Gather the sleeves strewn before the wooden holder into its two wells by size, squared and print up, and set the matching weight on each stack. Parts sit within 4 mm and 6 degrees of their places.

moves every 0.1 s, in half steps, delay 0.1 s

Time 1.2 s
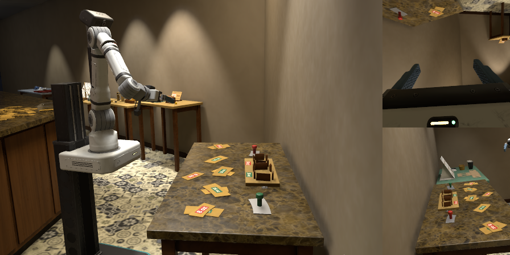C511 R466543650552533579416501555110e393467663

hold
B503500500
B510500500
B520500500
B530500500
B538500500
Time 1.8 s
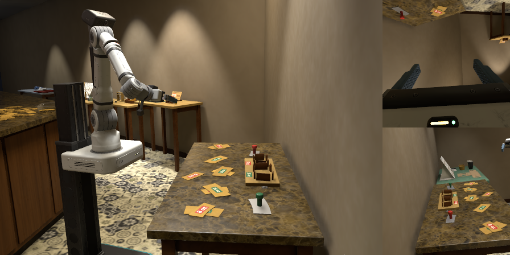C511 R473543648552533579416501555110e400467661

B544500500
B548500500
B550500500
B548500500
B544500500
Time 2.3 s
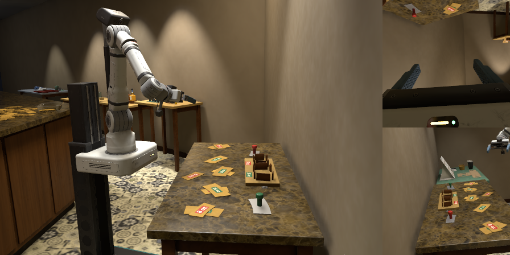C511 R496543639552533579416501555110e422467652

B537500500
B528500500
B518500500
hold
hold
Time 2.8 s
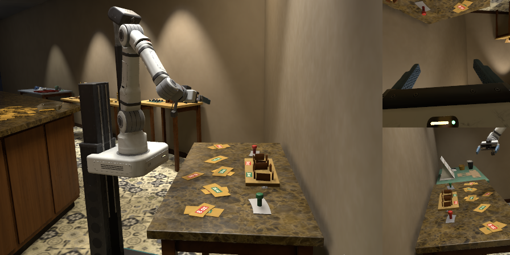C511 R507543634552533579416501555110e433467647

hold
hold
hold
hold
hold
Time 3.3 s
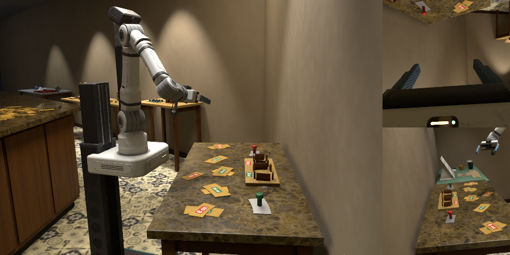C511 R507543634552533579416501555110e433467647

R499502498
R500508494498498505500
R497518486493496511500
R496530476487494517500
R491542463481492526500
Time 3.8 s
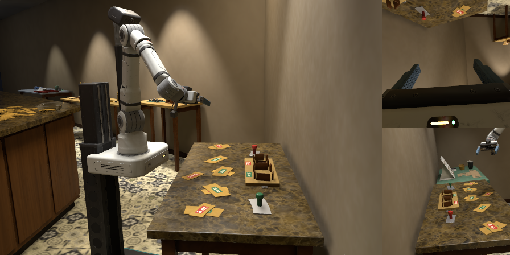C511 R506546632548540578415498553110e435468646

R488554447477490531500
R486562431470488536500
R482568413463488540500
R480570393458488542500
R479570374452490544500
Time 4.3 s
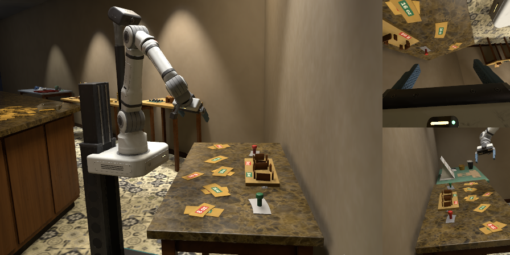C511 R502562613522571566413484547110e442471636

R481564354445492542500
R485556340440492540500
R487542329438492536500
R495530322437494532500
R503516321436494529500
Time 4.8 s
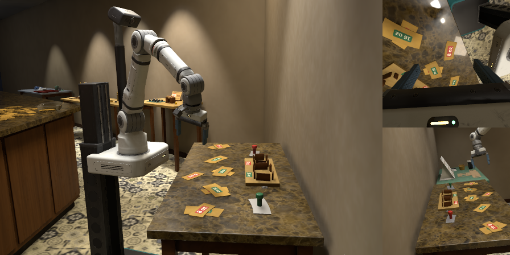C511 R499575572490597523416479551110e453478623

R510502327436492524500
R516490338439492519500
R521482353445492513500
R523478371451492511500
R522476393458492508500
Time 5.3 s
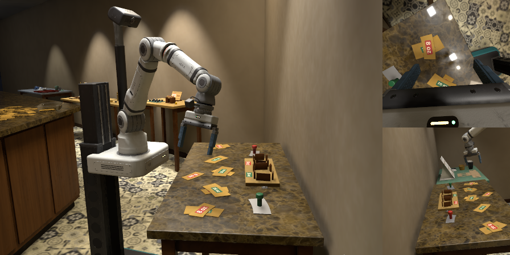C511 R504573532475594475415492553110e462486614

R522476416466494506500
R518480441473494503500
R513486464482496502500
R507494483
hold
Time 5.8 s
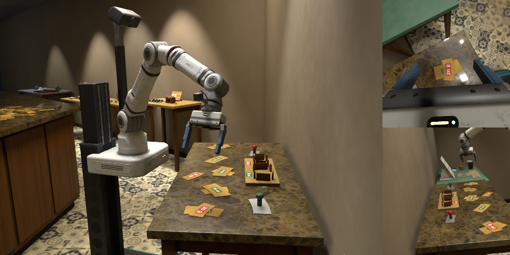C511 R508569518474586456414500550110e466489611

hold
R498498501
hold
hold
R500502500
R500508500e500506500
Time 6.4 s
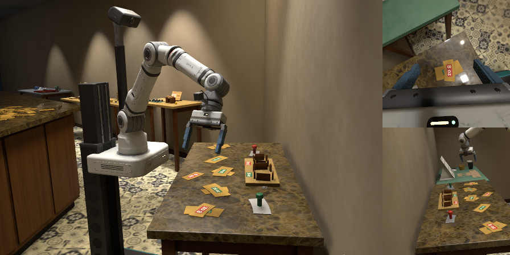C511 R508569518474586456414500550110e466489611

R500520500e498518501
R500532500e498532501
R500544500e500542500
R500554500e502546499
R498550501e500544500
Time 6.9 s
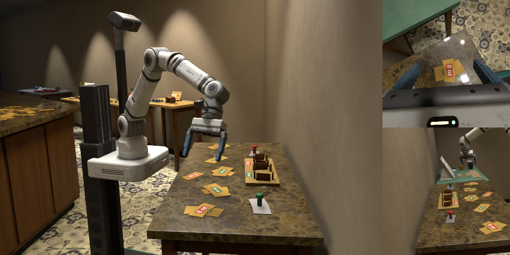C511 R508578518474586456414500550110e466498610

R498544501e498542501
R500540500e498542501
R500542500e500542500
R500540500e500542500
R500540500e498542501
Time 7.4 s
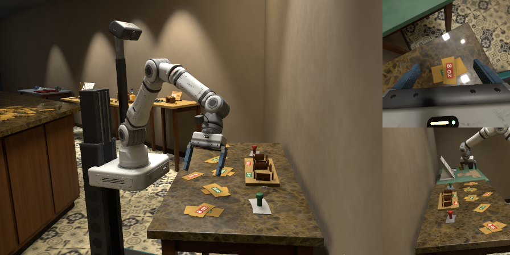C511 R508589518474586456414500550110e466508610

R500542500e500542500
R500540500e498540501
R500538500e499540503
R500540500e499542503
R500544500e500542500
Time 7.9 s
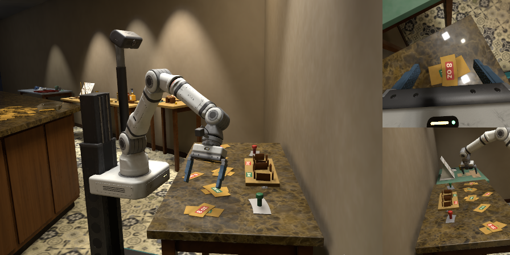C511 R508600518474586456414500550110e466519610

R500542500e500540500
R498538501e499538503
R498530501e497538503
R500520500e497530503
Re499516503
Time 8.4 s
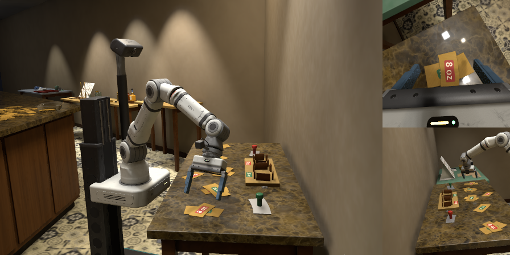C511 R508609518474586456414500550110e466529611

hold
hold
hold
hold
R497514503500498500460
R493526505500498500460
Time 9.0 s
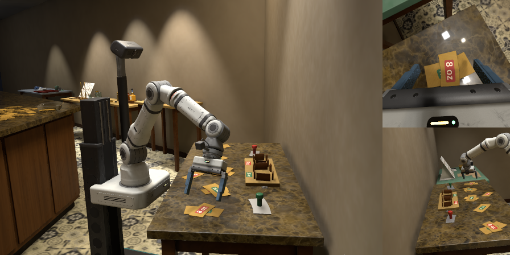C511 R508609518474586456414500550110e466529611

R491538505500498500460
R493540505500500500460
R497538503500500500468
R499532503
R501524502
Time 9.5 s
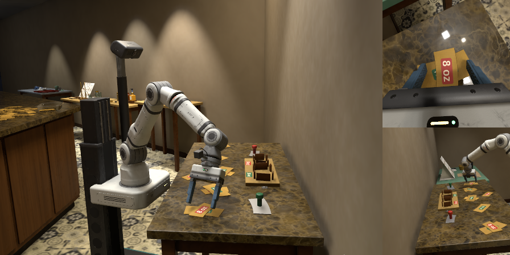C511 R506618519474586455413500549072e466531610

R500514500
R500506500
R498502501500500500484
hold
hold
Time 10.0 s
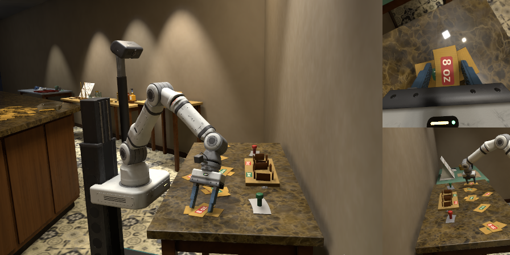C511 R506620519475586455413500549050e467531609

hold
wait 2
R500488500
R500472500500498500500
R504448505500488500500
R509434514500478500500
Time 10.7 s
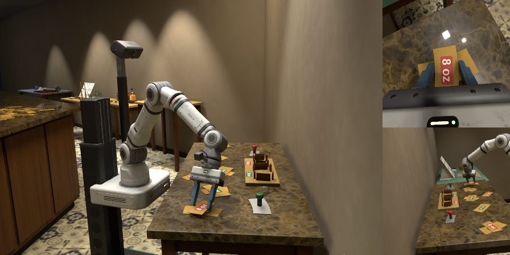C511 R507615520476586454412500547049e465529611

R519430523500468500500
R524438534500462500500
R529458541500460500500
R532476544502460499500
R535492545502458499500
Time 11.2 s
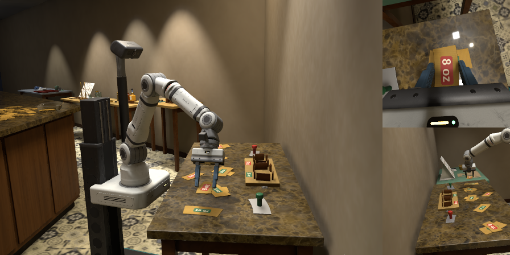C511 R513602528492586449401500516049e459520622

R533498546500458500500
R532500548500458500500
R534500548500460500500
R534500548502460499500
R534500548502460499500
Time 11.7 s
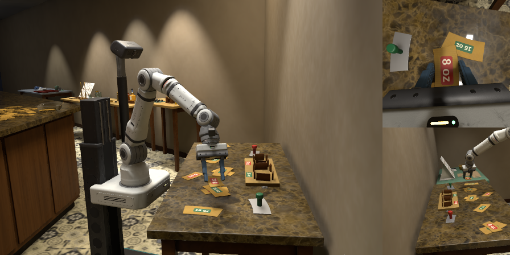C511 R521602540511586449402500480049e454516630

R534500548500458500500
R534500548500458500500
R534500548500458500500
R532500548502460499500
R532500550503460501500
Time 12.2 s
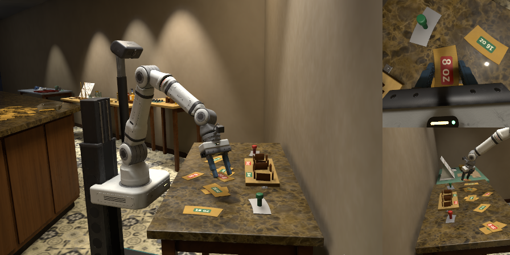C511 R530602553528585456416500446049e451513635

R532500550502458499500
R534500550500458500500
R532500548500458500500
R532500550500458500500
R532500550502458499500
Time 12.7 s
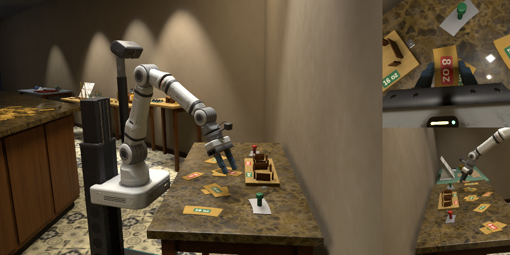C511 R538602565542586469441500419049e450512638

R532500550500458500500
R532500548500458500500
R530500549500458500500
R532498550502458499500
R532500550500458500500
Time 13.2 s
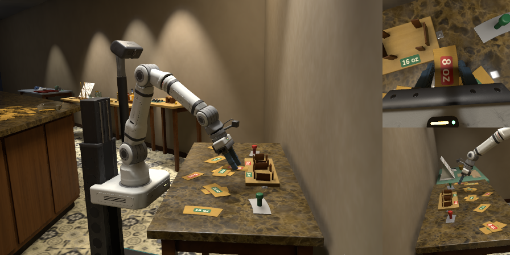C511 R546602578550586486474500404049e451512638

R530500551500458500500
R530500549500458500500
R530500549502458499500
R530500551502458499500
R530500549500460500500
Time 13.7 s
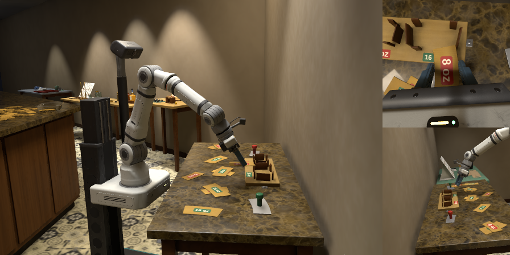C511 R554602591552586505510500401049e455514637

R528500550500460500500
R528500550500458500500
R528500550500458500500
R530500549500460500500
R530500551502460499500
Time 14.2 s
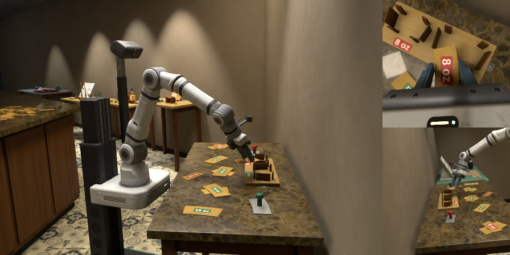C511 R561602604546586523545499411049e462516636

R528500550502458499500
R528500550500458500500
R527500548500460500500
R528498550500460500500
R527500548500460500500
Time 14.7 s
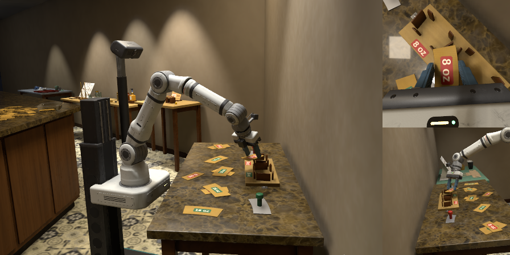C511 R568602617535586538574500433049e470521635

R528500550500458500500
R527500548502460499500
R527502548503460501500
R527504546501460502500
R527506546500458500500
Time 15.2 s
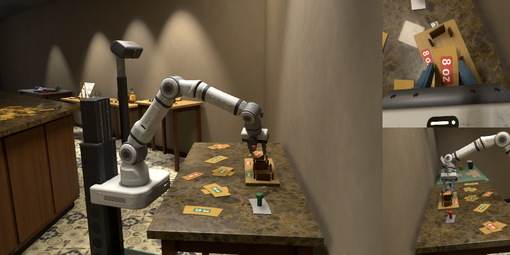C511 R575602629518586548593501464049e482528635

R523506541500460500500
R517508532500466500500
R512508523502474499500
R506506513502484499500
R501502504
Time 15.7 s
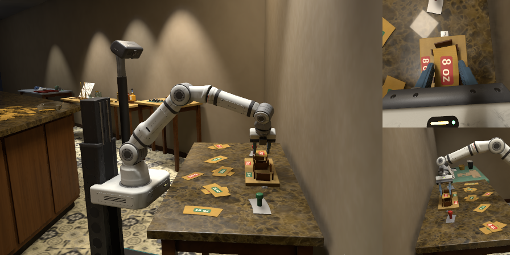C511 R579604636505586552599500490049e491535636

hold
hold
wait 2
R500506506
R498512511
R499516515
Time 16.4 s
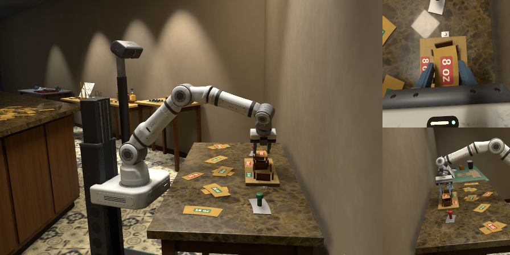C511 R579605637505586552600500490049e491535636

R498518513
R500520506
R499520503
R500520500
R500520500
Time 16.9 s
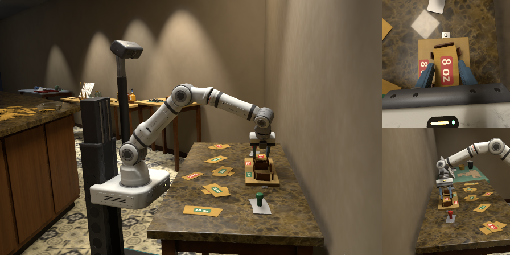C511 R579610639505586552600500490049e491535637

R500520500
R500520500
R500518500
R500514500
R500512500
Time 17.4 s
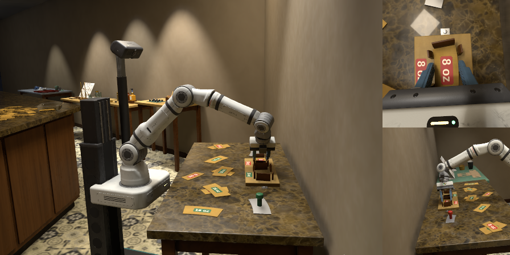C511 R579615639505586552600500490049e493537636

R498508501
hold
R500500500
hold
hold
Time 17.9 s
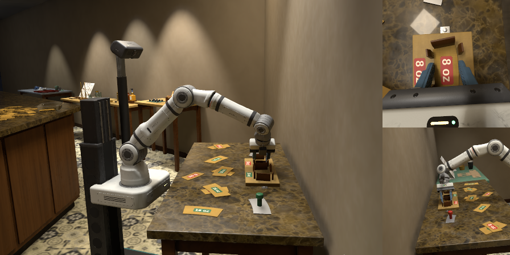C511 R579617639505586552600500490049e493537636

R499500498500500500507
hold
hold
hold
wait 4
R501474502
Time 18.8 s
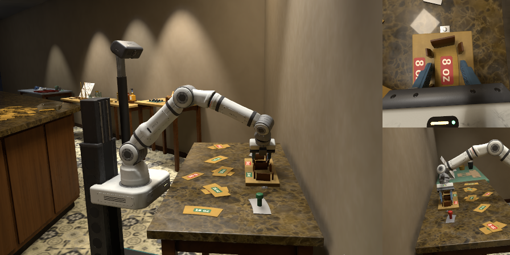C511 R579617639505586552600500490056e493537636

R499450503
R493440515499498498500
R483448531498494501500
R475458555498492501500
R467466575498490501507
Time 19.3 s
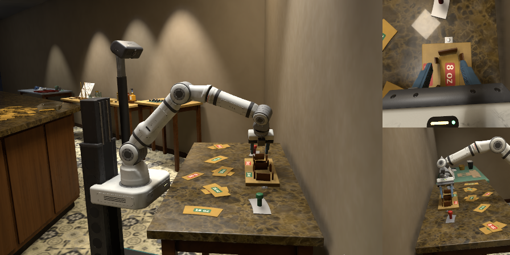C511 R576605645503586551600500493056e488531640

R458480593500490500500
R455490601500490500500
R453498603500490500500
R452498606498488501500
R452500606498488501500
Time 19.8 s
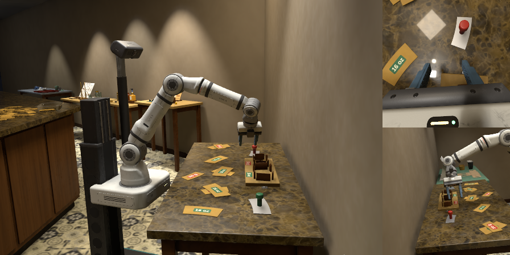C511 R565602670499587550600500503063e478522652

R454500605500490500500
R453498603500490500500
R451498604500490500500
R452500606500490500500
R454500605500490500500
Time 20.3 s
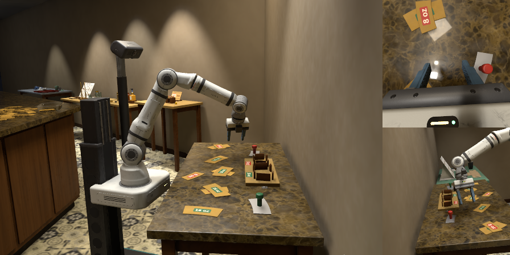C511 R552602697495587549599500511063e470517663

R454504605498488501500
R453512603498490501500
R456520598500490500500
R461524588500490500500
R467530571500490500500
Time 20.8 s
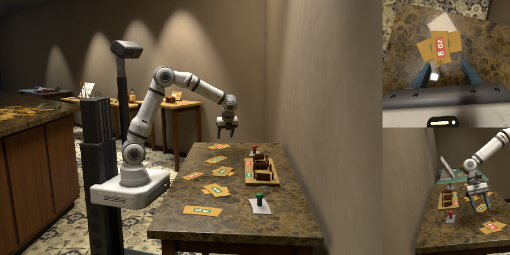C511 R541606722490588547598500521063e466516671

R477532550
R488522525502496499500
hold
R500500500500500500500
hold
R500498500
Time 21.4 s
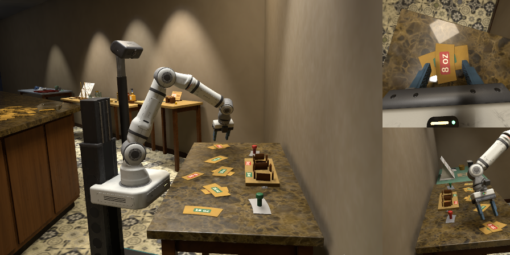C511 R537610729489588547597500524063e467516674

R498500501
R494510508
R489522518
R489532523500502500500
R490534520
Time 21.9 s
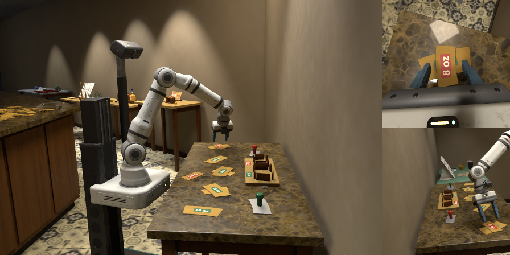C511 R536614732489588547597500523063e467517676

R494532513
R498528505
R500520500
R500512500
hold
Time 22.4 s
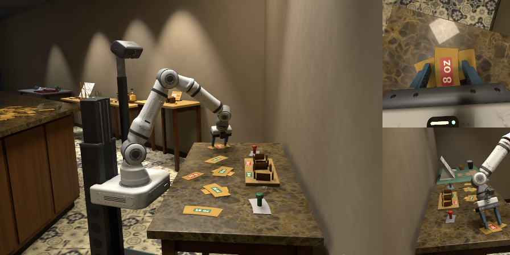C511 R535620734489588547597500523063e470518677

hold
R500502500500500500483
hold
hold
hold
hold
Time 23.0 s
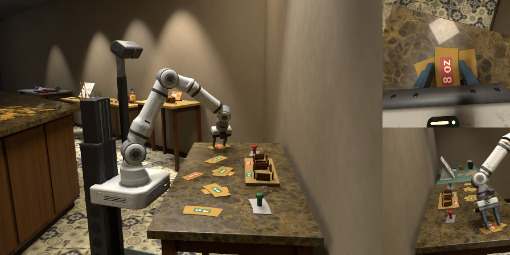C511 R535620734489588547597500523050e470518677

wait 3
R500488500
R500472500500502500500
R502448495500512500500
R506432487500524500500
R512430479500532500500
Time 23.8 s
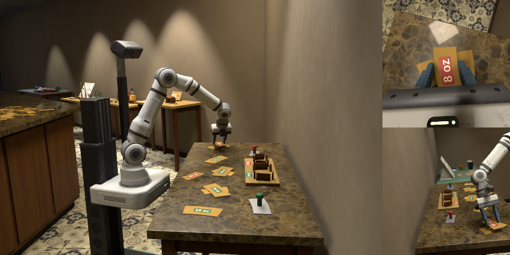C511 R536613733491588548598500517049e464516675

R515438471500538500500
R520460466500540500500
R521478463500542500500
R522492460500542500500
R520496461500542500500
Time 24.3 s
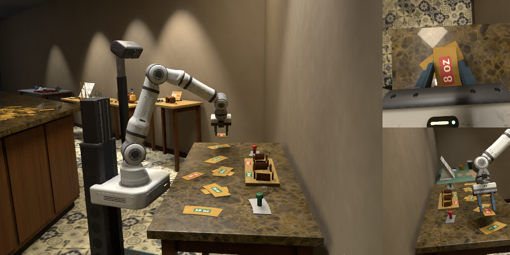C511 R540602725508587548599500483049e455511670

R520498459499540498500
R520500459497540499500
R520500459498542501500
R520500459500542500500
R522500459500542500500
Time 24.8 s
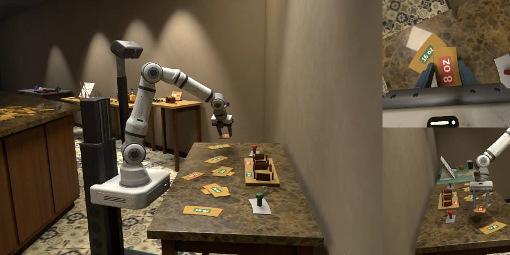C511 R545602715524588541586500449049e451510667

R522500459499540498500
R520500459500540500500
R520500459500542500500
R519498457498542501500
R519500457497542499500
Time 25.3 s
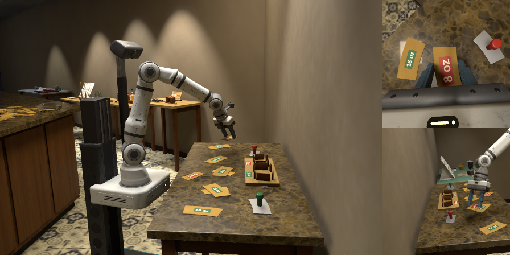C511 R551602704538588530562501421049e448509666

R519498457499542498500
R519500457500542500500
R519500457500542500500
R519500457500542500500
R519500457500542500500
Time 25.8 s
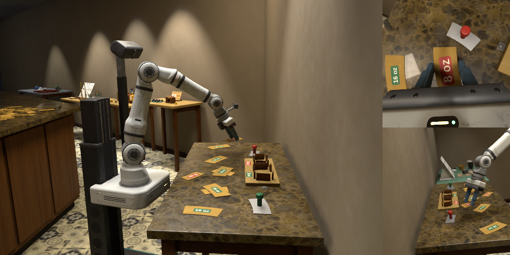C511 R556602693546588514529500404049e448509666

R519500457500542500500
R519500457499542498500
R517498458499542498500
R517498458498542501500
R517500458498542501500
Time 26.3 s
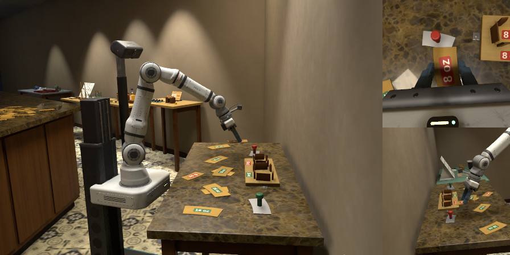C511 R560602682548587497493500400049e452510666

R517500458500542500500
R517500456500542500500
R517500456500542500500
R517500456499542498500
R517498458499540498500
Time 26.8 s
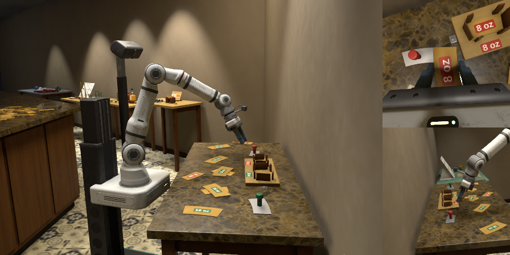C511 R565602672543588480457500410049e458512667

R515498459500540500500
R515500459500542500500
R515500459499542498500
R515500459499542498500
R515500459498540501500
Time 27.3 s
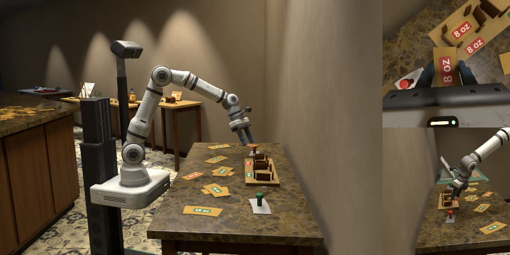C511 R569602661534588465428500431049e466515667

R515500459498540501500
R515500459500542500500
R515498459500542500500
R513500459500542500500
R513500459500540500500
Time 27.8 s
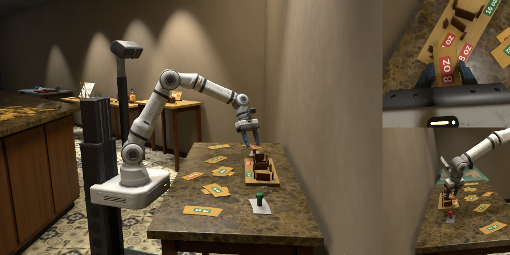C511 R573602650518588456408500462049e477521666

R513500459499540498500
R515500459499540498500
R514504461498542501500
R512506462498542501500
R512506466500540500500
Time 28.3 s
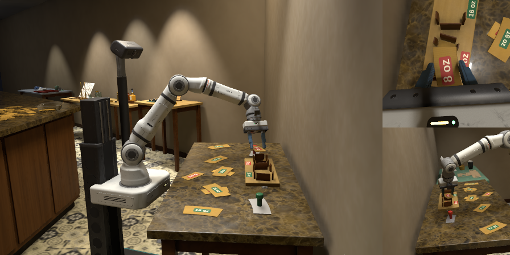C511 R577602640501588452400500498049e488529663

R510506473499534498500
R507508483500526500500
R503506490500514500500
R501502496500506500500
hold
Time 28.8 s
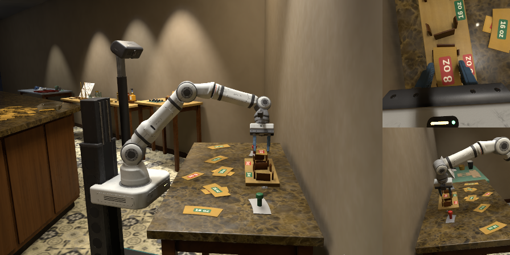C511 R579604635490588453402500521049e494534661

hold
R497514499
R494528496
R494538496
R497542497
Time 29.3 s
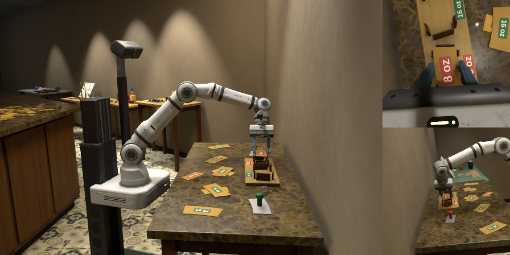C511 R578608635490588453402500521049e494534660

R500540500
R500534500
R500522500
R500512500
hold
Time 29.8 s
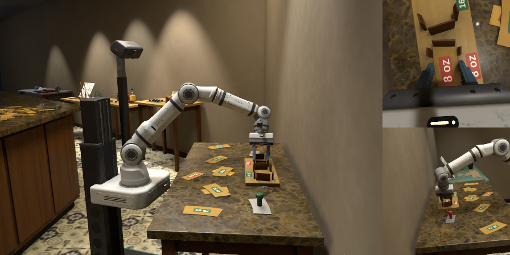C511 R578616634490588453402500521049e496536660

hold
hold
R500500500500500500510
R500500500500500500507
hold
hold
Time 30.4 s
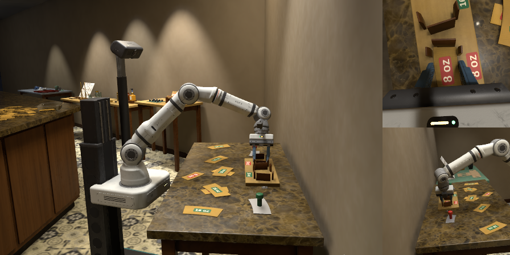C511 R578616634490588453402500521056e496536660

hold
hold
R498476501
R496454499
R486442496500504500500
R471448491500506500500
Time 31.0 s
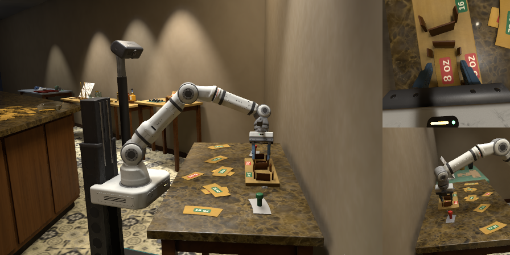C511 R577611634490588453402500521056e494534660

R448456484502508499500
R427462479502510499519
R410476474500512500500
R403494472500512500500
R399506472502512499500
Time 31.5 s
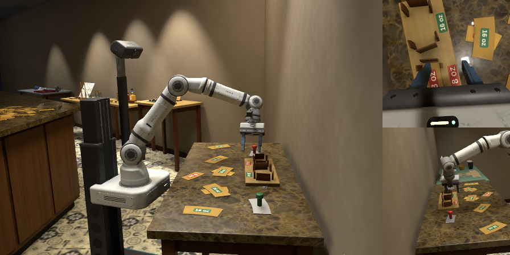C511 R561602629486588454404500529071e479522658

R399510472502512499500
R406518473501512502500
R416524476501510502500
R432532481500508500500
R450532485502508499500
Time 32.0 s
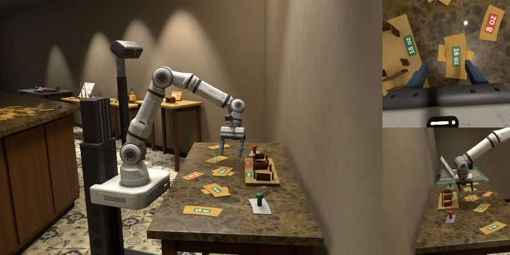C511 R537606622482588457408500538075e464514656

R474520492
hold
hold
R501500502
hold
hold
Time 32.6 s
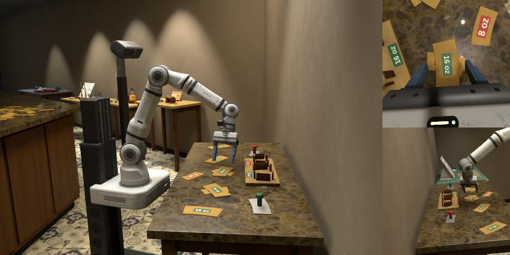C511 R533610621481589458409500541075e463514655

R494520487
R488540477
R488550479
R495546491
R500532500
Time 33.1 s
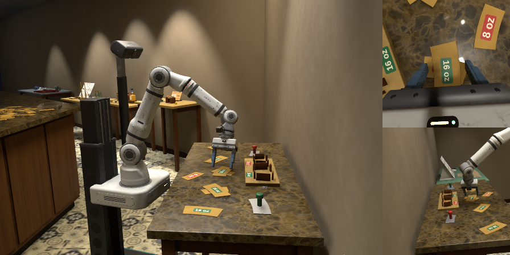C511 R531619617481589458409500541075e466515653

R501518502
hold
hold
hold
R500504500500498500483
hold
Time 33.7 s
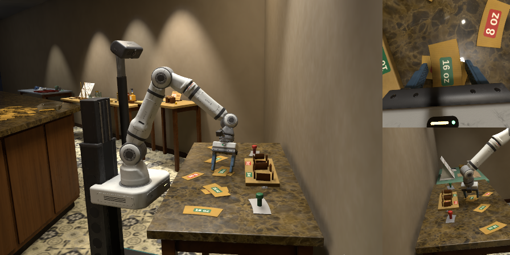C511 R531621618481589457409500541075e467516653

hold
hold
hold
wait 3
R500490500
R500474500
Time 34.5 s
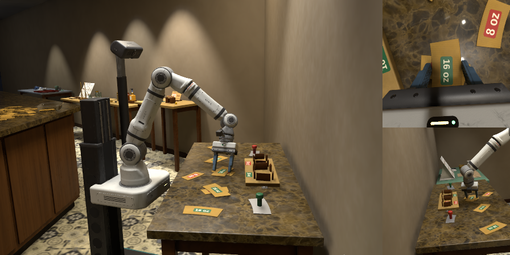C511 R531621618481589457408500540061e467516653

R504448499500490500500
R507432495500478500500
R511428494500468500500
R514436493500462500500
R518456492500460500500
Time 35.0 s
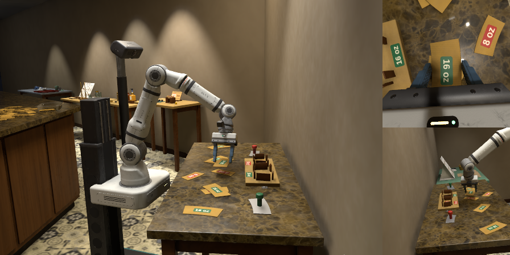C511 R532607617489589455403500525061e457512655

R519476489500460500500
R519492489501460502500
R520496491500460500500
R520500491500460500500
R520500491500460500500
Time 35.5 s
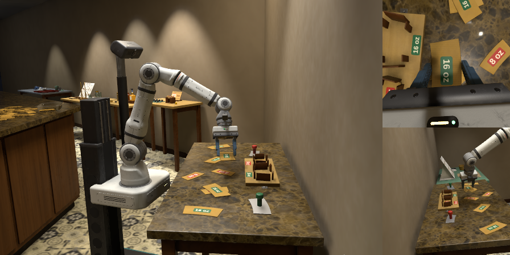C511 R538602615505589454401500489061e452510655

R520500491500460500500
R521500493500460500500
R520500491500460500500
R520500491500460500500
R521500493500460500500
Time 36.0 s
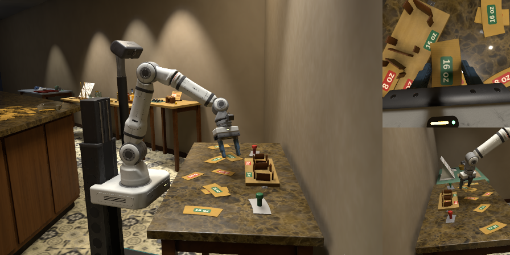C511 R543602612521589459411500455061e449509654

R519500493500460500500
R518500492500460500500
R518500492500460500500
R519500493500460500500
R521500495500460500500
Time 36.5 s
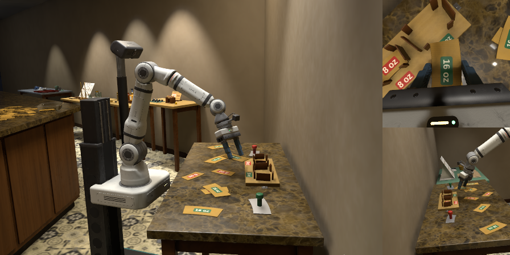C511 R548602610534589468432500426061e449509652

R519498493500458500500
R519500493500458500500
R517500494500458500500
R519502493500460500500
R519500493500460500500
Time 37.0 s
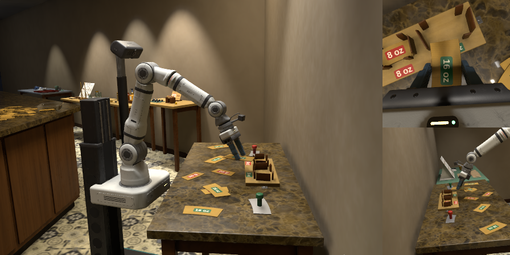C511 R553602609543588482463500407061e450510649

R519500493500458500500
R517500494500458500500
R516500492500460500500
R517500494500460500500
R517500494500458500500
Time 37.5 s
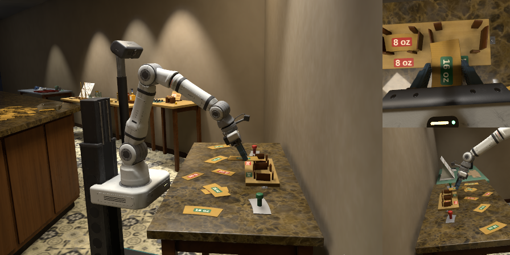C511 R558602607547588499497500400061e455512644

R517500494500458500500
R516500492500460500500
R517500494500460500500
R515500495500460500500
R514500493500460500500
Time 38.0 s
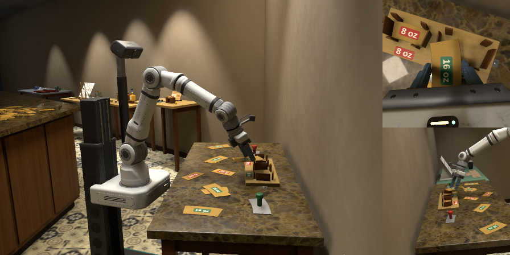C511 R562602605544588515533500406061e462516638

R514500493500460500500
R516500492501460502500
R514500493501460502500
R514500493500460500500
R514500493500460500500
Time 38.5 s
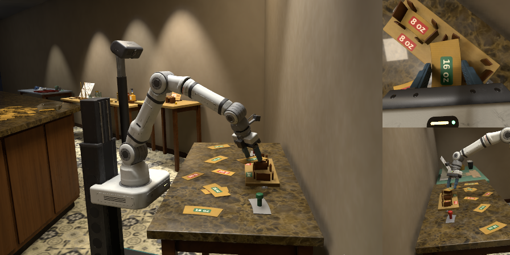C511 R566602604535589530564500423061e471522631

R516500492500460500500
R516502492502460499500
R514500493502460499500
R514500493500460500500
R514502493500460500500
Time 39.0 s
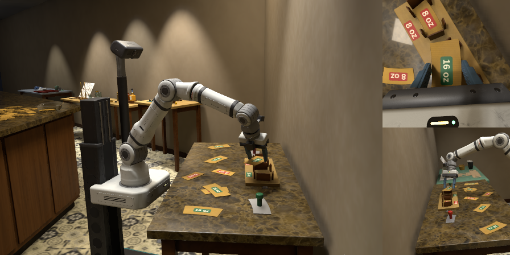C511 R570602602523588541587500451061e481531624

R514504493500460500500
R512504492500460500500
R513504494500462500500
R509506495500468500500
R505506496500474500500
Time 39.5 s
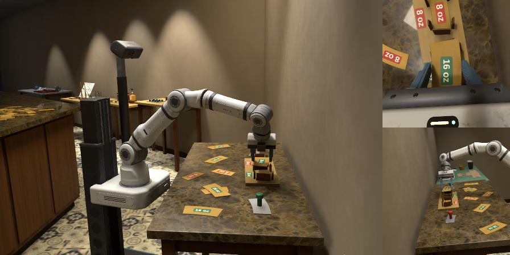C511 R574603600507589546599500484061e490543620

R501504497500484500500
hold
hold
hold
R500522500
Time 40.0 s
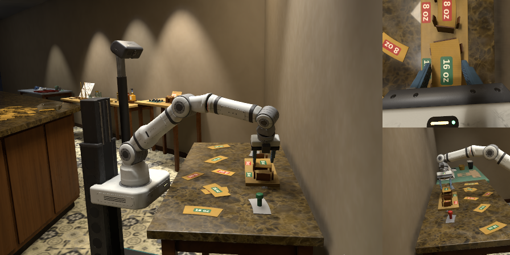C511 R574604599503589546600500493061e492545619

R503548501
R503562501
R501556502
R498536501
R500518500
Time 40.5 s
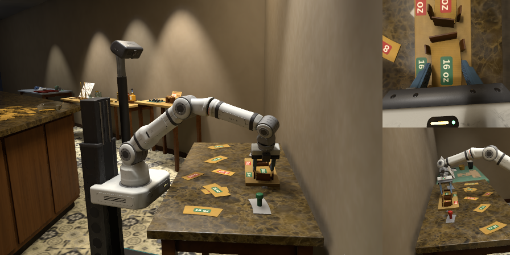C511 R574616600503589546600500493061e494547618

hold
hold
hold
R500500500500500500508
hold
hold
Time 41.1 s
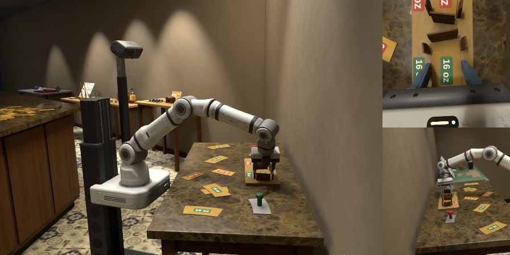C511 R574617600503589546600500493064e494547618

hold
hold
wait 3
R500474500
R497450499500502500500
R485440501500506500500
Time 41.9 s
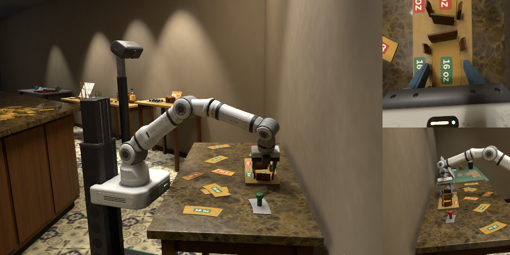C511 R574612600503589546600500493069e493546618

R470448504500512500500
R448458508500518500500
R427464510500522500494
R411478512500524500500
R403490513498524501500
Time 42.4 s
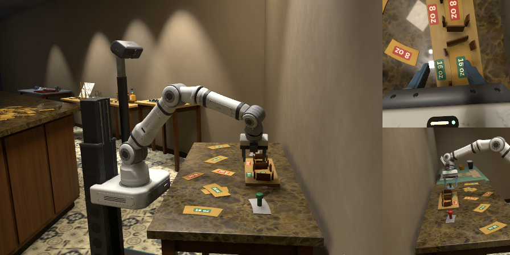C511 R560602601511589545597500477069e478530624

R398498512498522501500
R398498512498522501500
R399500514501522502500
R399498514501522502500
R399498514501522502500
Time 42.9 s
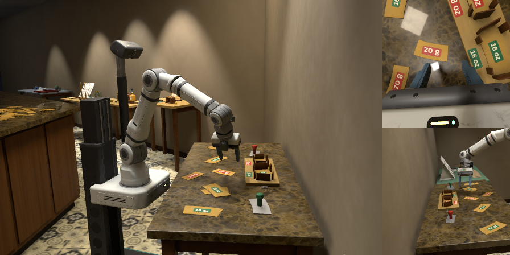C511 R534602604520589541590500457063e456515634

R398500512498522501500
R396506513498522501500
R398512512499522503500
R405518512501524502500
R415524511501522502500
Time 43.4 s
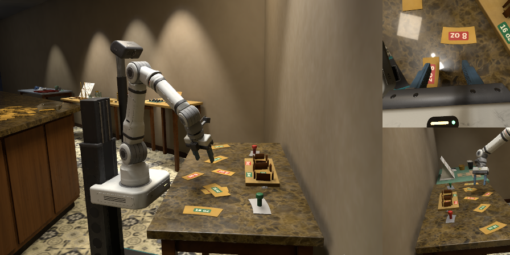C511 R508605607528589536580500440063e437508646

R433530508499518503500
R451532506499514503500
R475522502
R492508501500504500500
hold
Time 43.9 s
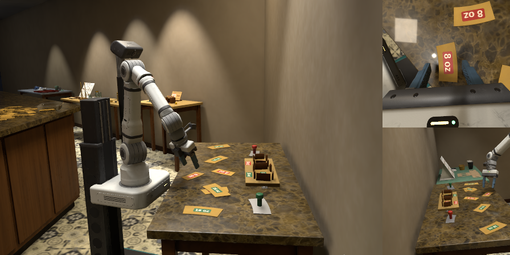C511 R498610609531589532573500431063e432507650

hold
hold
hold
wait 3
R514520510
R526540519
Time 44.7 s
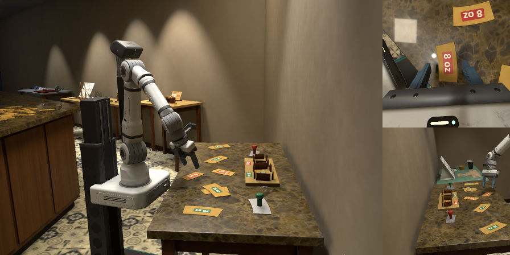C511 R499611609531589532572500431063e433507650

R522550516
R508546506
R500532500
R498518501
R498506501
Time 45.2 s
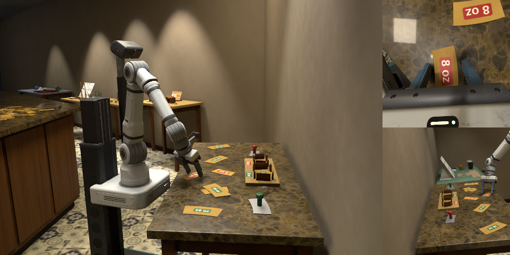C511 R501621611531590532572500431063e437508645

hold
hold
R500500500500500500483
hold
hold
hold
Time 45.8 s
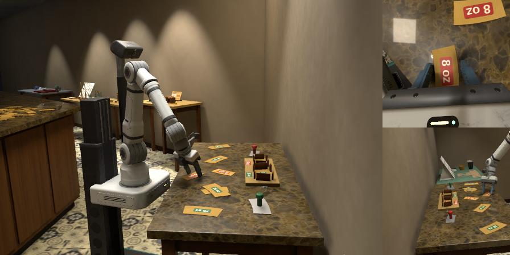C511 R501621611531589532572500431050e437508645

hold
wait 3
R500488500
R502470499500498500500
R514448504500494500500
R529434511500488500500
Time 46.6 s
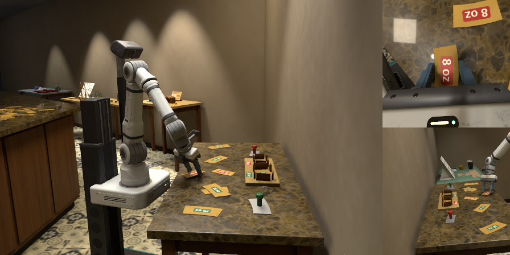C511 R502616612530589533574500432049e435507647

R555430519500482500500
R574438525500478500500
R591456532500476500500
R599474535500476500500
R604488536502476499500
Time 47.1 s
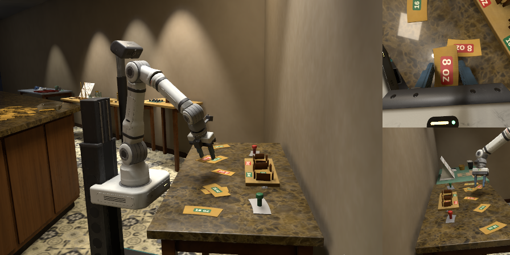C511 R521602619523590537585500447049e442508647

R604498536502478499500
R604502536502478499500
R604502536499478498500
R605500535499476498500
R604500536500476500500
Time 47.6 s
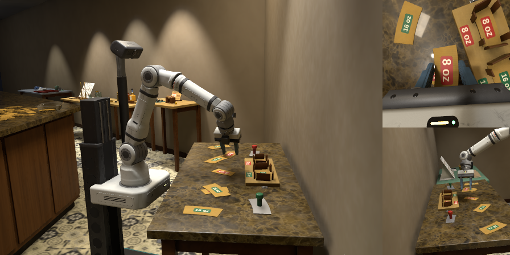C511 R548602628515590541594500466049e462515641

R604502536502478499500
R603504534502478499500
R596506532501478497500
R587508531499478498500
R567508523499482498500
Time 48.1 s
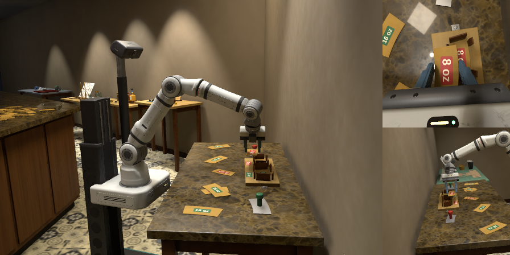C511 R573603637506590544599500486049e484528639

R548506517500486500500
R526504508502492499500
hold
hold
hold
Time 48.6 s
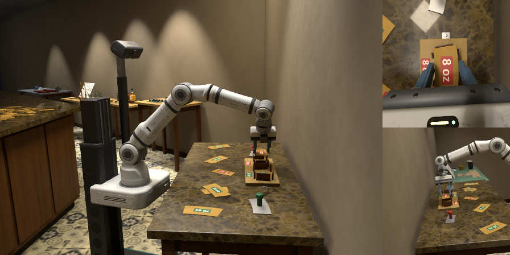C511 R579604639503589545600500493049e491534639

hold
hold
R498520501
R499542503
R499554503
R501550502
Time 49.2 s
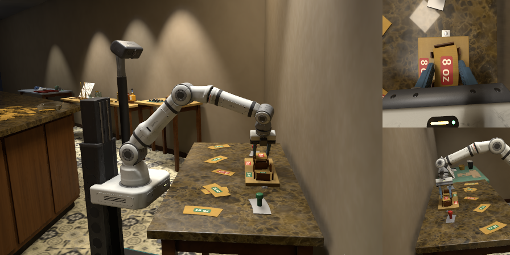C511 R579611639503589545600500493049e492535639

R500534500
R500518500
hold
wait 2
R500500500500500500507
hold
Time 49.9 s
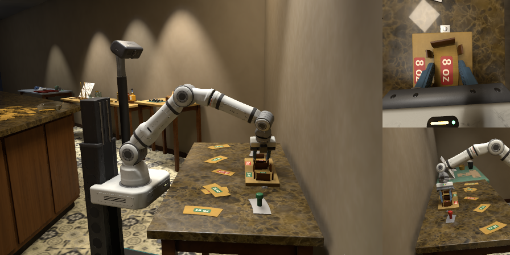C511 R579616639503589545600500493049e493536638

hold
hold
hold
hold
R498478501
R496458501500502500500
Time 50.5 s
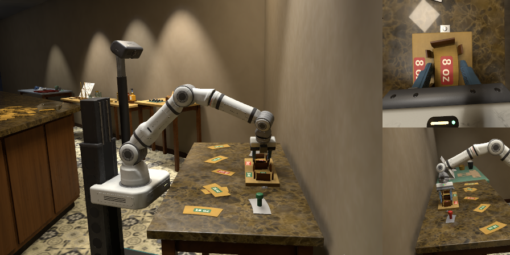C511 R579615640503589545600500493056e492536639

R487446506500508500500
R474450516500516500500
R452456527500524500500
R433464538500528500519
R419478547500530500500
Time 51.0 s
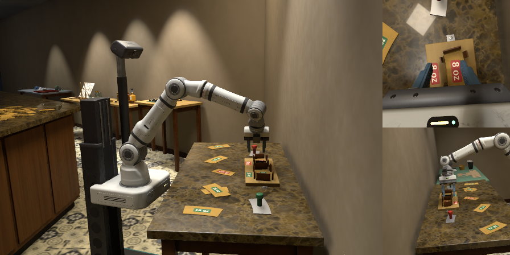C511 R570603644510589544597500477056e479524643

R410492551500528500500
R406498554500528500500
R406498554500530500500
R406504554500530500500
R408512551500528500500
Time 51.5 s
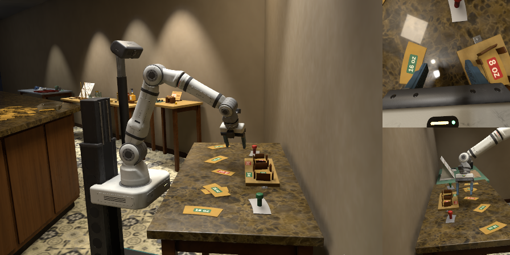C511 R547602658522589539588499452075e453510653

R413520547500528500500
R420524545501528502500
R436530535501524502500
R455530524500518500500
R479522512500510500500
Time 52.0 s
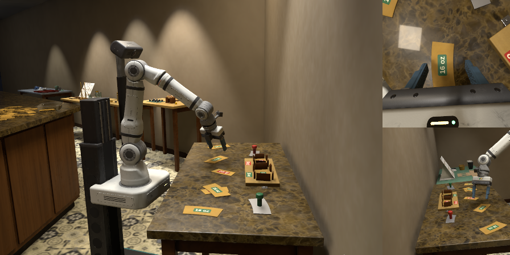C511 R529609667530589534575500434075e434506659

R491508505
hold
hold
R510520511
R520540521
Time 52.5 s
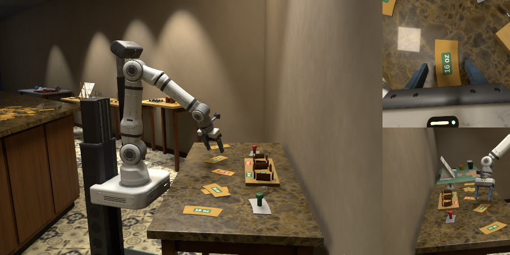C511 R528611669531589533574500433075e434507659

R517552517
R506548506
R500532500
R500518500
hold
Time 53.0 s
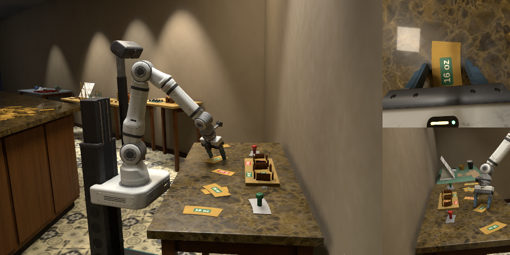C511 R530621671530589533574500433075e443508658

hold
hold
R500502500500500500483
hold
hold
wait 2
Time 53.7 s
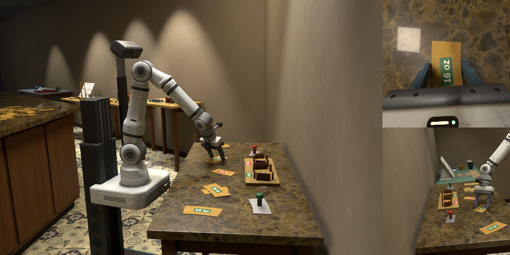C511 R530621671530589534574500433062e443508658

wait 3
R500488500
R501472497500502500500
R504448492500512500500
R508432487500522500500
R514428478500532500500
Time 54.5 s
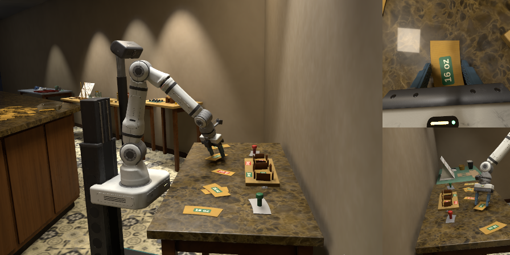C511 R531614670532589532570500429061e436507659

R519436468500538500500
R525456462500540500500
R528472459500540500500
R527488457498540501500
R527496455497540499500
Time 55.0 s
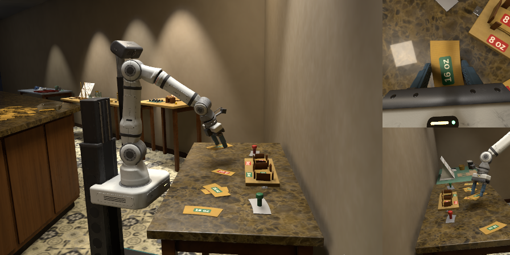C511 R536602661541589520543501410061e431506659

R525500457499540498500
R525500457500540500500
R525500455500540500500
R525500455500540500500
R525500455500540500500
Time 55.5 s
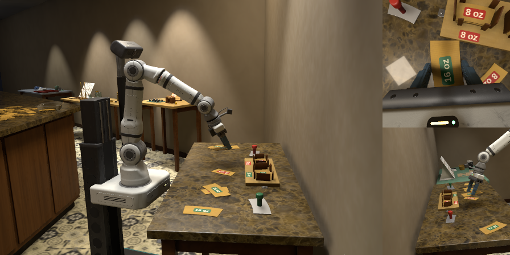C511 R543602650545589505509500400061e436507659

R525500455497540499500
R525500455497540499500
R523500458500540500500
R525500455500540500500
R525500455500540500500
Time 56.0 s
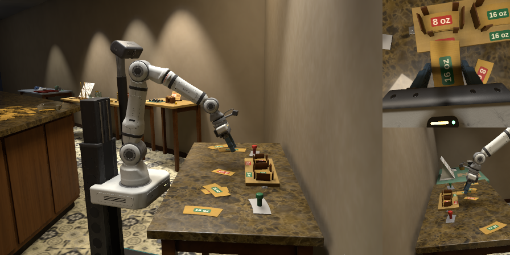C511 R549602639544589489475500403061e443508657

R523498456499540498500
R523498456499540498500
R523500456500540500500
R523500458500542500500
R523500458498542501500
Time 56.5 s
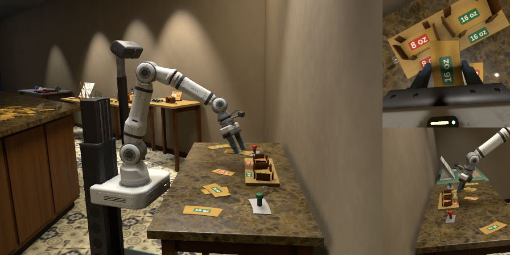C511 R555602628537589475443500418061e452510655

R521498457497540499500
R521500457499540498500
R523500456500540500500
R523500458500540500500
R522500459500540500500
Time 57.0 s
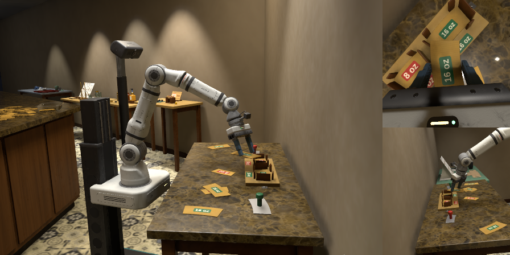C511 R561602617525589463417500444061e464514653

R520498459499540498500
R522498459497538499500
R523500458498538501500
R521502457500540500500
R521502457500540500500
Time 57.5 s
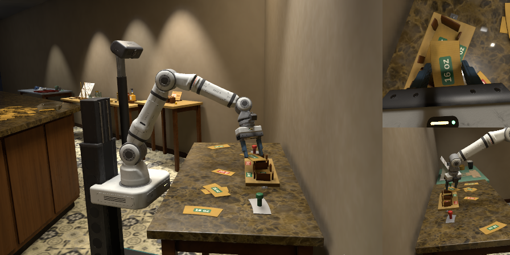C511 R567602606511589456403500476061e476521649

R520502459499540498500
R521504463500540500500
R518508466500538500500
R514510472498532501500
R509508482497526499500
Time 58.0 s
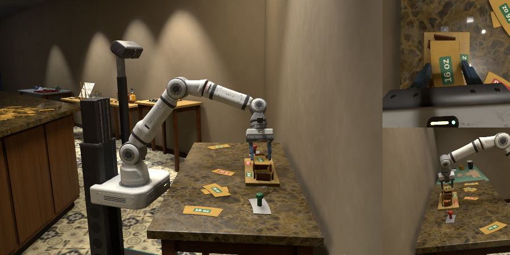C511 R572603596495589455401500510061e488531643

R504504492
R501502497500504500500
hold
hold
R502512499
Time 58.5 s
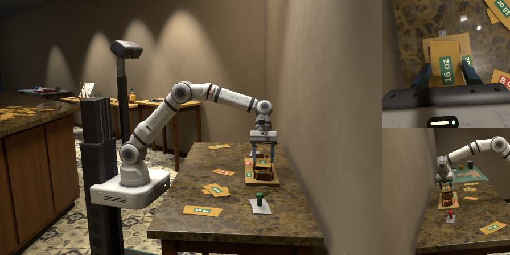C511 R573604595491589455402500519061e490533643

R506526498
R505540496
R501544497
R498540501
R500534500
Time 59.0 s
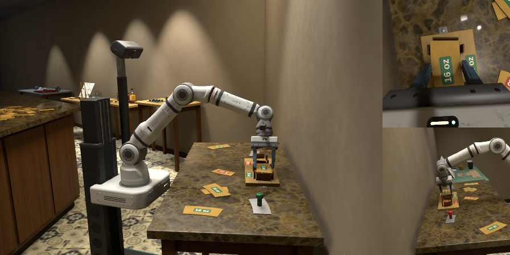C511 R574612594491589455402500519061e493535642

R500522500
R500512500
hold
hold
hold
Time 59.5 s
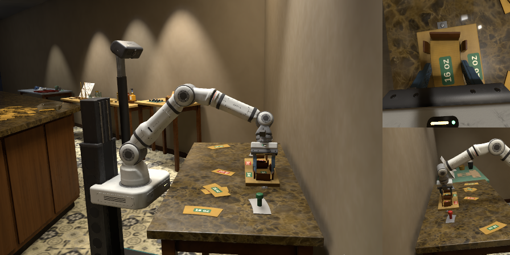C511 R574616594491589455402500519061e493536642

R500500500500500500510
R500500500500500500508
hold
hold
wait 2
R498476501
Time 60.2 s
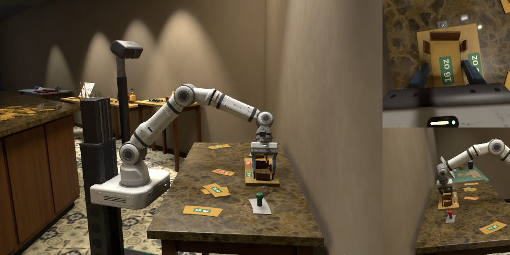C511 R574617594491589455402500519069e493536642

R497452499
R487440492500494500500
R473448484500486500500
R450456473498478501500
R432462464498476501506
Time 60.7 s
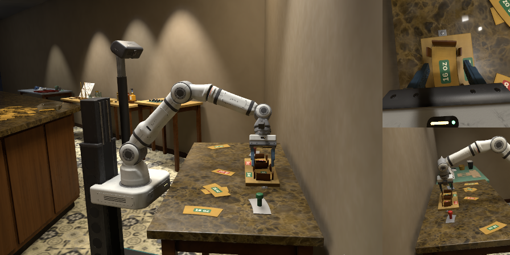C511 R570606592494589455401500513069e485529642

R417478455498474501500
R410492449500474500500
R406498448500474500500
R406498450498476501500
R404506451498476501500
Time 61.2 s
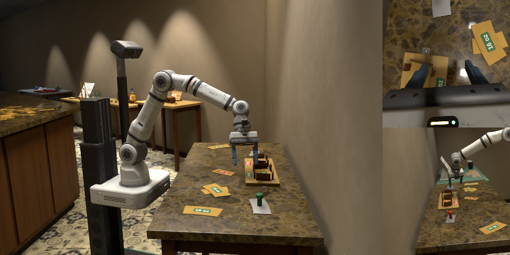C511 R549602580505588454401500489075e464516641

R406512450498474501500
R411520451498474501500
R419524456498476501500
R438530467500480500500
R455530475500484500500
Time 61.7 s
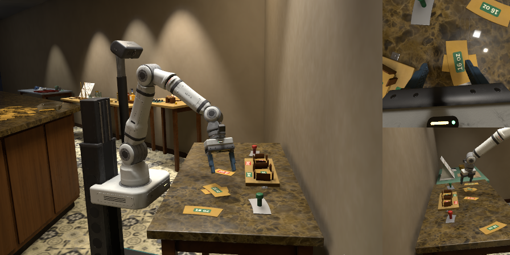C511 R526606568516587454405500468075e450511641

R476522487
hold
R500500500500500500500
hold
R500500500
R500504500
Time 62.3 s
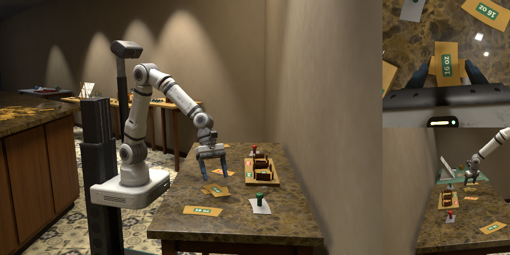C511 R522610565518587455407500463075e449511641

R504520488500498500500
R509538478
R508548480
R506544492
R500530500
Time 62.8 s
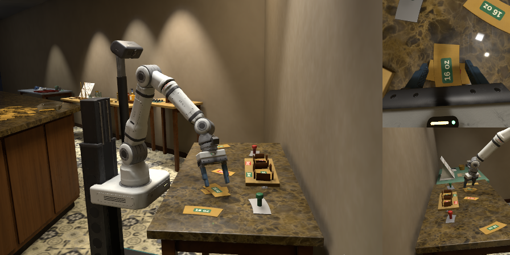C511 R524617562519588455407500462075e454514636

R501518502
hold
R500502500
R500502500
R500502500500500500483
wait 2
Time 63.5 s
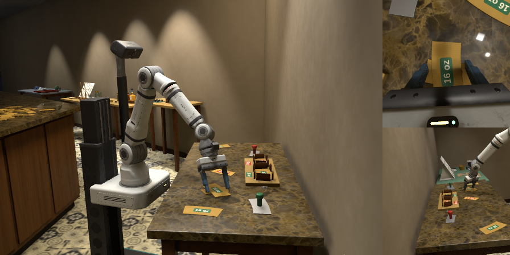C511 R524621562519587455408501462075e455514635

hold
hold
hold
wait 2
R497488499
R500472500
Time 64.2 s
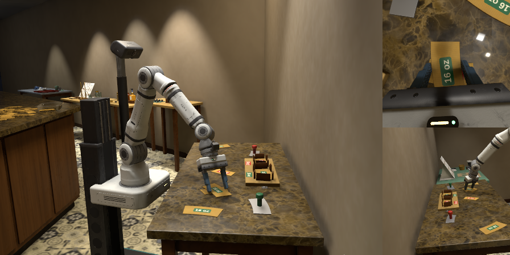C511 R524620562519587455408501462061e454514635

R513448506498508501500
R527432518499514503500
R548428530501520502500
R565436541500524500500
R580458548500526500500
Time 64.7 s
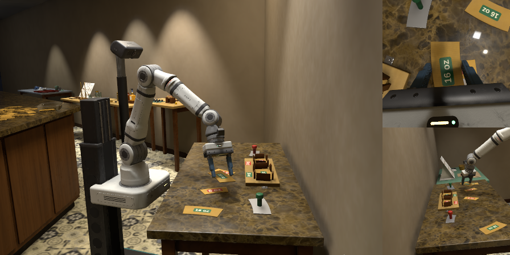C511 R532605568512587453403500474061e455513640

R589478554500526500500
R591492555500526500500
R592498557499526498500
R592502557499526498500
R590504558499524498500
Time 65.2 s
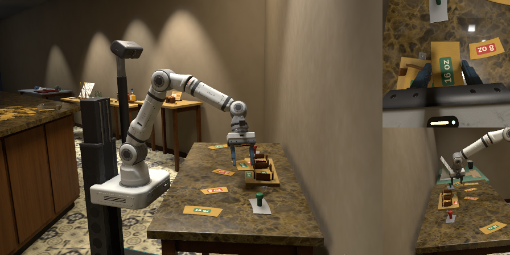C511 R555602582501587451400500498061e473520641

R587506555500524500500
R577508550500524500500
R560510538500522500500
R541510526499516498500
R522506514499508498500
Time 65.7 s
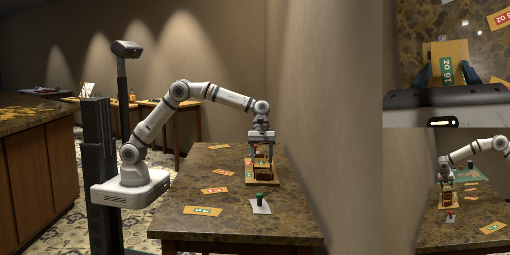C511 R573604594492587452401500517061e490532643

hold
R500498500500500500500
hold
hold
R500520500
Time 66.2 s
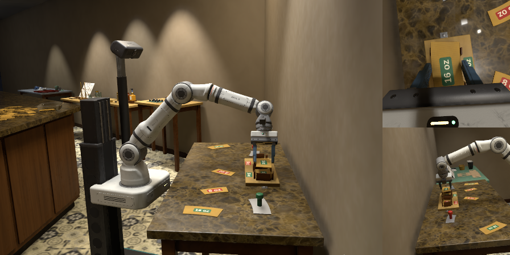C511 R574604594491587452402500518061e491533643

R500542500
R500554500
R500548500
R498532501
R500516500
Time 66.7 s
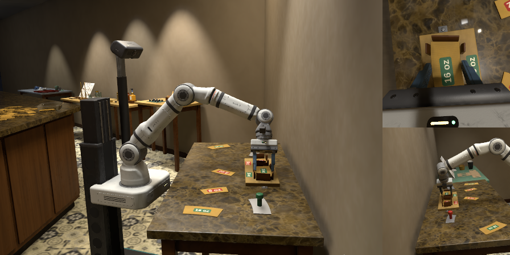C511 R574615594491587452402500518061e493535643

hold
hold
R498500501
hold
R500500500500500500508
hold
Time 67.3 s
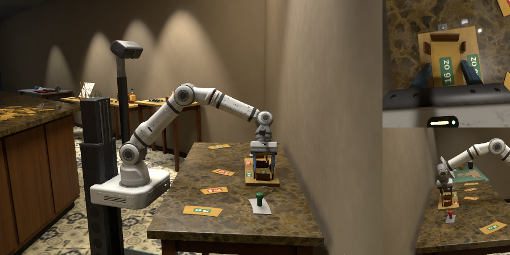C511 R573615594491587452402500518061e493535643

hold
hold
hold
hold
R498478501
R497460499500498500500
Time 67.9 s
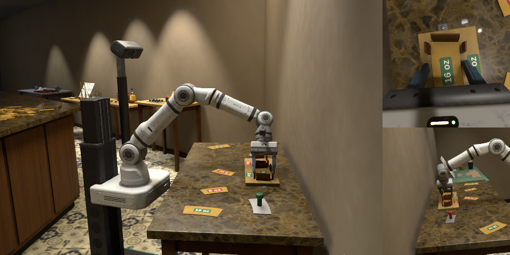C511 R574614594491587452402500518069e493535643

R490448489500490500500
R481452477500478500500
R465456459500468500500
R449462446500462500506
R438478432500460500500
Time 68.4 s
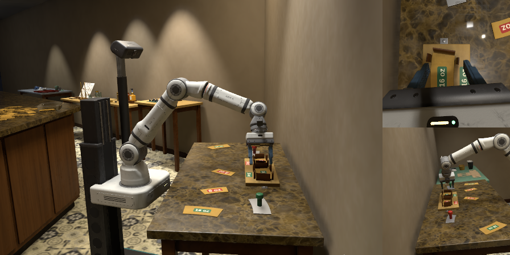C511 R567603587501587451400500498069e481526641

R432492426498460501500
R429500425498460501500
R429500425500460500500
R429498425500460500500
R429500425500458500500
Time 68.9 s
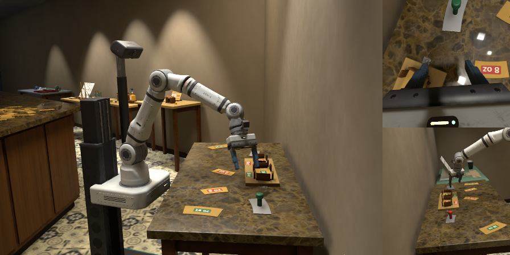C511 R550602567519587454407500463075e464517637

R429500425500458500500
R429500425500460500500
R430500427498460501500
R430500427498458501500
R429500425500458500500
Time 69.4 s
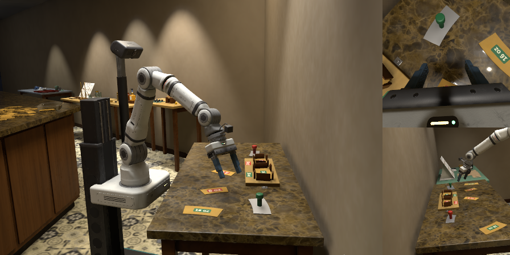C511 R532602548535586463426500432075e452515631

R429500425500458500500
R430506427500458500500
R429514429498458501500
R434520432498458501500
R438526439500460500500
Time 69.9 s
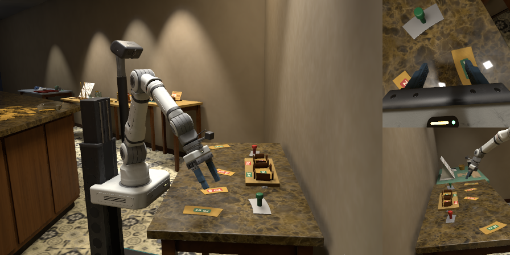C511 R514604529546586477455500411075e447518618

R451532451500466500500
R465534466500472500500
R483522483
hold
R501498502498500501500
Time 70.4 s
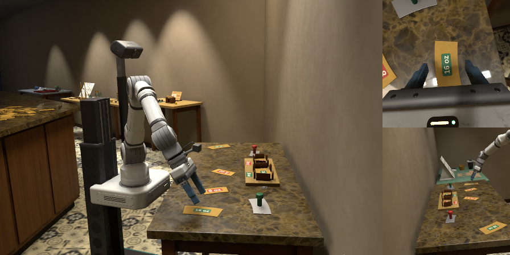C511 R507610521549586487473501404075e445523608

R501498502
R502504499
R516520497
R530538494500498500500
R524548496
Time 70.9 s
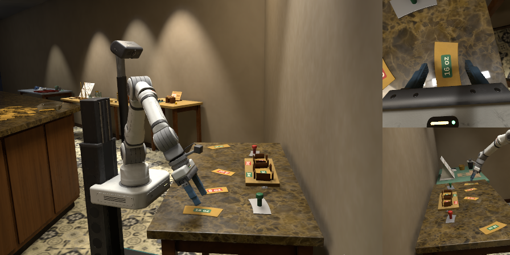C511 R510614521549586487474500403075e447525606

R509546497
R500530500
R500518500
hold
hold
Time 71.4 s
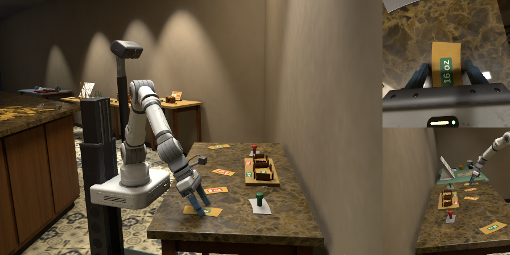C511 R511621521549586487474500403075e449527603

R500500500500500500483
hold
hold
hold
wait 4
R500486500
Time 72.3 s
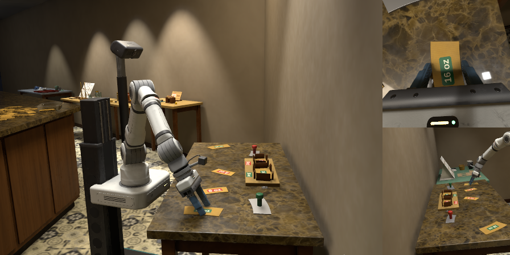C511 R511621521549586487474500403061e449527603

R501470502500502500500
R508448510500512500500
R520434521500524500500
R537430538500532500500
R548436553500538500500
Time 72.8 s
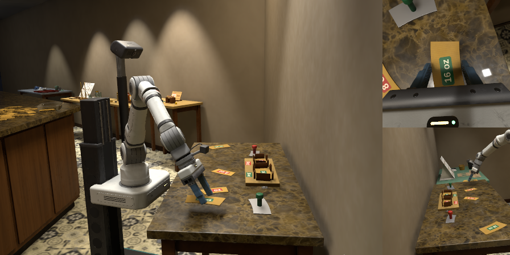C511 R515608525547586480461500408061e448522612

R558456564500540500500
R563474571500542500500
R566490574500542500500
R567496576500542500500
R567498576500540500500
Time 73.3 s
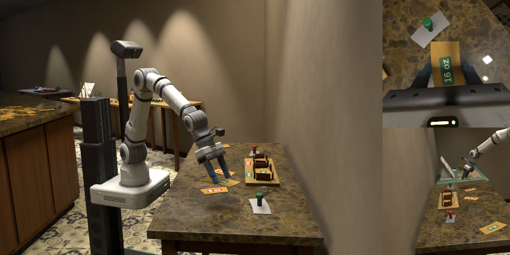C511 R530602543537586465431500428061e452516628

R566498574499540498500
R566498574499542498500
R566500574499542498500
R566500574500542500500
R566500574500542500500
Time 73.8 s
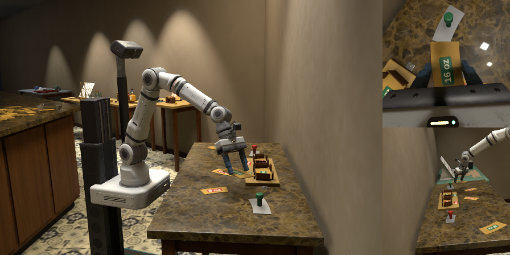C511 R547602562522586454410500456061e462517636

R565500577500542500500
R565500577499542498500
R565500577499542498500
R565504577499542498500
R561506572500542500500
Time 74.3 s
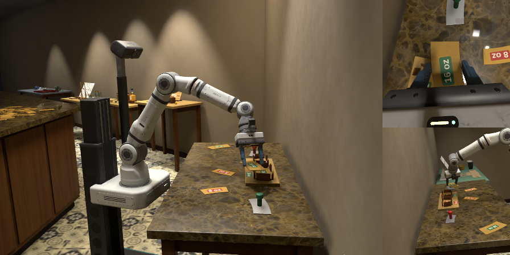C511 R564602582504586449400500492061e478524641

R555508566502540499500
R544508553501534497500
R530508538499526498500
R515504518500516500500
R505502507
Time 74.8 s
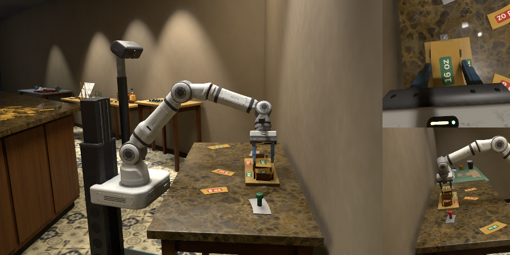C511 R574604594490586450402500519061e491533644

hold
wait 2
R499500498
hold
R499500498
hold
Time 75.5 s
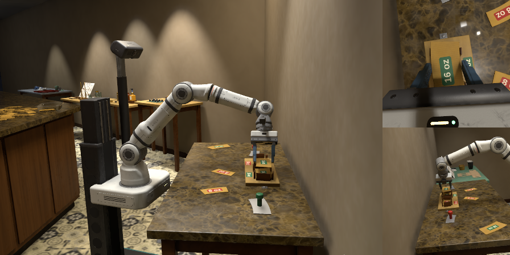C511 R574604594490586450402500519061e491533644

hold
hold
R498520501
R498540501
R500552500
R500546500
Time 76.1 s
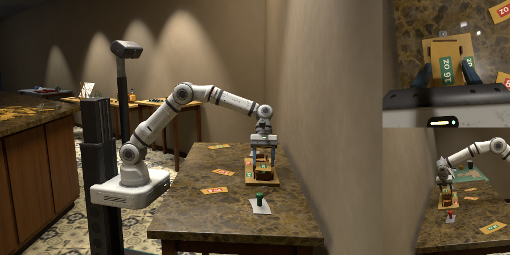C511 R573610594490586450402500520061e492535643

R500532500
R500516500
hold
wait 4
R501498502
hold
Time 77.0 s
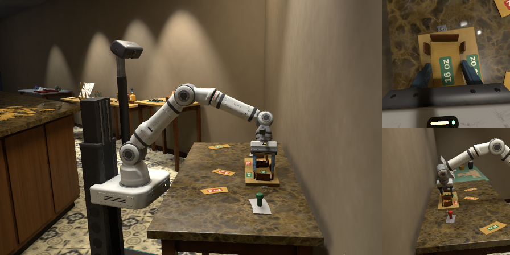C511 R573615594490586450402500519061e493536643

hold
hold
R498500501500500500510
R498500501500500500508
hold
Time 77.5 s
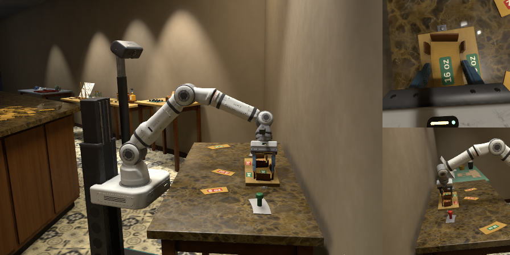C511 R573615594490586450402500519071e493536643

hold
hold
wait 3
R500482500
R499464498500498500500
R494450496500488500500
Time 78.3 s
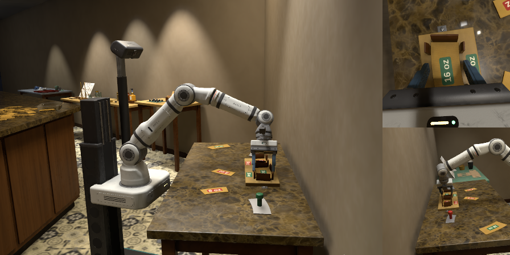C511 R573612594490586450402500519069e493535643

R489450493500478500500
R479456488500470500500
R473464484500464500494
R466478480500462500500
R463490479500462500500
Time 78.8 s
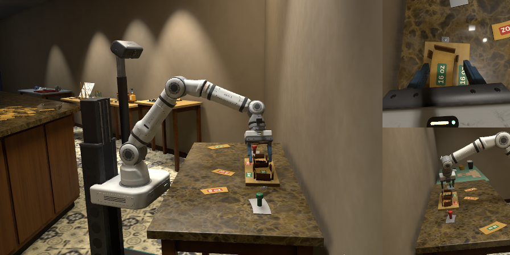C511 R568602591504586449400500492069e480525644

R463500479503462501500
R463500479503460501500
R460500478500460500500
R460498478500462500500
R461500480501462502500
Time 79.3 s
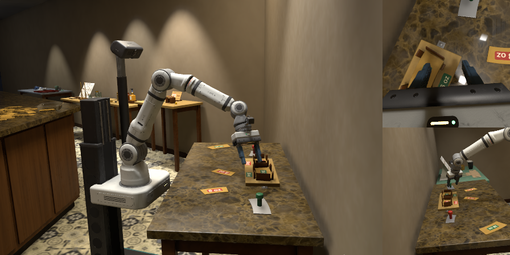C511 R558602585521586454409500459063e466517643

R461500480503462501500
R461500480503462501500
R460500478503462501500
R461500480501460502500
R461500480500460500500
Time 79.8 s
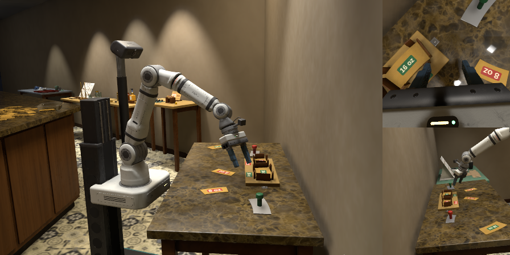C511 R549602580534587464428500431063e455513642

R459500480500460500500
R461500480501460502500
R461500480501460502500
R461500480501460502500
R459500480500460500500
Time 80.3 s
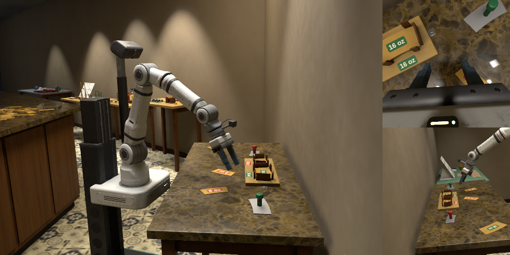C511 R539602575544587478456500410063e448511640

R459500480500460500500
R459500480500460500500
R459500480501460502500
R460506482501462502500
R460512482500462500500
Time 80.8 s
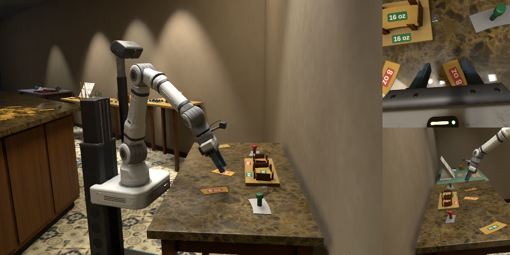C511 R528602569549587495489500401063e445511636

R462520482500460500500
R464526483500460500500
R472532486501466502500
R480534492501476502500
R490522495498486501500
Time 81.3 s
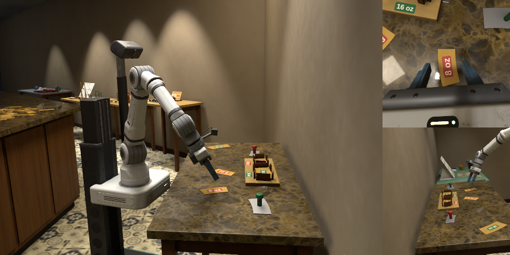C511 R520609566548587510519500402063e446514627

R496508499
hold
hold
R514520504
R525540506
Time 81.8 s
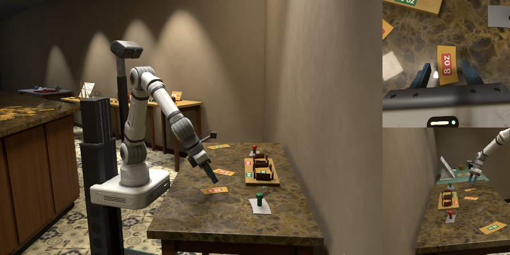C511 R521611566548587510521499402063e447515626

R521552505
R508546504
R498530501
R500516500
R500506500
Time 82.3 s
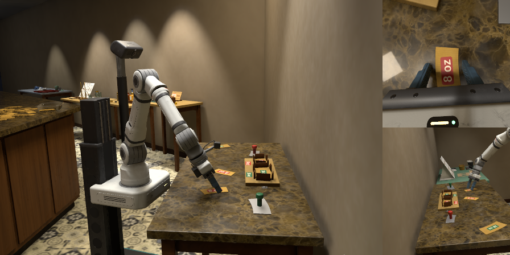C511 R523621566548587510521500402063e451517622

R500502500
hold
R500500500500500500483
hold
hold
hold
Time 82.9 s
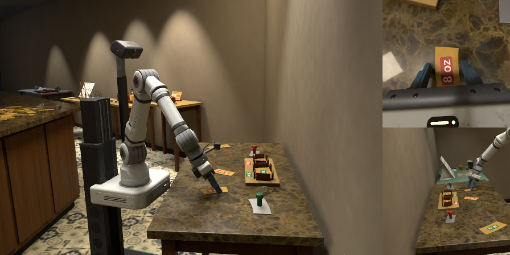C511 R523621566548587510521500402053e451517622

hold
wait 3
R500486500
R500470500500502500500
R506446504500512500500
R513432512500522500500
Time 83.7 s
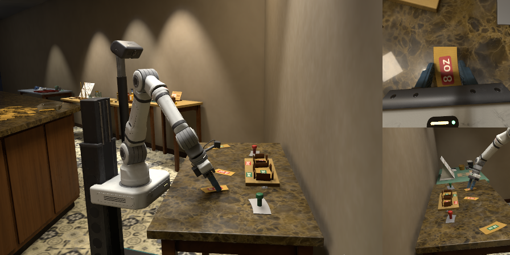C511 R523617566548587509520500402049e449516625

R524430526500530500500
R531438536500536500500
R538456542500538500500
R539474546500538500500
R542490547500538500500
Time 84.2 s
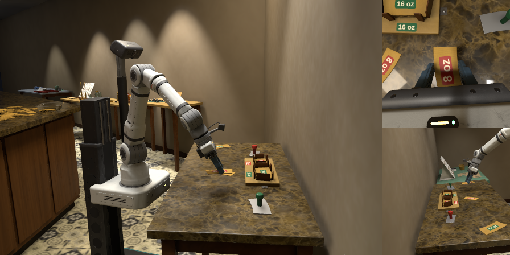C511 R530602574548587495491500400049e445511639

R542496549500540500500
R542500549500540500500
R542498549499538498500
R540500548499538498500
R540500548502540499500
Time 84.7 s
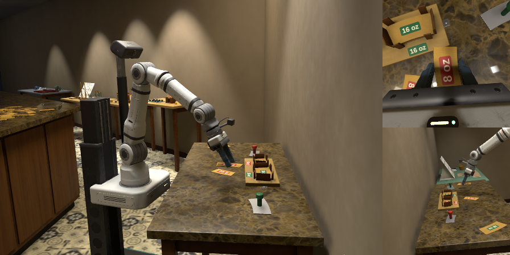C511 R541602587544587479459499409049e446510646

R540500548502540499500
R542498547500540500500
R540498549499540498500
R540498549499540498500
R540500548500540500500
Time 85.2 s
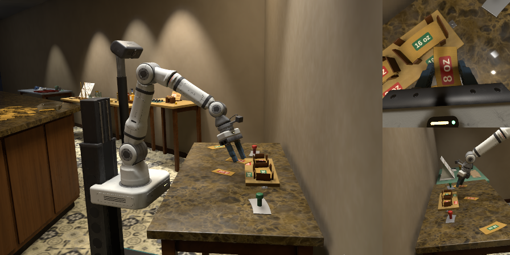C511 R551602600535587466430500429049e454511649

R540500548500540500500
R540500549499540498500
R539500550499540498500
R539500550502540499500
R539500550502538499500
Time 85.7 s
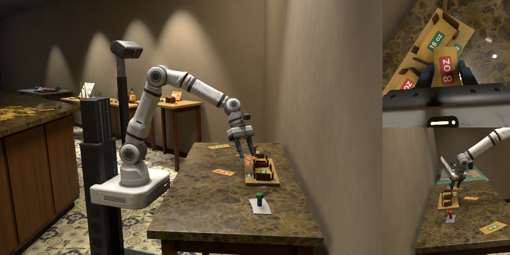C511 R561602612521587456410500457049e466515653

R539500550500538500500
R539500550499538498500
R540502549499540498500
R539504550500540500500
R538506548500538500500
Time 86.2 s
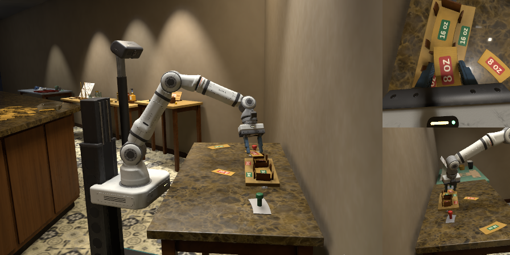C511 R571602625505587452400500491049e482524658

R534508543500536500500
R524508534500532500500
R517510524500526500500
R509506514
R502502506500504500500
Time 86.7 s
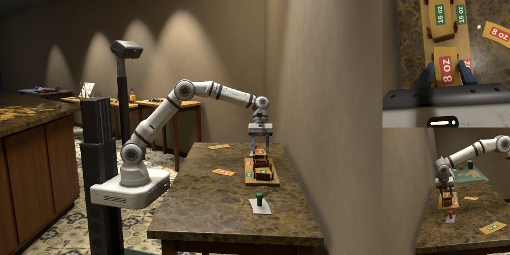C511 R578604634491587452402500519049e493533660

hold
hold
R499520498
R499538498
R499550498
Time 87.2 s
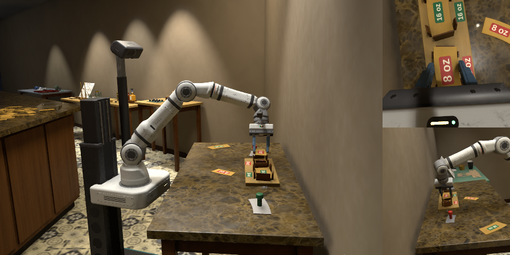C511 R578607634491587452402500519049e494534660

R500544500
R500532500
R498516501
R498506501
hold
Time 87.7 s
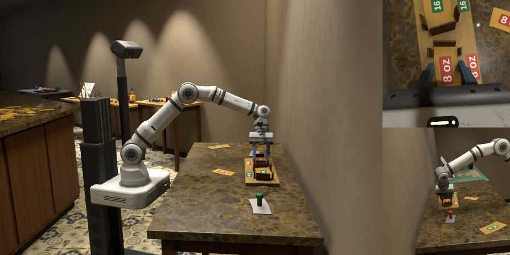C511 R578615634491587452402500519049e495535660

hold
R498498501500500500510
R498498501500500500507
hold
hold
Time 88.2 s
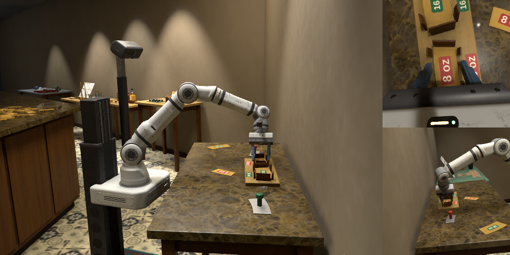C511 R578615634491587452402500519056e495535660

hold
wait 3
R500482500
R499464498500498500500
R490452497500488500500
R480452492500478500500
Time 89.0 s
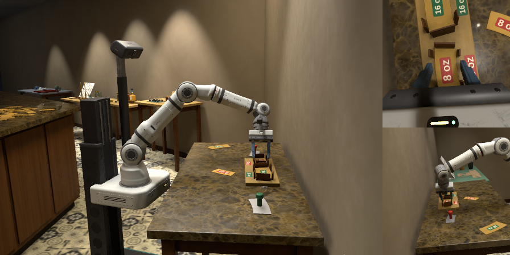C511 R577609634492587452401500516056e493533660

R464456487502468499500
R450464484502462499507
R438478479500458500500
R433490479501458502500
R433498477501460502500
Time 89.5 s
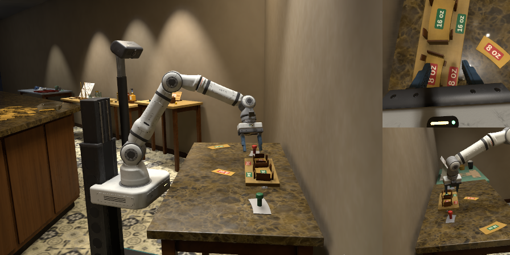C511 R564602630508588453402500483063e473518659

R430500476503460501500
R428500476503458501500
R428500476501458502500
R431504478500460500500
R431512479500460500500
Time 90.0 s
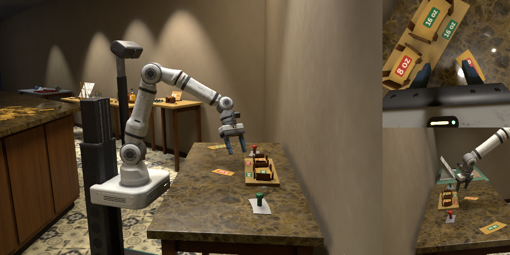C511 R547602623525588459414500448063e450509657

R434520481503460501500
R441526482501460502500
R454530484501466502500
R466530488501474502500
R483522495501484502500
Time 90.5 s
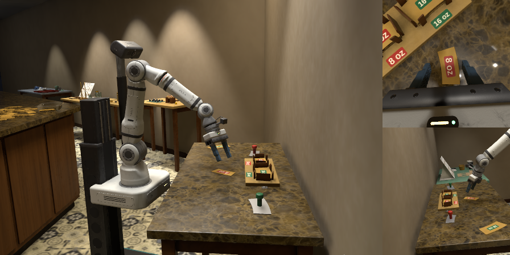C511 R533609619536588470435500424063e437507657

R493508498
R500500500
hold
hold
hold
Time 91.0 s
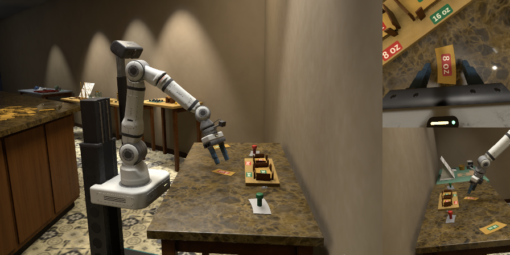C511 R533610619536588471437500422063e437507657

R510520492
R519542487
R517556488
R505548496
R498532501
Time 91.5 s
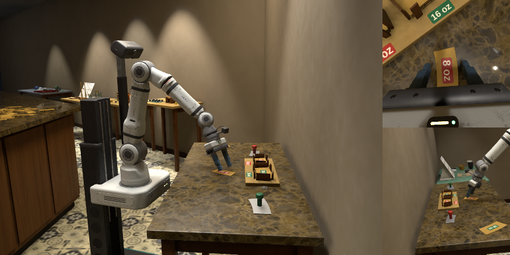C511 R535619617536589470437500423063e445508654

R500518500
hold
hold
hold
R500502500500500500483
hold
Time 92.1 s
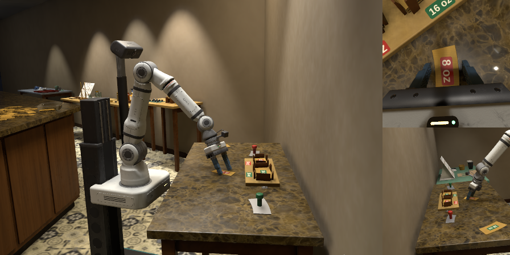C511 R535621617536588471437500422063e447509653

hold
hold
hold
hold
R499488498
R500472500500498500500
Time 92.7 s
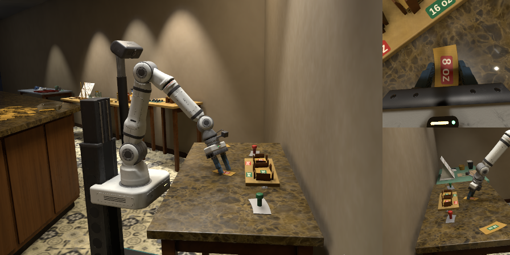C511 R535621617536588471437500422049e446509654

R505448502500488500500
R508432506500478500500
R517428507500468500500
R523436511500464500500
R530454513501460502500
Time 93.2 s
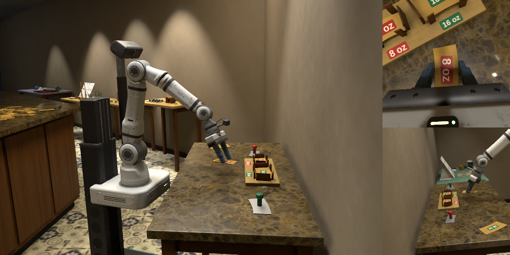C511 R538605619542588479454500411049e438507656

R531472515501460502500
R532488514500460500500
R531498517500460500500
R531500517500458500500
R531500515500458500500
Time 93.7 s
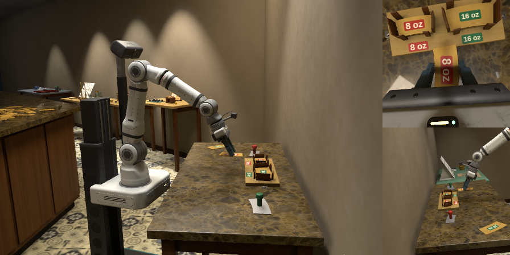C511 R546602623546589494487500401049e442508654

R531500515500460500500
R531500515500460500500
R531500515500460500500
R531500515500460500500
R531500517502460499500
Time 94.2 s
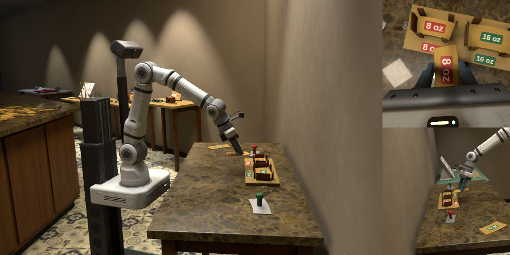C511 R554602626545589510523500403049e450510650

R531502515502460499500
R529500515499460498500
R529500515499460498500
R529500515500460500500
R528500514500460500500
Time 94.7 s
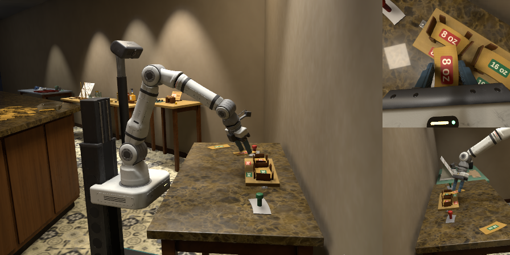C511 R562602630539588526555500417049e460514646

R529500515500460500500
R529500515500460500500
R528500514500462500500
R528500514502462499500
R528500514502460499500
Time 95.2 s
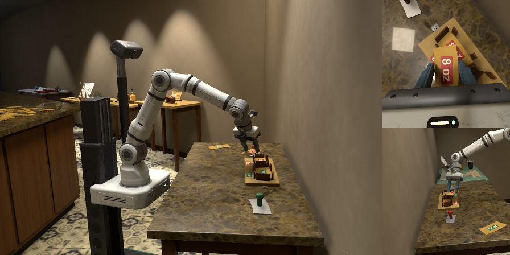C511 R569602634528588537581500441049e471519642

R528502514500460500500
R528502514500460500500
R526502514500462500500
R525504512500462500500
R523506511500462500500
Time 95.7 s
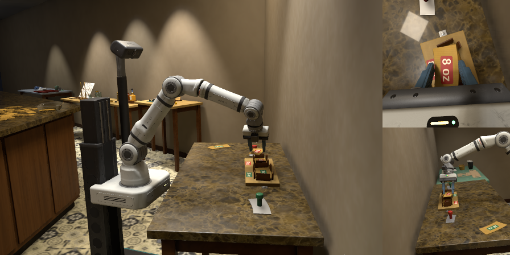C511 R576602638513589545596500473049e483528640

R518506509500466500500
R513508506500474500500
R508504504500486500500
hold
hold
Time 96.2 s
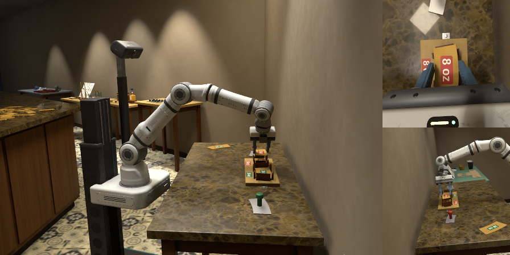C511 R579604639504589546600500492049e490534639

R498500501
R498504501
R498518501
R498534501
R498544501
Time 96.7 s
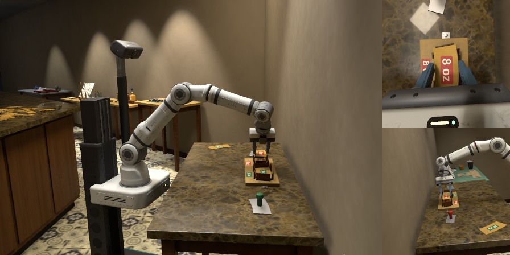C511 R579607639504589546600500492049e490534639

R498542501
R500530500
R500518500
hold
hold
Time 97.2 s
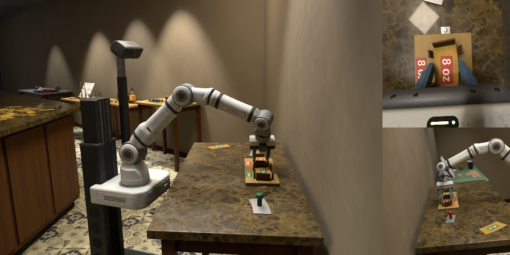C511 R579614639504589546600500491049e492535638

hold
hold
R498500501500500500510
R498500501500500500507
hold
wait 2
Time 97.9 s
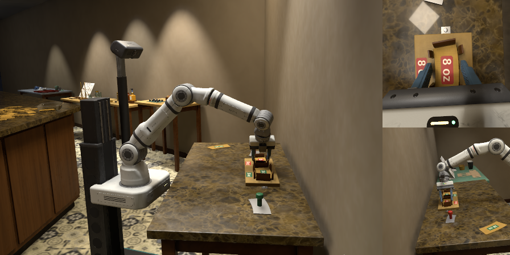C511 R579614639504589546600500491056e492535638

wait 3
R500484500
R499468503
R494456513500508500500
R487456530500516500500
R478458552502524499500
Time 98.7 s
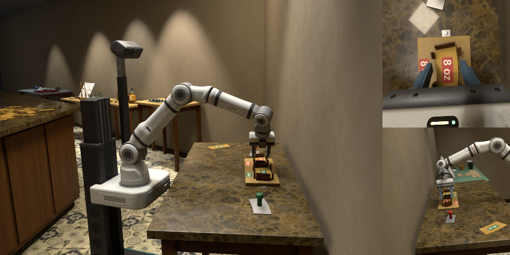C511 R578608641506589546599500488056e488531640

R469464570502528499519
R461478583500530500500
R456490594500530500500
R456498598500528500500
R456498598500528500500
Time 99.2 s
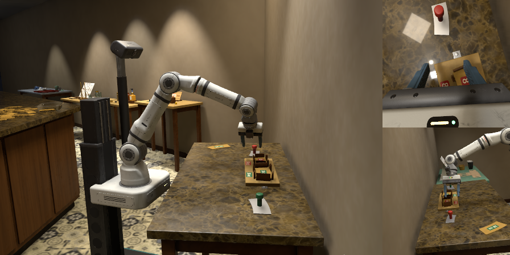C511 R569602661517588544593500464075e471518652

R455498596500530500500
R455498596502530499500
R455500596502528499500
R456500598500528500500
R455498596500530500500
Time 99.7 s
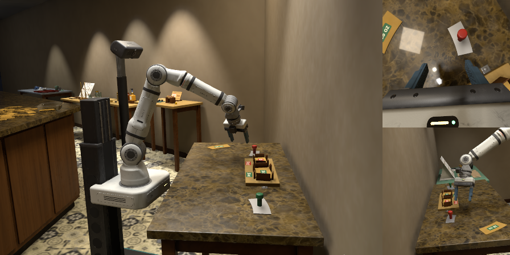C511 R557602685528588538581500441075e455511661

R455498596500530500500
R455500596502528499500
R456500598502528499500
R455504596502530499500
R455510596500530500500
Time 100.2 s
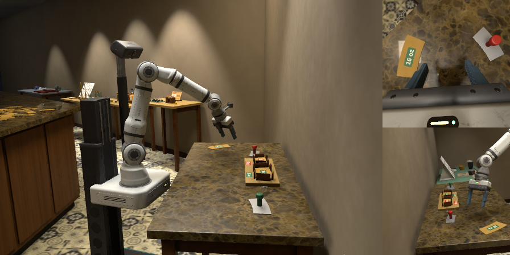C511 R546602710538588530563500422075e445508667

R458520591500530500500
R463524583502530499500
R469530564502526499500
R478532546502520499500
R489522523502512499500
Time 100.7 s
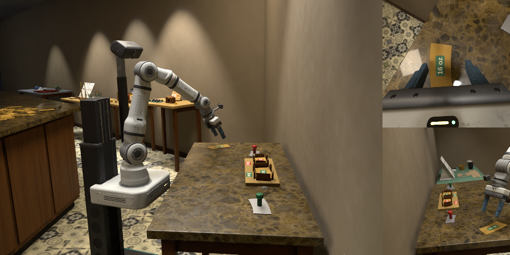C511 R536608730544588520542499409075e445509674

hold
hold
R500500500
hold
R503504501
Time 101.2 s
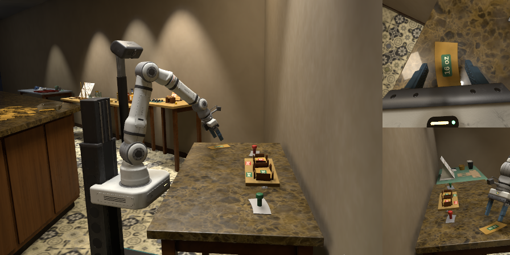C511 R535610732545587519539500408075e445509675

R512520504
R520540508
R517552507
R506548504500498500500
R500532500
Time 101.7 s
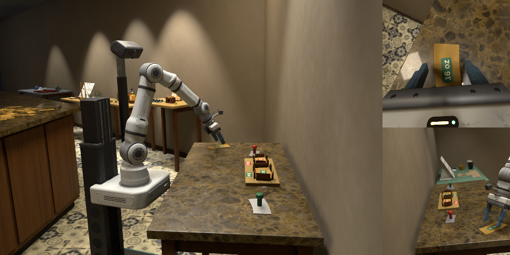C511 R538618733545587519539500408075e452512679

R500518500
hold
hold
hold
R500502500498500501483
hold
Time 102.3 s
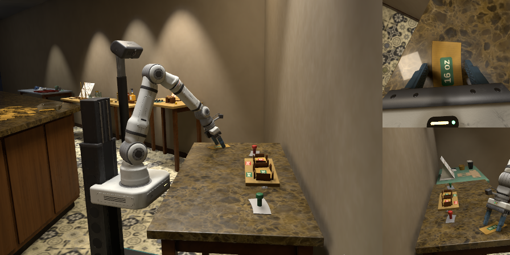C511 R538621733545587520540500408075e453512680

hold
hold
hold
R501502497
hold
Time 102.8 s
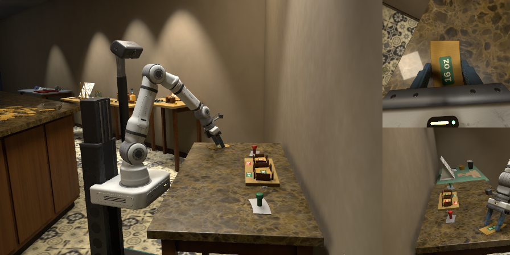C511 R538621734544588519540500408061e453512680

hold
R499488498
R501472496500502500500
R504448486500512500500
R509432471500522500500
R515428450500532500500
R519436432500538500500
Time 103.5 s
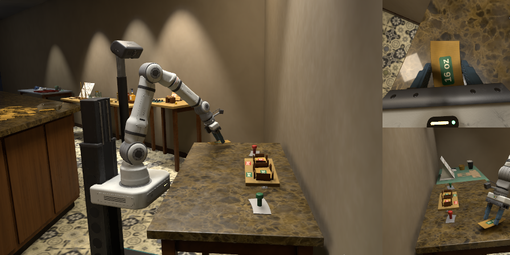C511 R539610730546588515530500405061e447510675

R524454416500540500500
R525472409499540498500
R526488404497540499500
R524496405498540501500
R524500405500540500500
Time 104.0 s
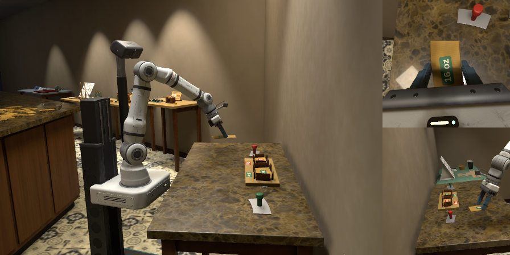C511 R545602708548588498496500400061e444508670

R524500405499540498500
R524500405497540499500
R524498405498540501500
R524500405500540500500
R524500405500540500500
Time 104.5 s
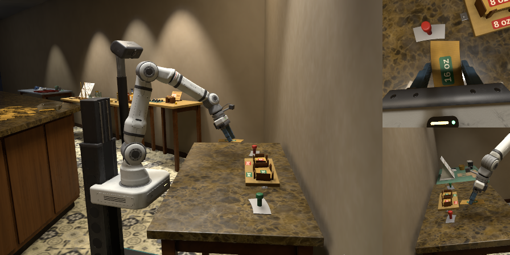C511 R551602683544588481461500408061e448509667

R524500405500540500500
R524498405497540499500
R522500405497540499500
R522500405499540498500
R522500405500540500500
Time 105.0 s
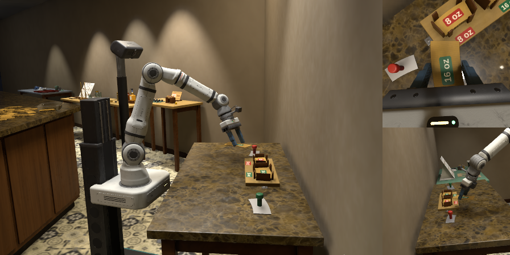C511 R558602659535588467431500427061e456511664

R522498405500538500500
R522500405498538501500
R520500406498540501500
R520500406498540501500
R523498407499540498500
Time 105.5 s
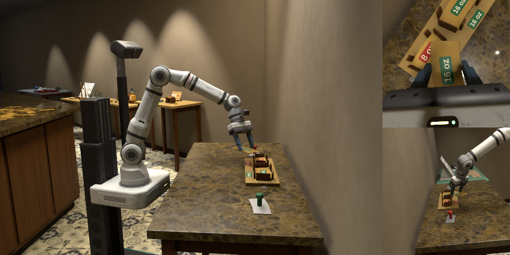C511 R564602635521588457410500455061e467516659

R522500405499540498500
R521500408500540500500
R521502408498540501500
R521502408498538501500
R520506412497538499500
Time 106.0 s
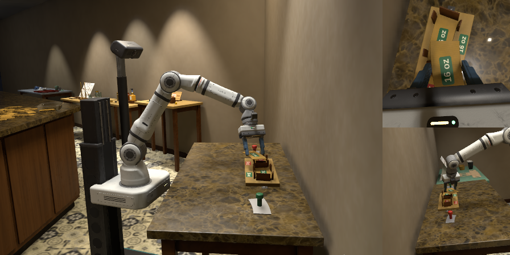C511 R570602611505588452401500490061e481524650

R517506422499538498500
R512508438499534498500
R508508457500526500500
R505506477498514501500
hold
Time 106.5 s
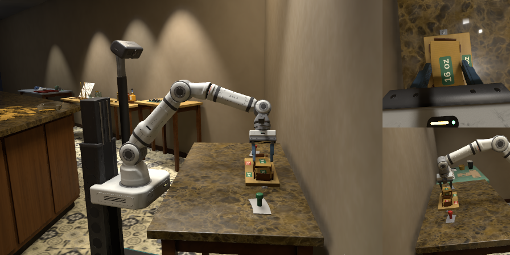C511 R573604595491588453402500518061e491533643

hold
hold
R501518502
R501536502
R500548500
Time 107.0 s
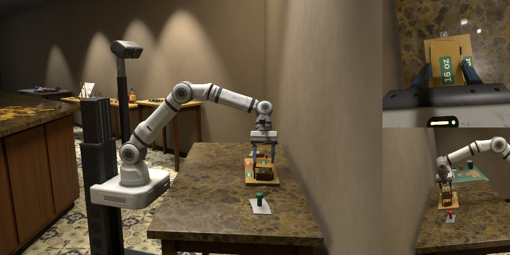C511 R573606595491587452402500519061e491534643

R500542500
R500530500
R500516500
hold
hold
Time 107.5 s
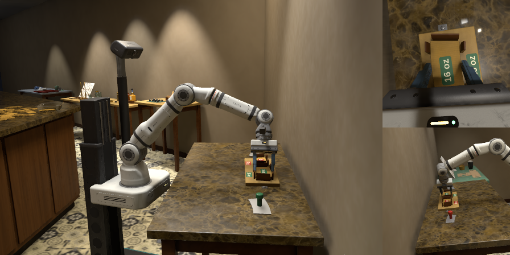C511 R574614595491587452402500519061e493535643

hold
R500500500500500500510
R500500500500500500508
hold
hold
hold
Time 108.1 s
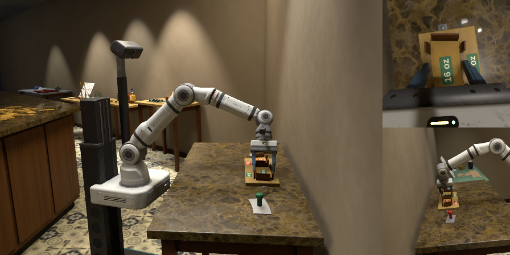C511 R574614595491587452402500519069e493535643

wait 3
R500484500
R499468498
R497454491500490500500
R492452477500480500500
R486456460498470501500
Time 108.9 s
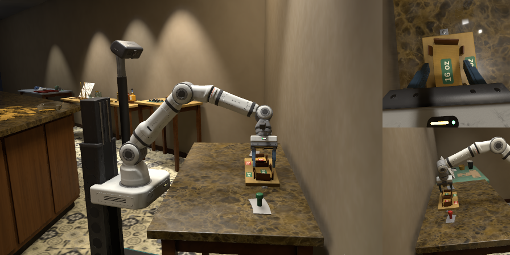C511 R573607593494587452401500512069e490532643

R483464445498466501473
R479478433498464501500
R476492426500462500500
R476498424498462501500
R476500424497464499500
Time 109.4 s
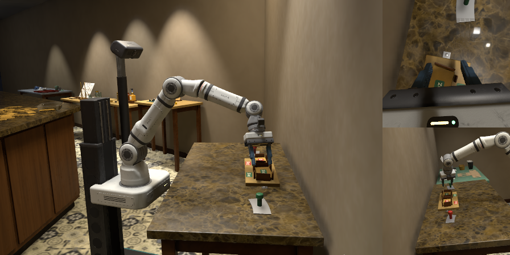C511 R568602576510587451402500480049e479526637

R476500426497464499500
R476500426499462498500
R476498424498462501500
R474500424498462501500
R474500426497464499500
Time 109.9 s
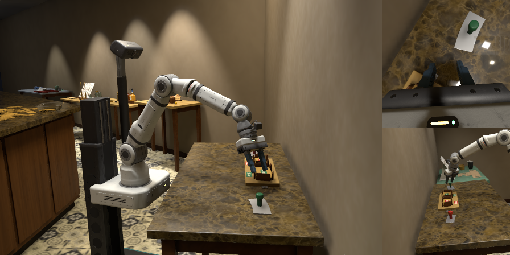C511 R562602556526586456414500449042e472524629

R474500426499464498500
R476500426499462498500
R476502426499462498500
R476504430497462499500
R478504438498462501500
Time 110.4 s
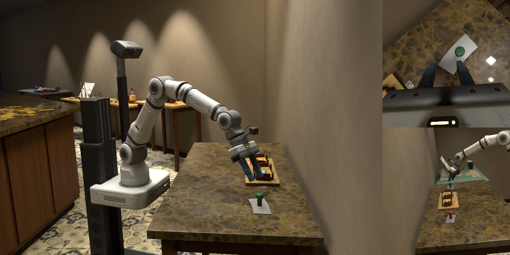C511 R556602537541585465434501424042e467526618

R484504453498468501500
R488504466499474498500
R494502483
R497500492500494500500
hold
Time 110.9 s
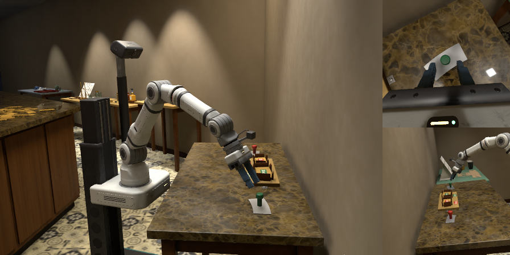C511 R553603529547584473449500414042e466529612

hold
R511520496
R526540489
R531554487
R525548487
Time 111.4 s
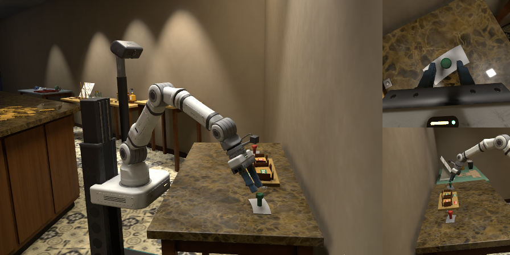C511 R558609528546585473450500414042e470533609

R513532494
R506520498
hold
hold
hold
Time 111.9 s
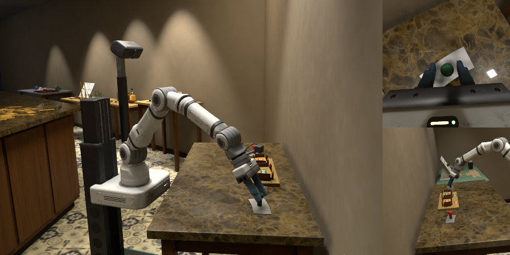C511 R560614527546584473450500414042e472536607

R497500499500500500477
hold
hold
hold
hold
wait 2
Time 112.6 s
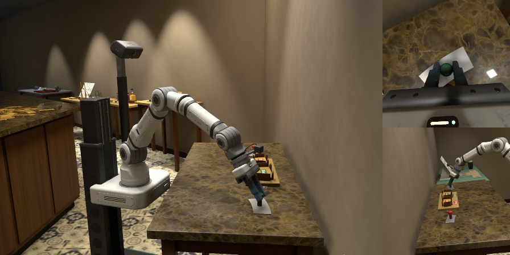C511 R559614527546584473450500414025e472536607

hold
R500486500
R501470504
R503444516500502500500
R504426535
R508422559497504499500
R511430581497504499500
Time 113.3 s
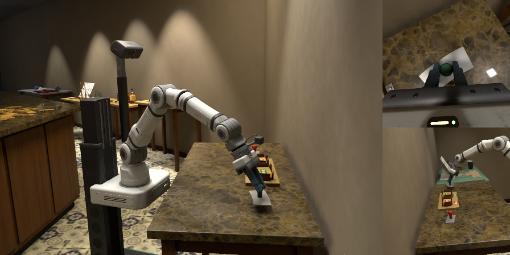C511 R560603531546585473449500414025e470530613

R515444598500506500500
R517458609
R516478613500504500500
R516490613500504500500
R518496612500504500500
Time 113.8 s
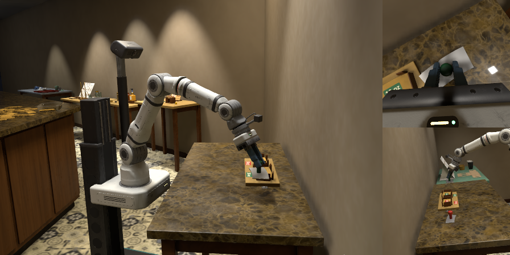C511 R564593558545584470445500417025e465520630

R517498610500504500500
R516498613500504500500
R515498611502504499500
R516498607502504499500
R515498597500504500500
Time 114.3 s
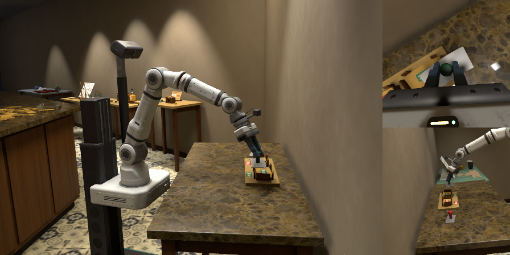C511 R568593586544584469442500419025e462515643

R512498576500504500500
R508498552
R503498527500502500500
hold
hold
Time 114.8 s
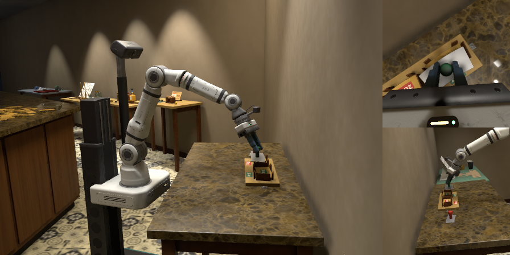C511 R570593601543584467440500420025e461514647

hold
hold
R511514490
R522532478
R529548473
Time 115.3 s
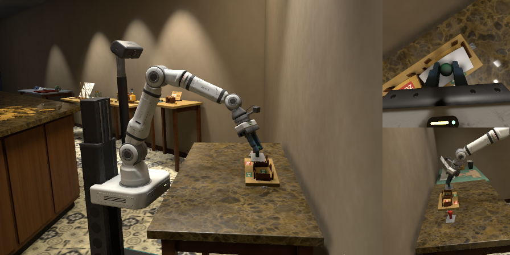C511 R571595599543584467440500420025e464515646

R524550477500498500500
R512544487
R503536497
R498524501
R499512503
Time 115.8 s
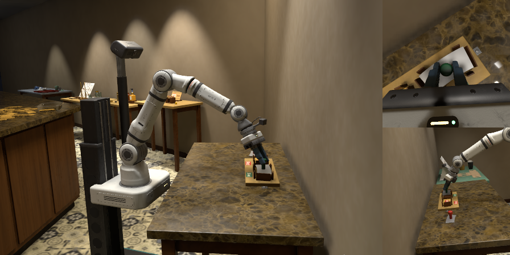C511 R575606596543584468440500420025e471519643

hold
R498500501
R498500501500500500500
hold
R500500500500500500512
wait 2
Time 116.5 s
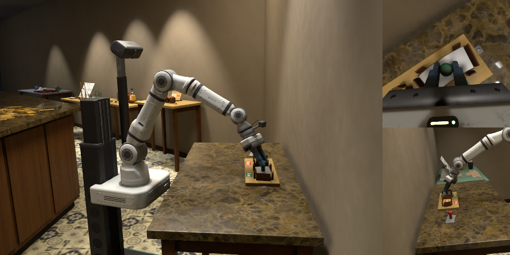C511 R575607596543584468440500420025e471519643

hold
hold
hold
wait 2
R500472500
R499446503
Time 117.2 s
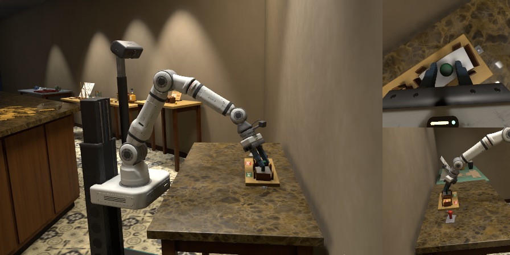C511 R575606596543584468440500420037e470519643

R499452515500496500500
R501480534500490500500
R503500556501486502500
R502500578501484502505
R500498597501482502500
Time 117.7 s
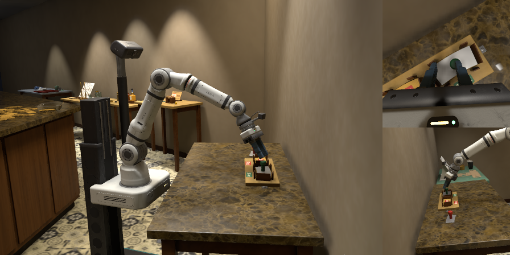C511 R575600606545585472447500415037e466516647

R501500608500482500500
R500500610500482500500
R500500610501482502500
R502500609503482501500
R503500611503482501500
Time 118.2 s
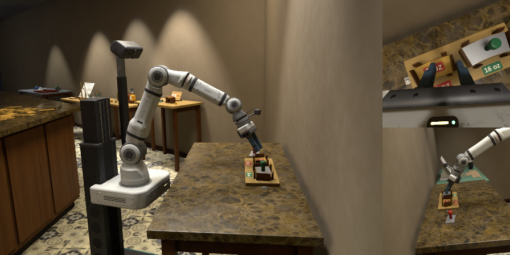C511 R575600634548585479461500408042e462514655

R502500609501482502500
R502500609501482502500
R500500610500482500500
R501500612502482499500
R501502612503482501500
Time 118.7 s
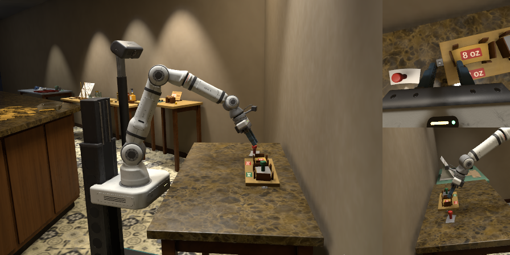C511 R575600662551585487476500403042e461513663

R502504609501482502500
R502506603501482502500
R501508595500484500500
R500512574503486501500
R499512553503488501500
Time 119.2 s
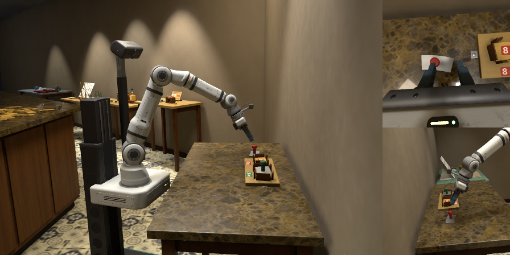C511 R576602687551586495490500400042e463514669

R501508527500492500500
hold
hold
hold
hold
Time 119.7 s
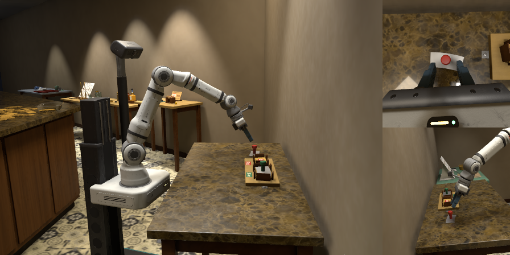C511 R576603690551586496494500400042e464515670

hold
R513520500
R525542500
R532554500
R526548502
R513532502
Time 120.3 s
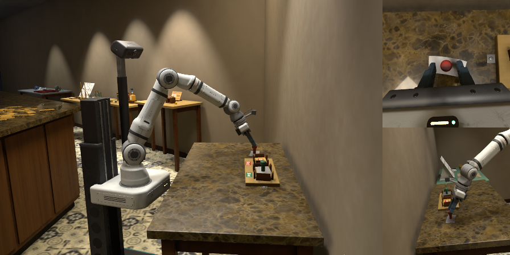C511 R581612691551586496494499400042e472519672

R506520500
hold
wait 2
R498500501500500500477
hold
hold
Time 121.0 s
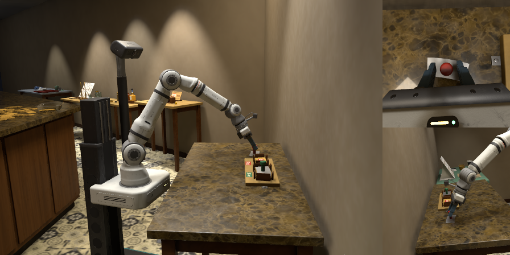C511 R582615691551586496494500400042e473520672

hold
hold
hold
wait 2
R500484500
R501468497
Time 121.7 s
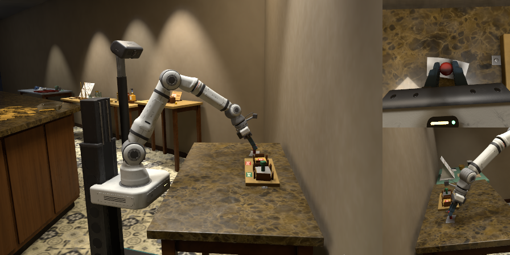C511 R582615691551586496494500400025e473519672

R497446486502498499500
R494432470502496499500
R490424448500494500500
R488430430500494500500
R484446412500492500500
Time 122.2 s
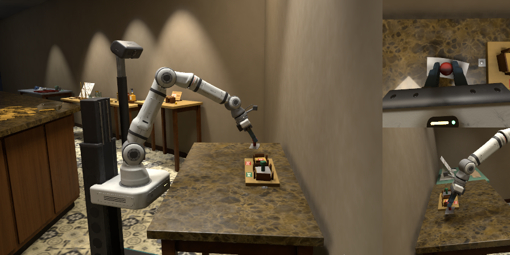C511 R580600683551586498497500400025e465515667

R483460402500492500500
R482476400498492501500
R485490402498494501500
R482498400500494500500
R482500400500494500500
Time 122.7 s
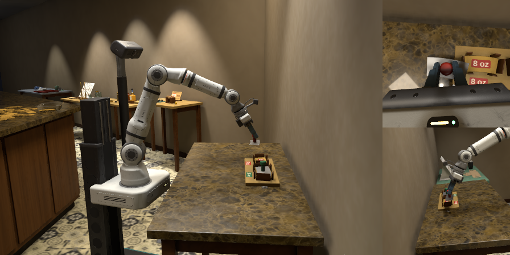C511 R577593659551586502503500400025e459512658

R482498407500492500500
R486498416500492500500
R488500434500494500500
R492500452498496501500
R495498474
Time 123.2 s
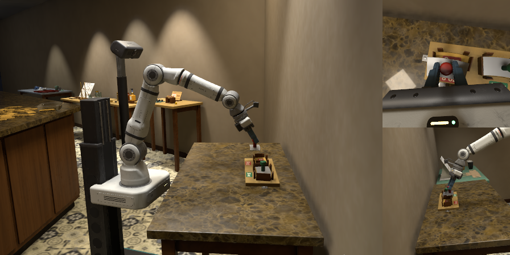C511 R573593638551586505509500400025e458512652

hold
hold
hold
R516516503501500502500
R532532506
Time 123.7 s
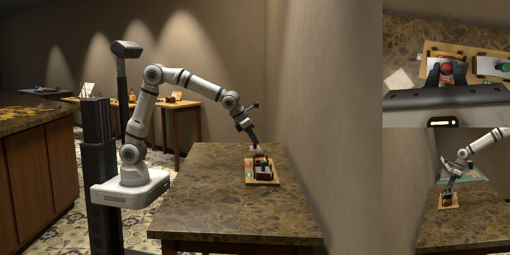C511 R573593635551586505510500400025e459513652

R538548506501500504500
R529548505
R516542503
R505536502
R501524502498500501500
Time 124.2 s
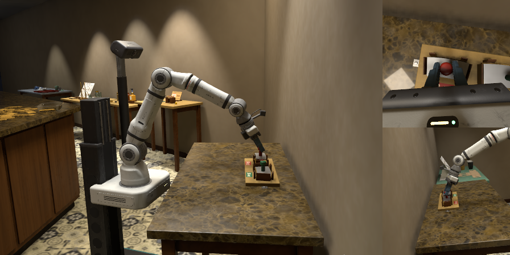C511 R580604637549587505510501400025e468517650

R498512501
R500504500
hold
hold
hold
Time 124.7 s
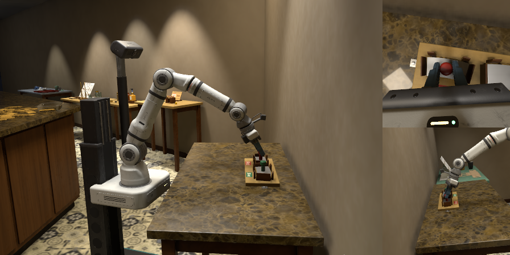C511 R580607637548587505510500400025e469517650

R500498500500500500512
hold
hold
hold
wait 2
R498470501
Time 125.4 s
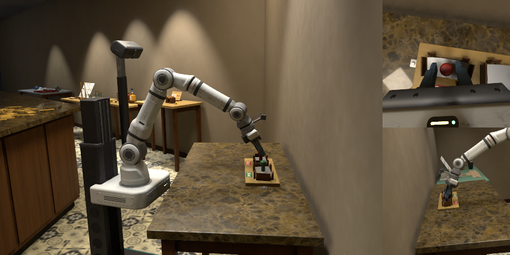C511 R580607637548587505510500400037e469517650

R496440499
R485420501500504500500
R472424504500510500500
R454426508500514500500
R434428510500516500540
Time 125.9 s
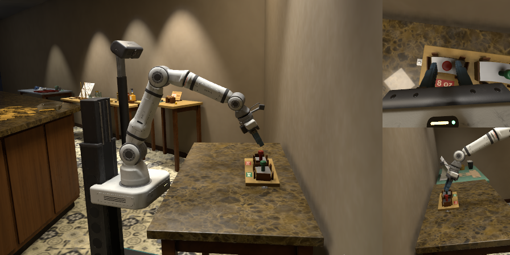C511 R576592637549587503506500400037e459512653

R419434511500516500540
R414442513500516500540
R414460513500516500540
R422476512500516500540
R438490509501514502534
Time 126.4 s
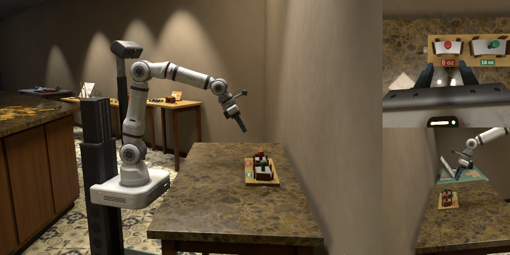C511 R556578640549587496491500400061e436507658

R457496504501512502500
R477500502
hold
hold
hold
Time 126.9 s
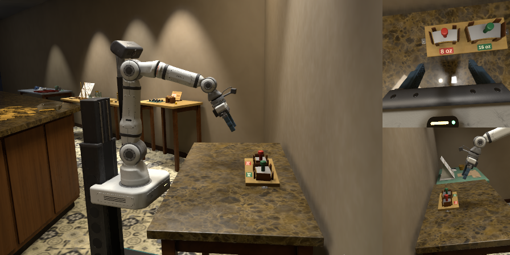C511 R548577641548587493485500401090e430506659

hold
hold
hold
hold
hold
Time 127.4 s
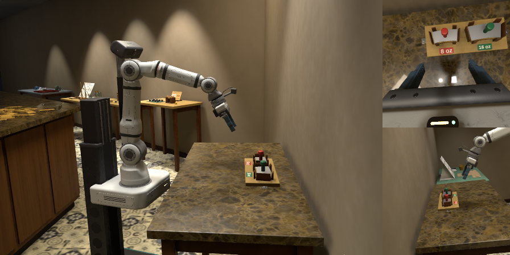C511 R548577641548587493485500401090e430506659

hold
hold
hold
hold
hold
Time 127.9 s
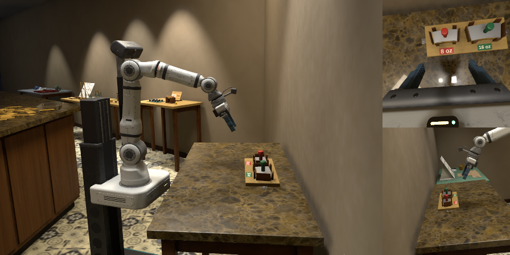C511 R548577641548587493485500401090e430506659

done
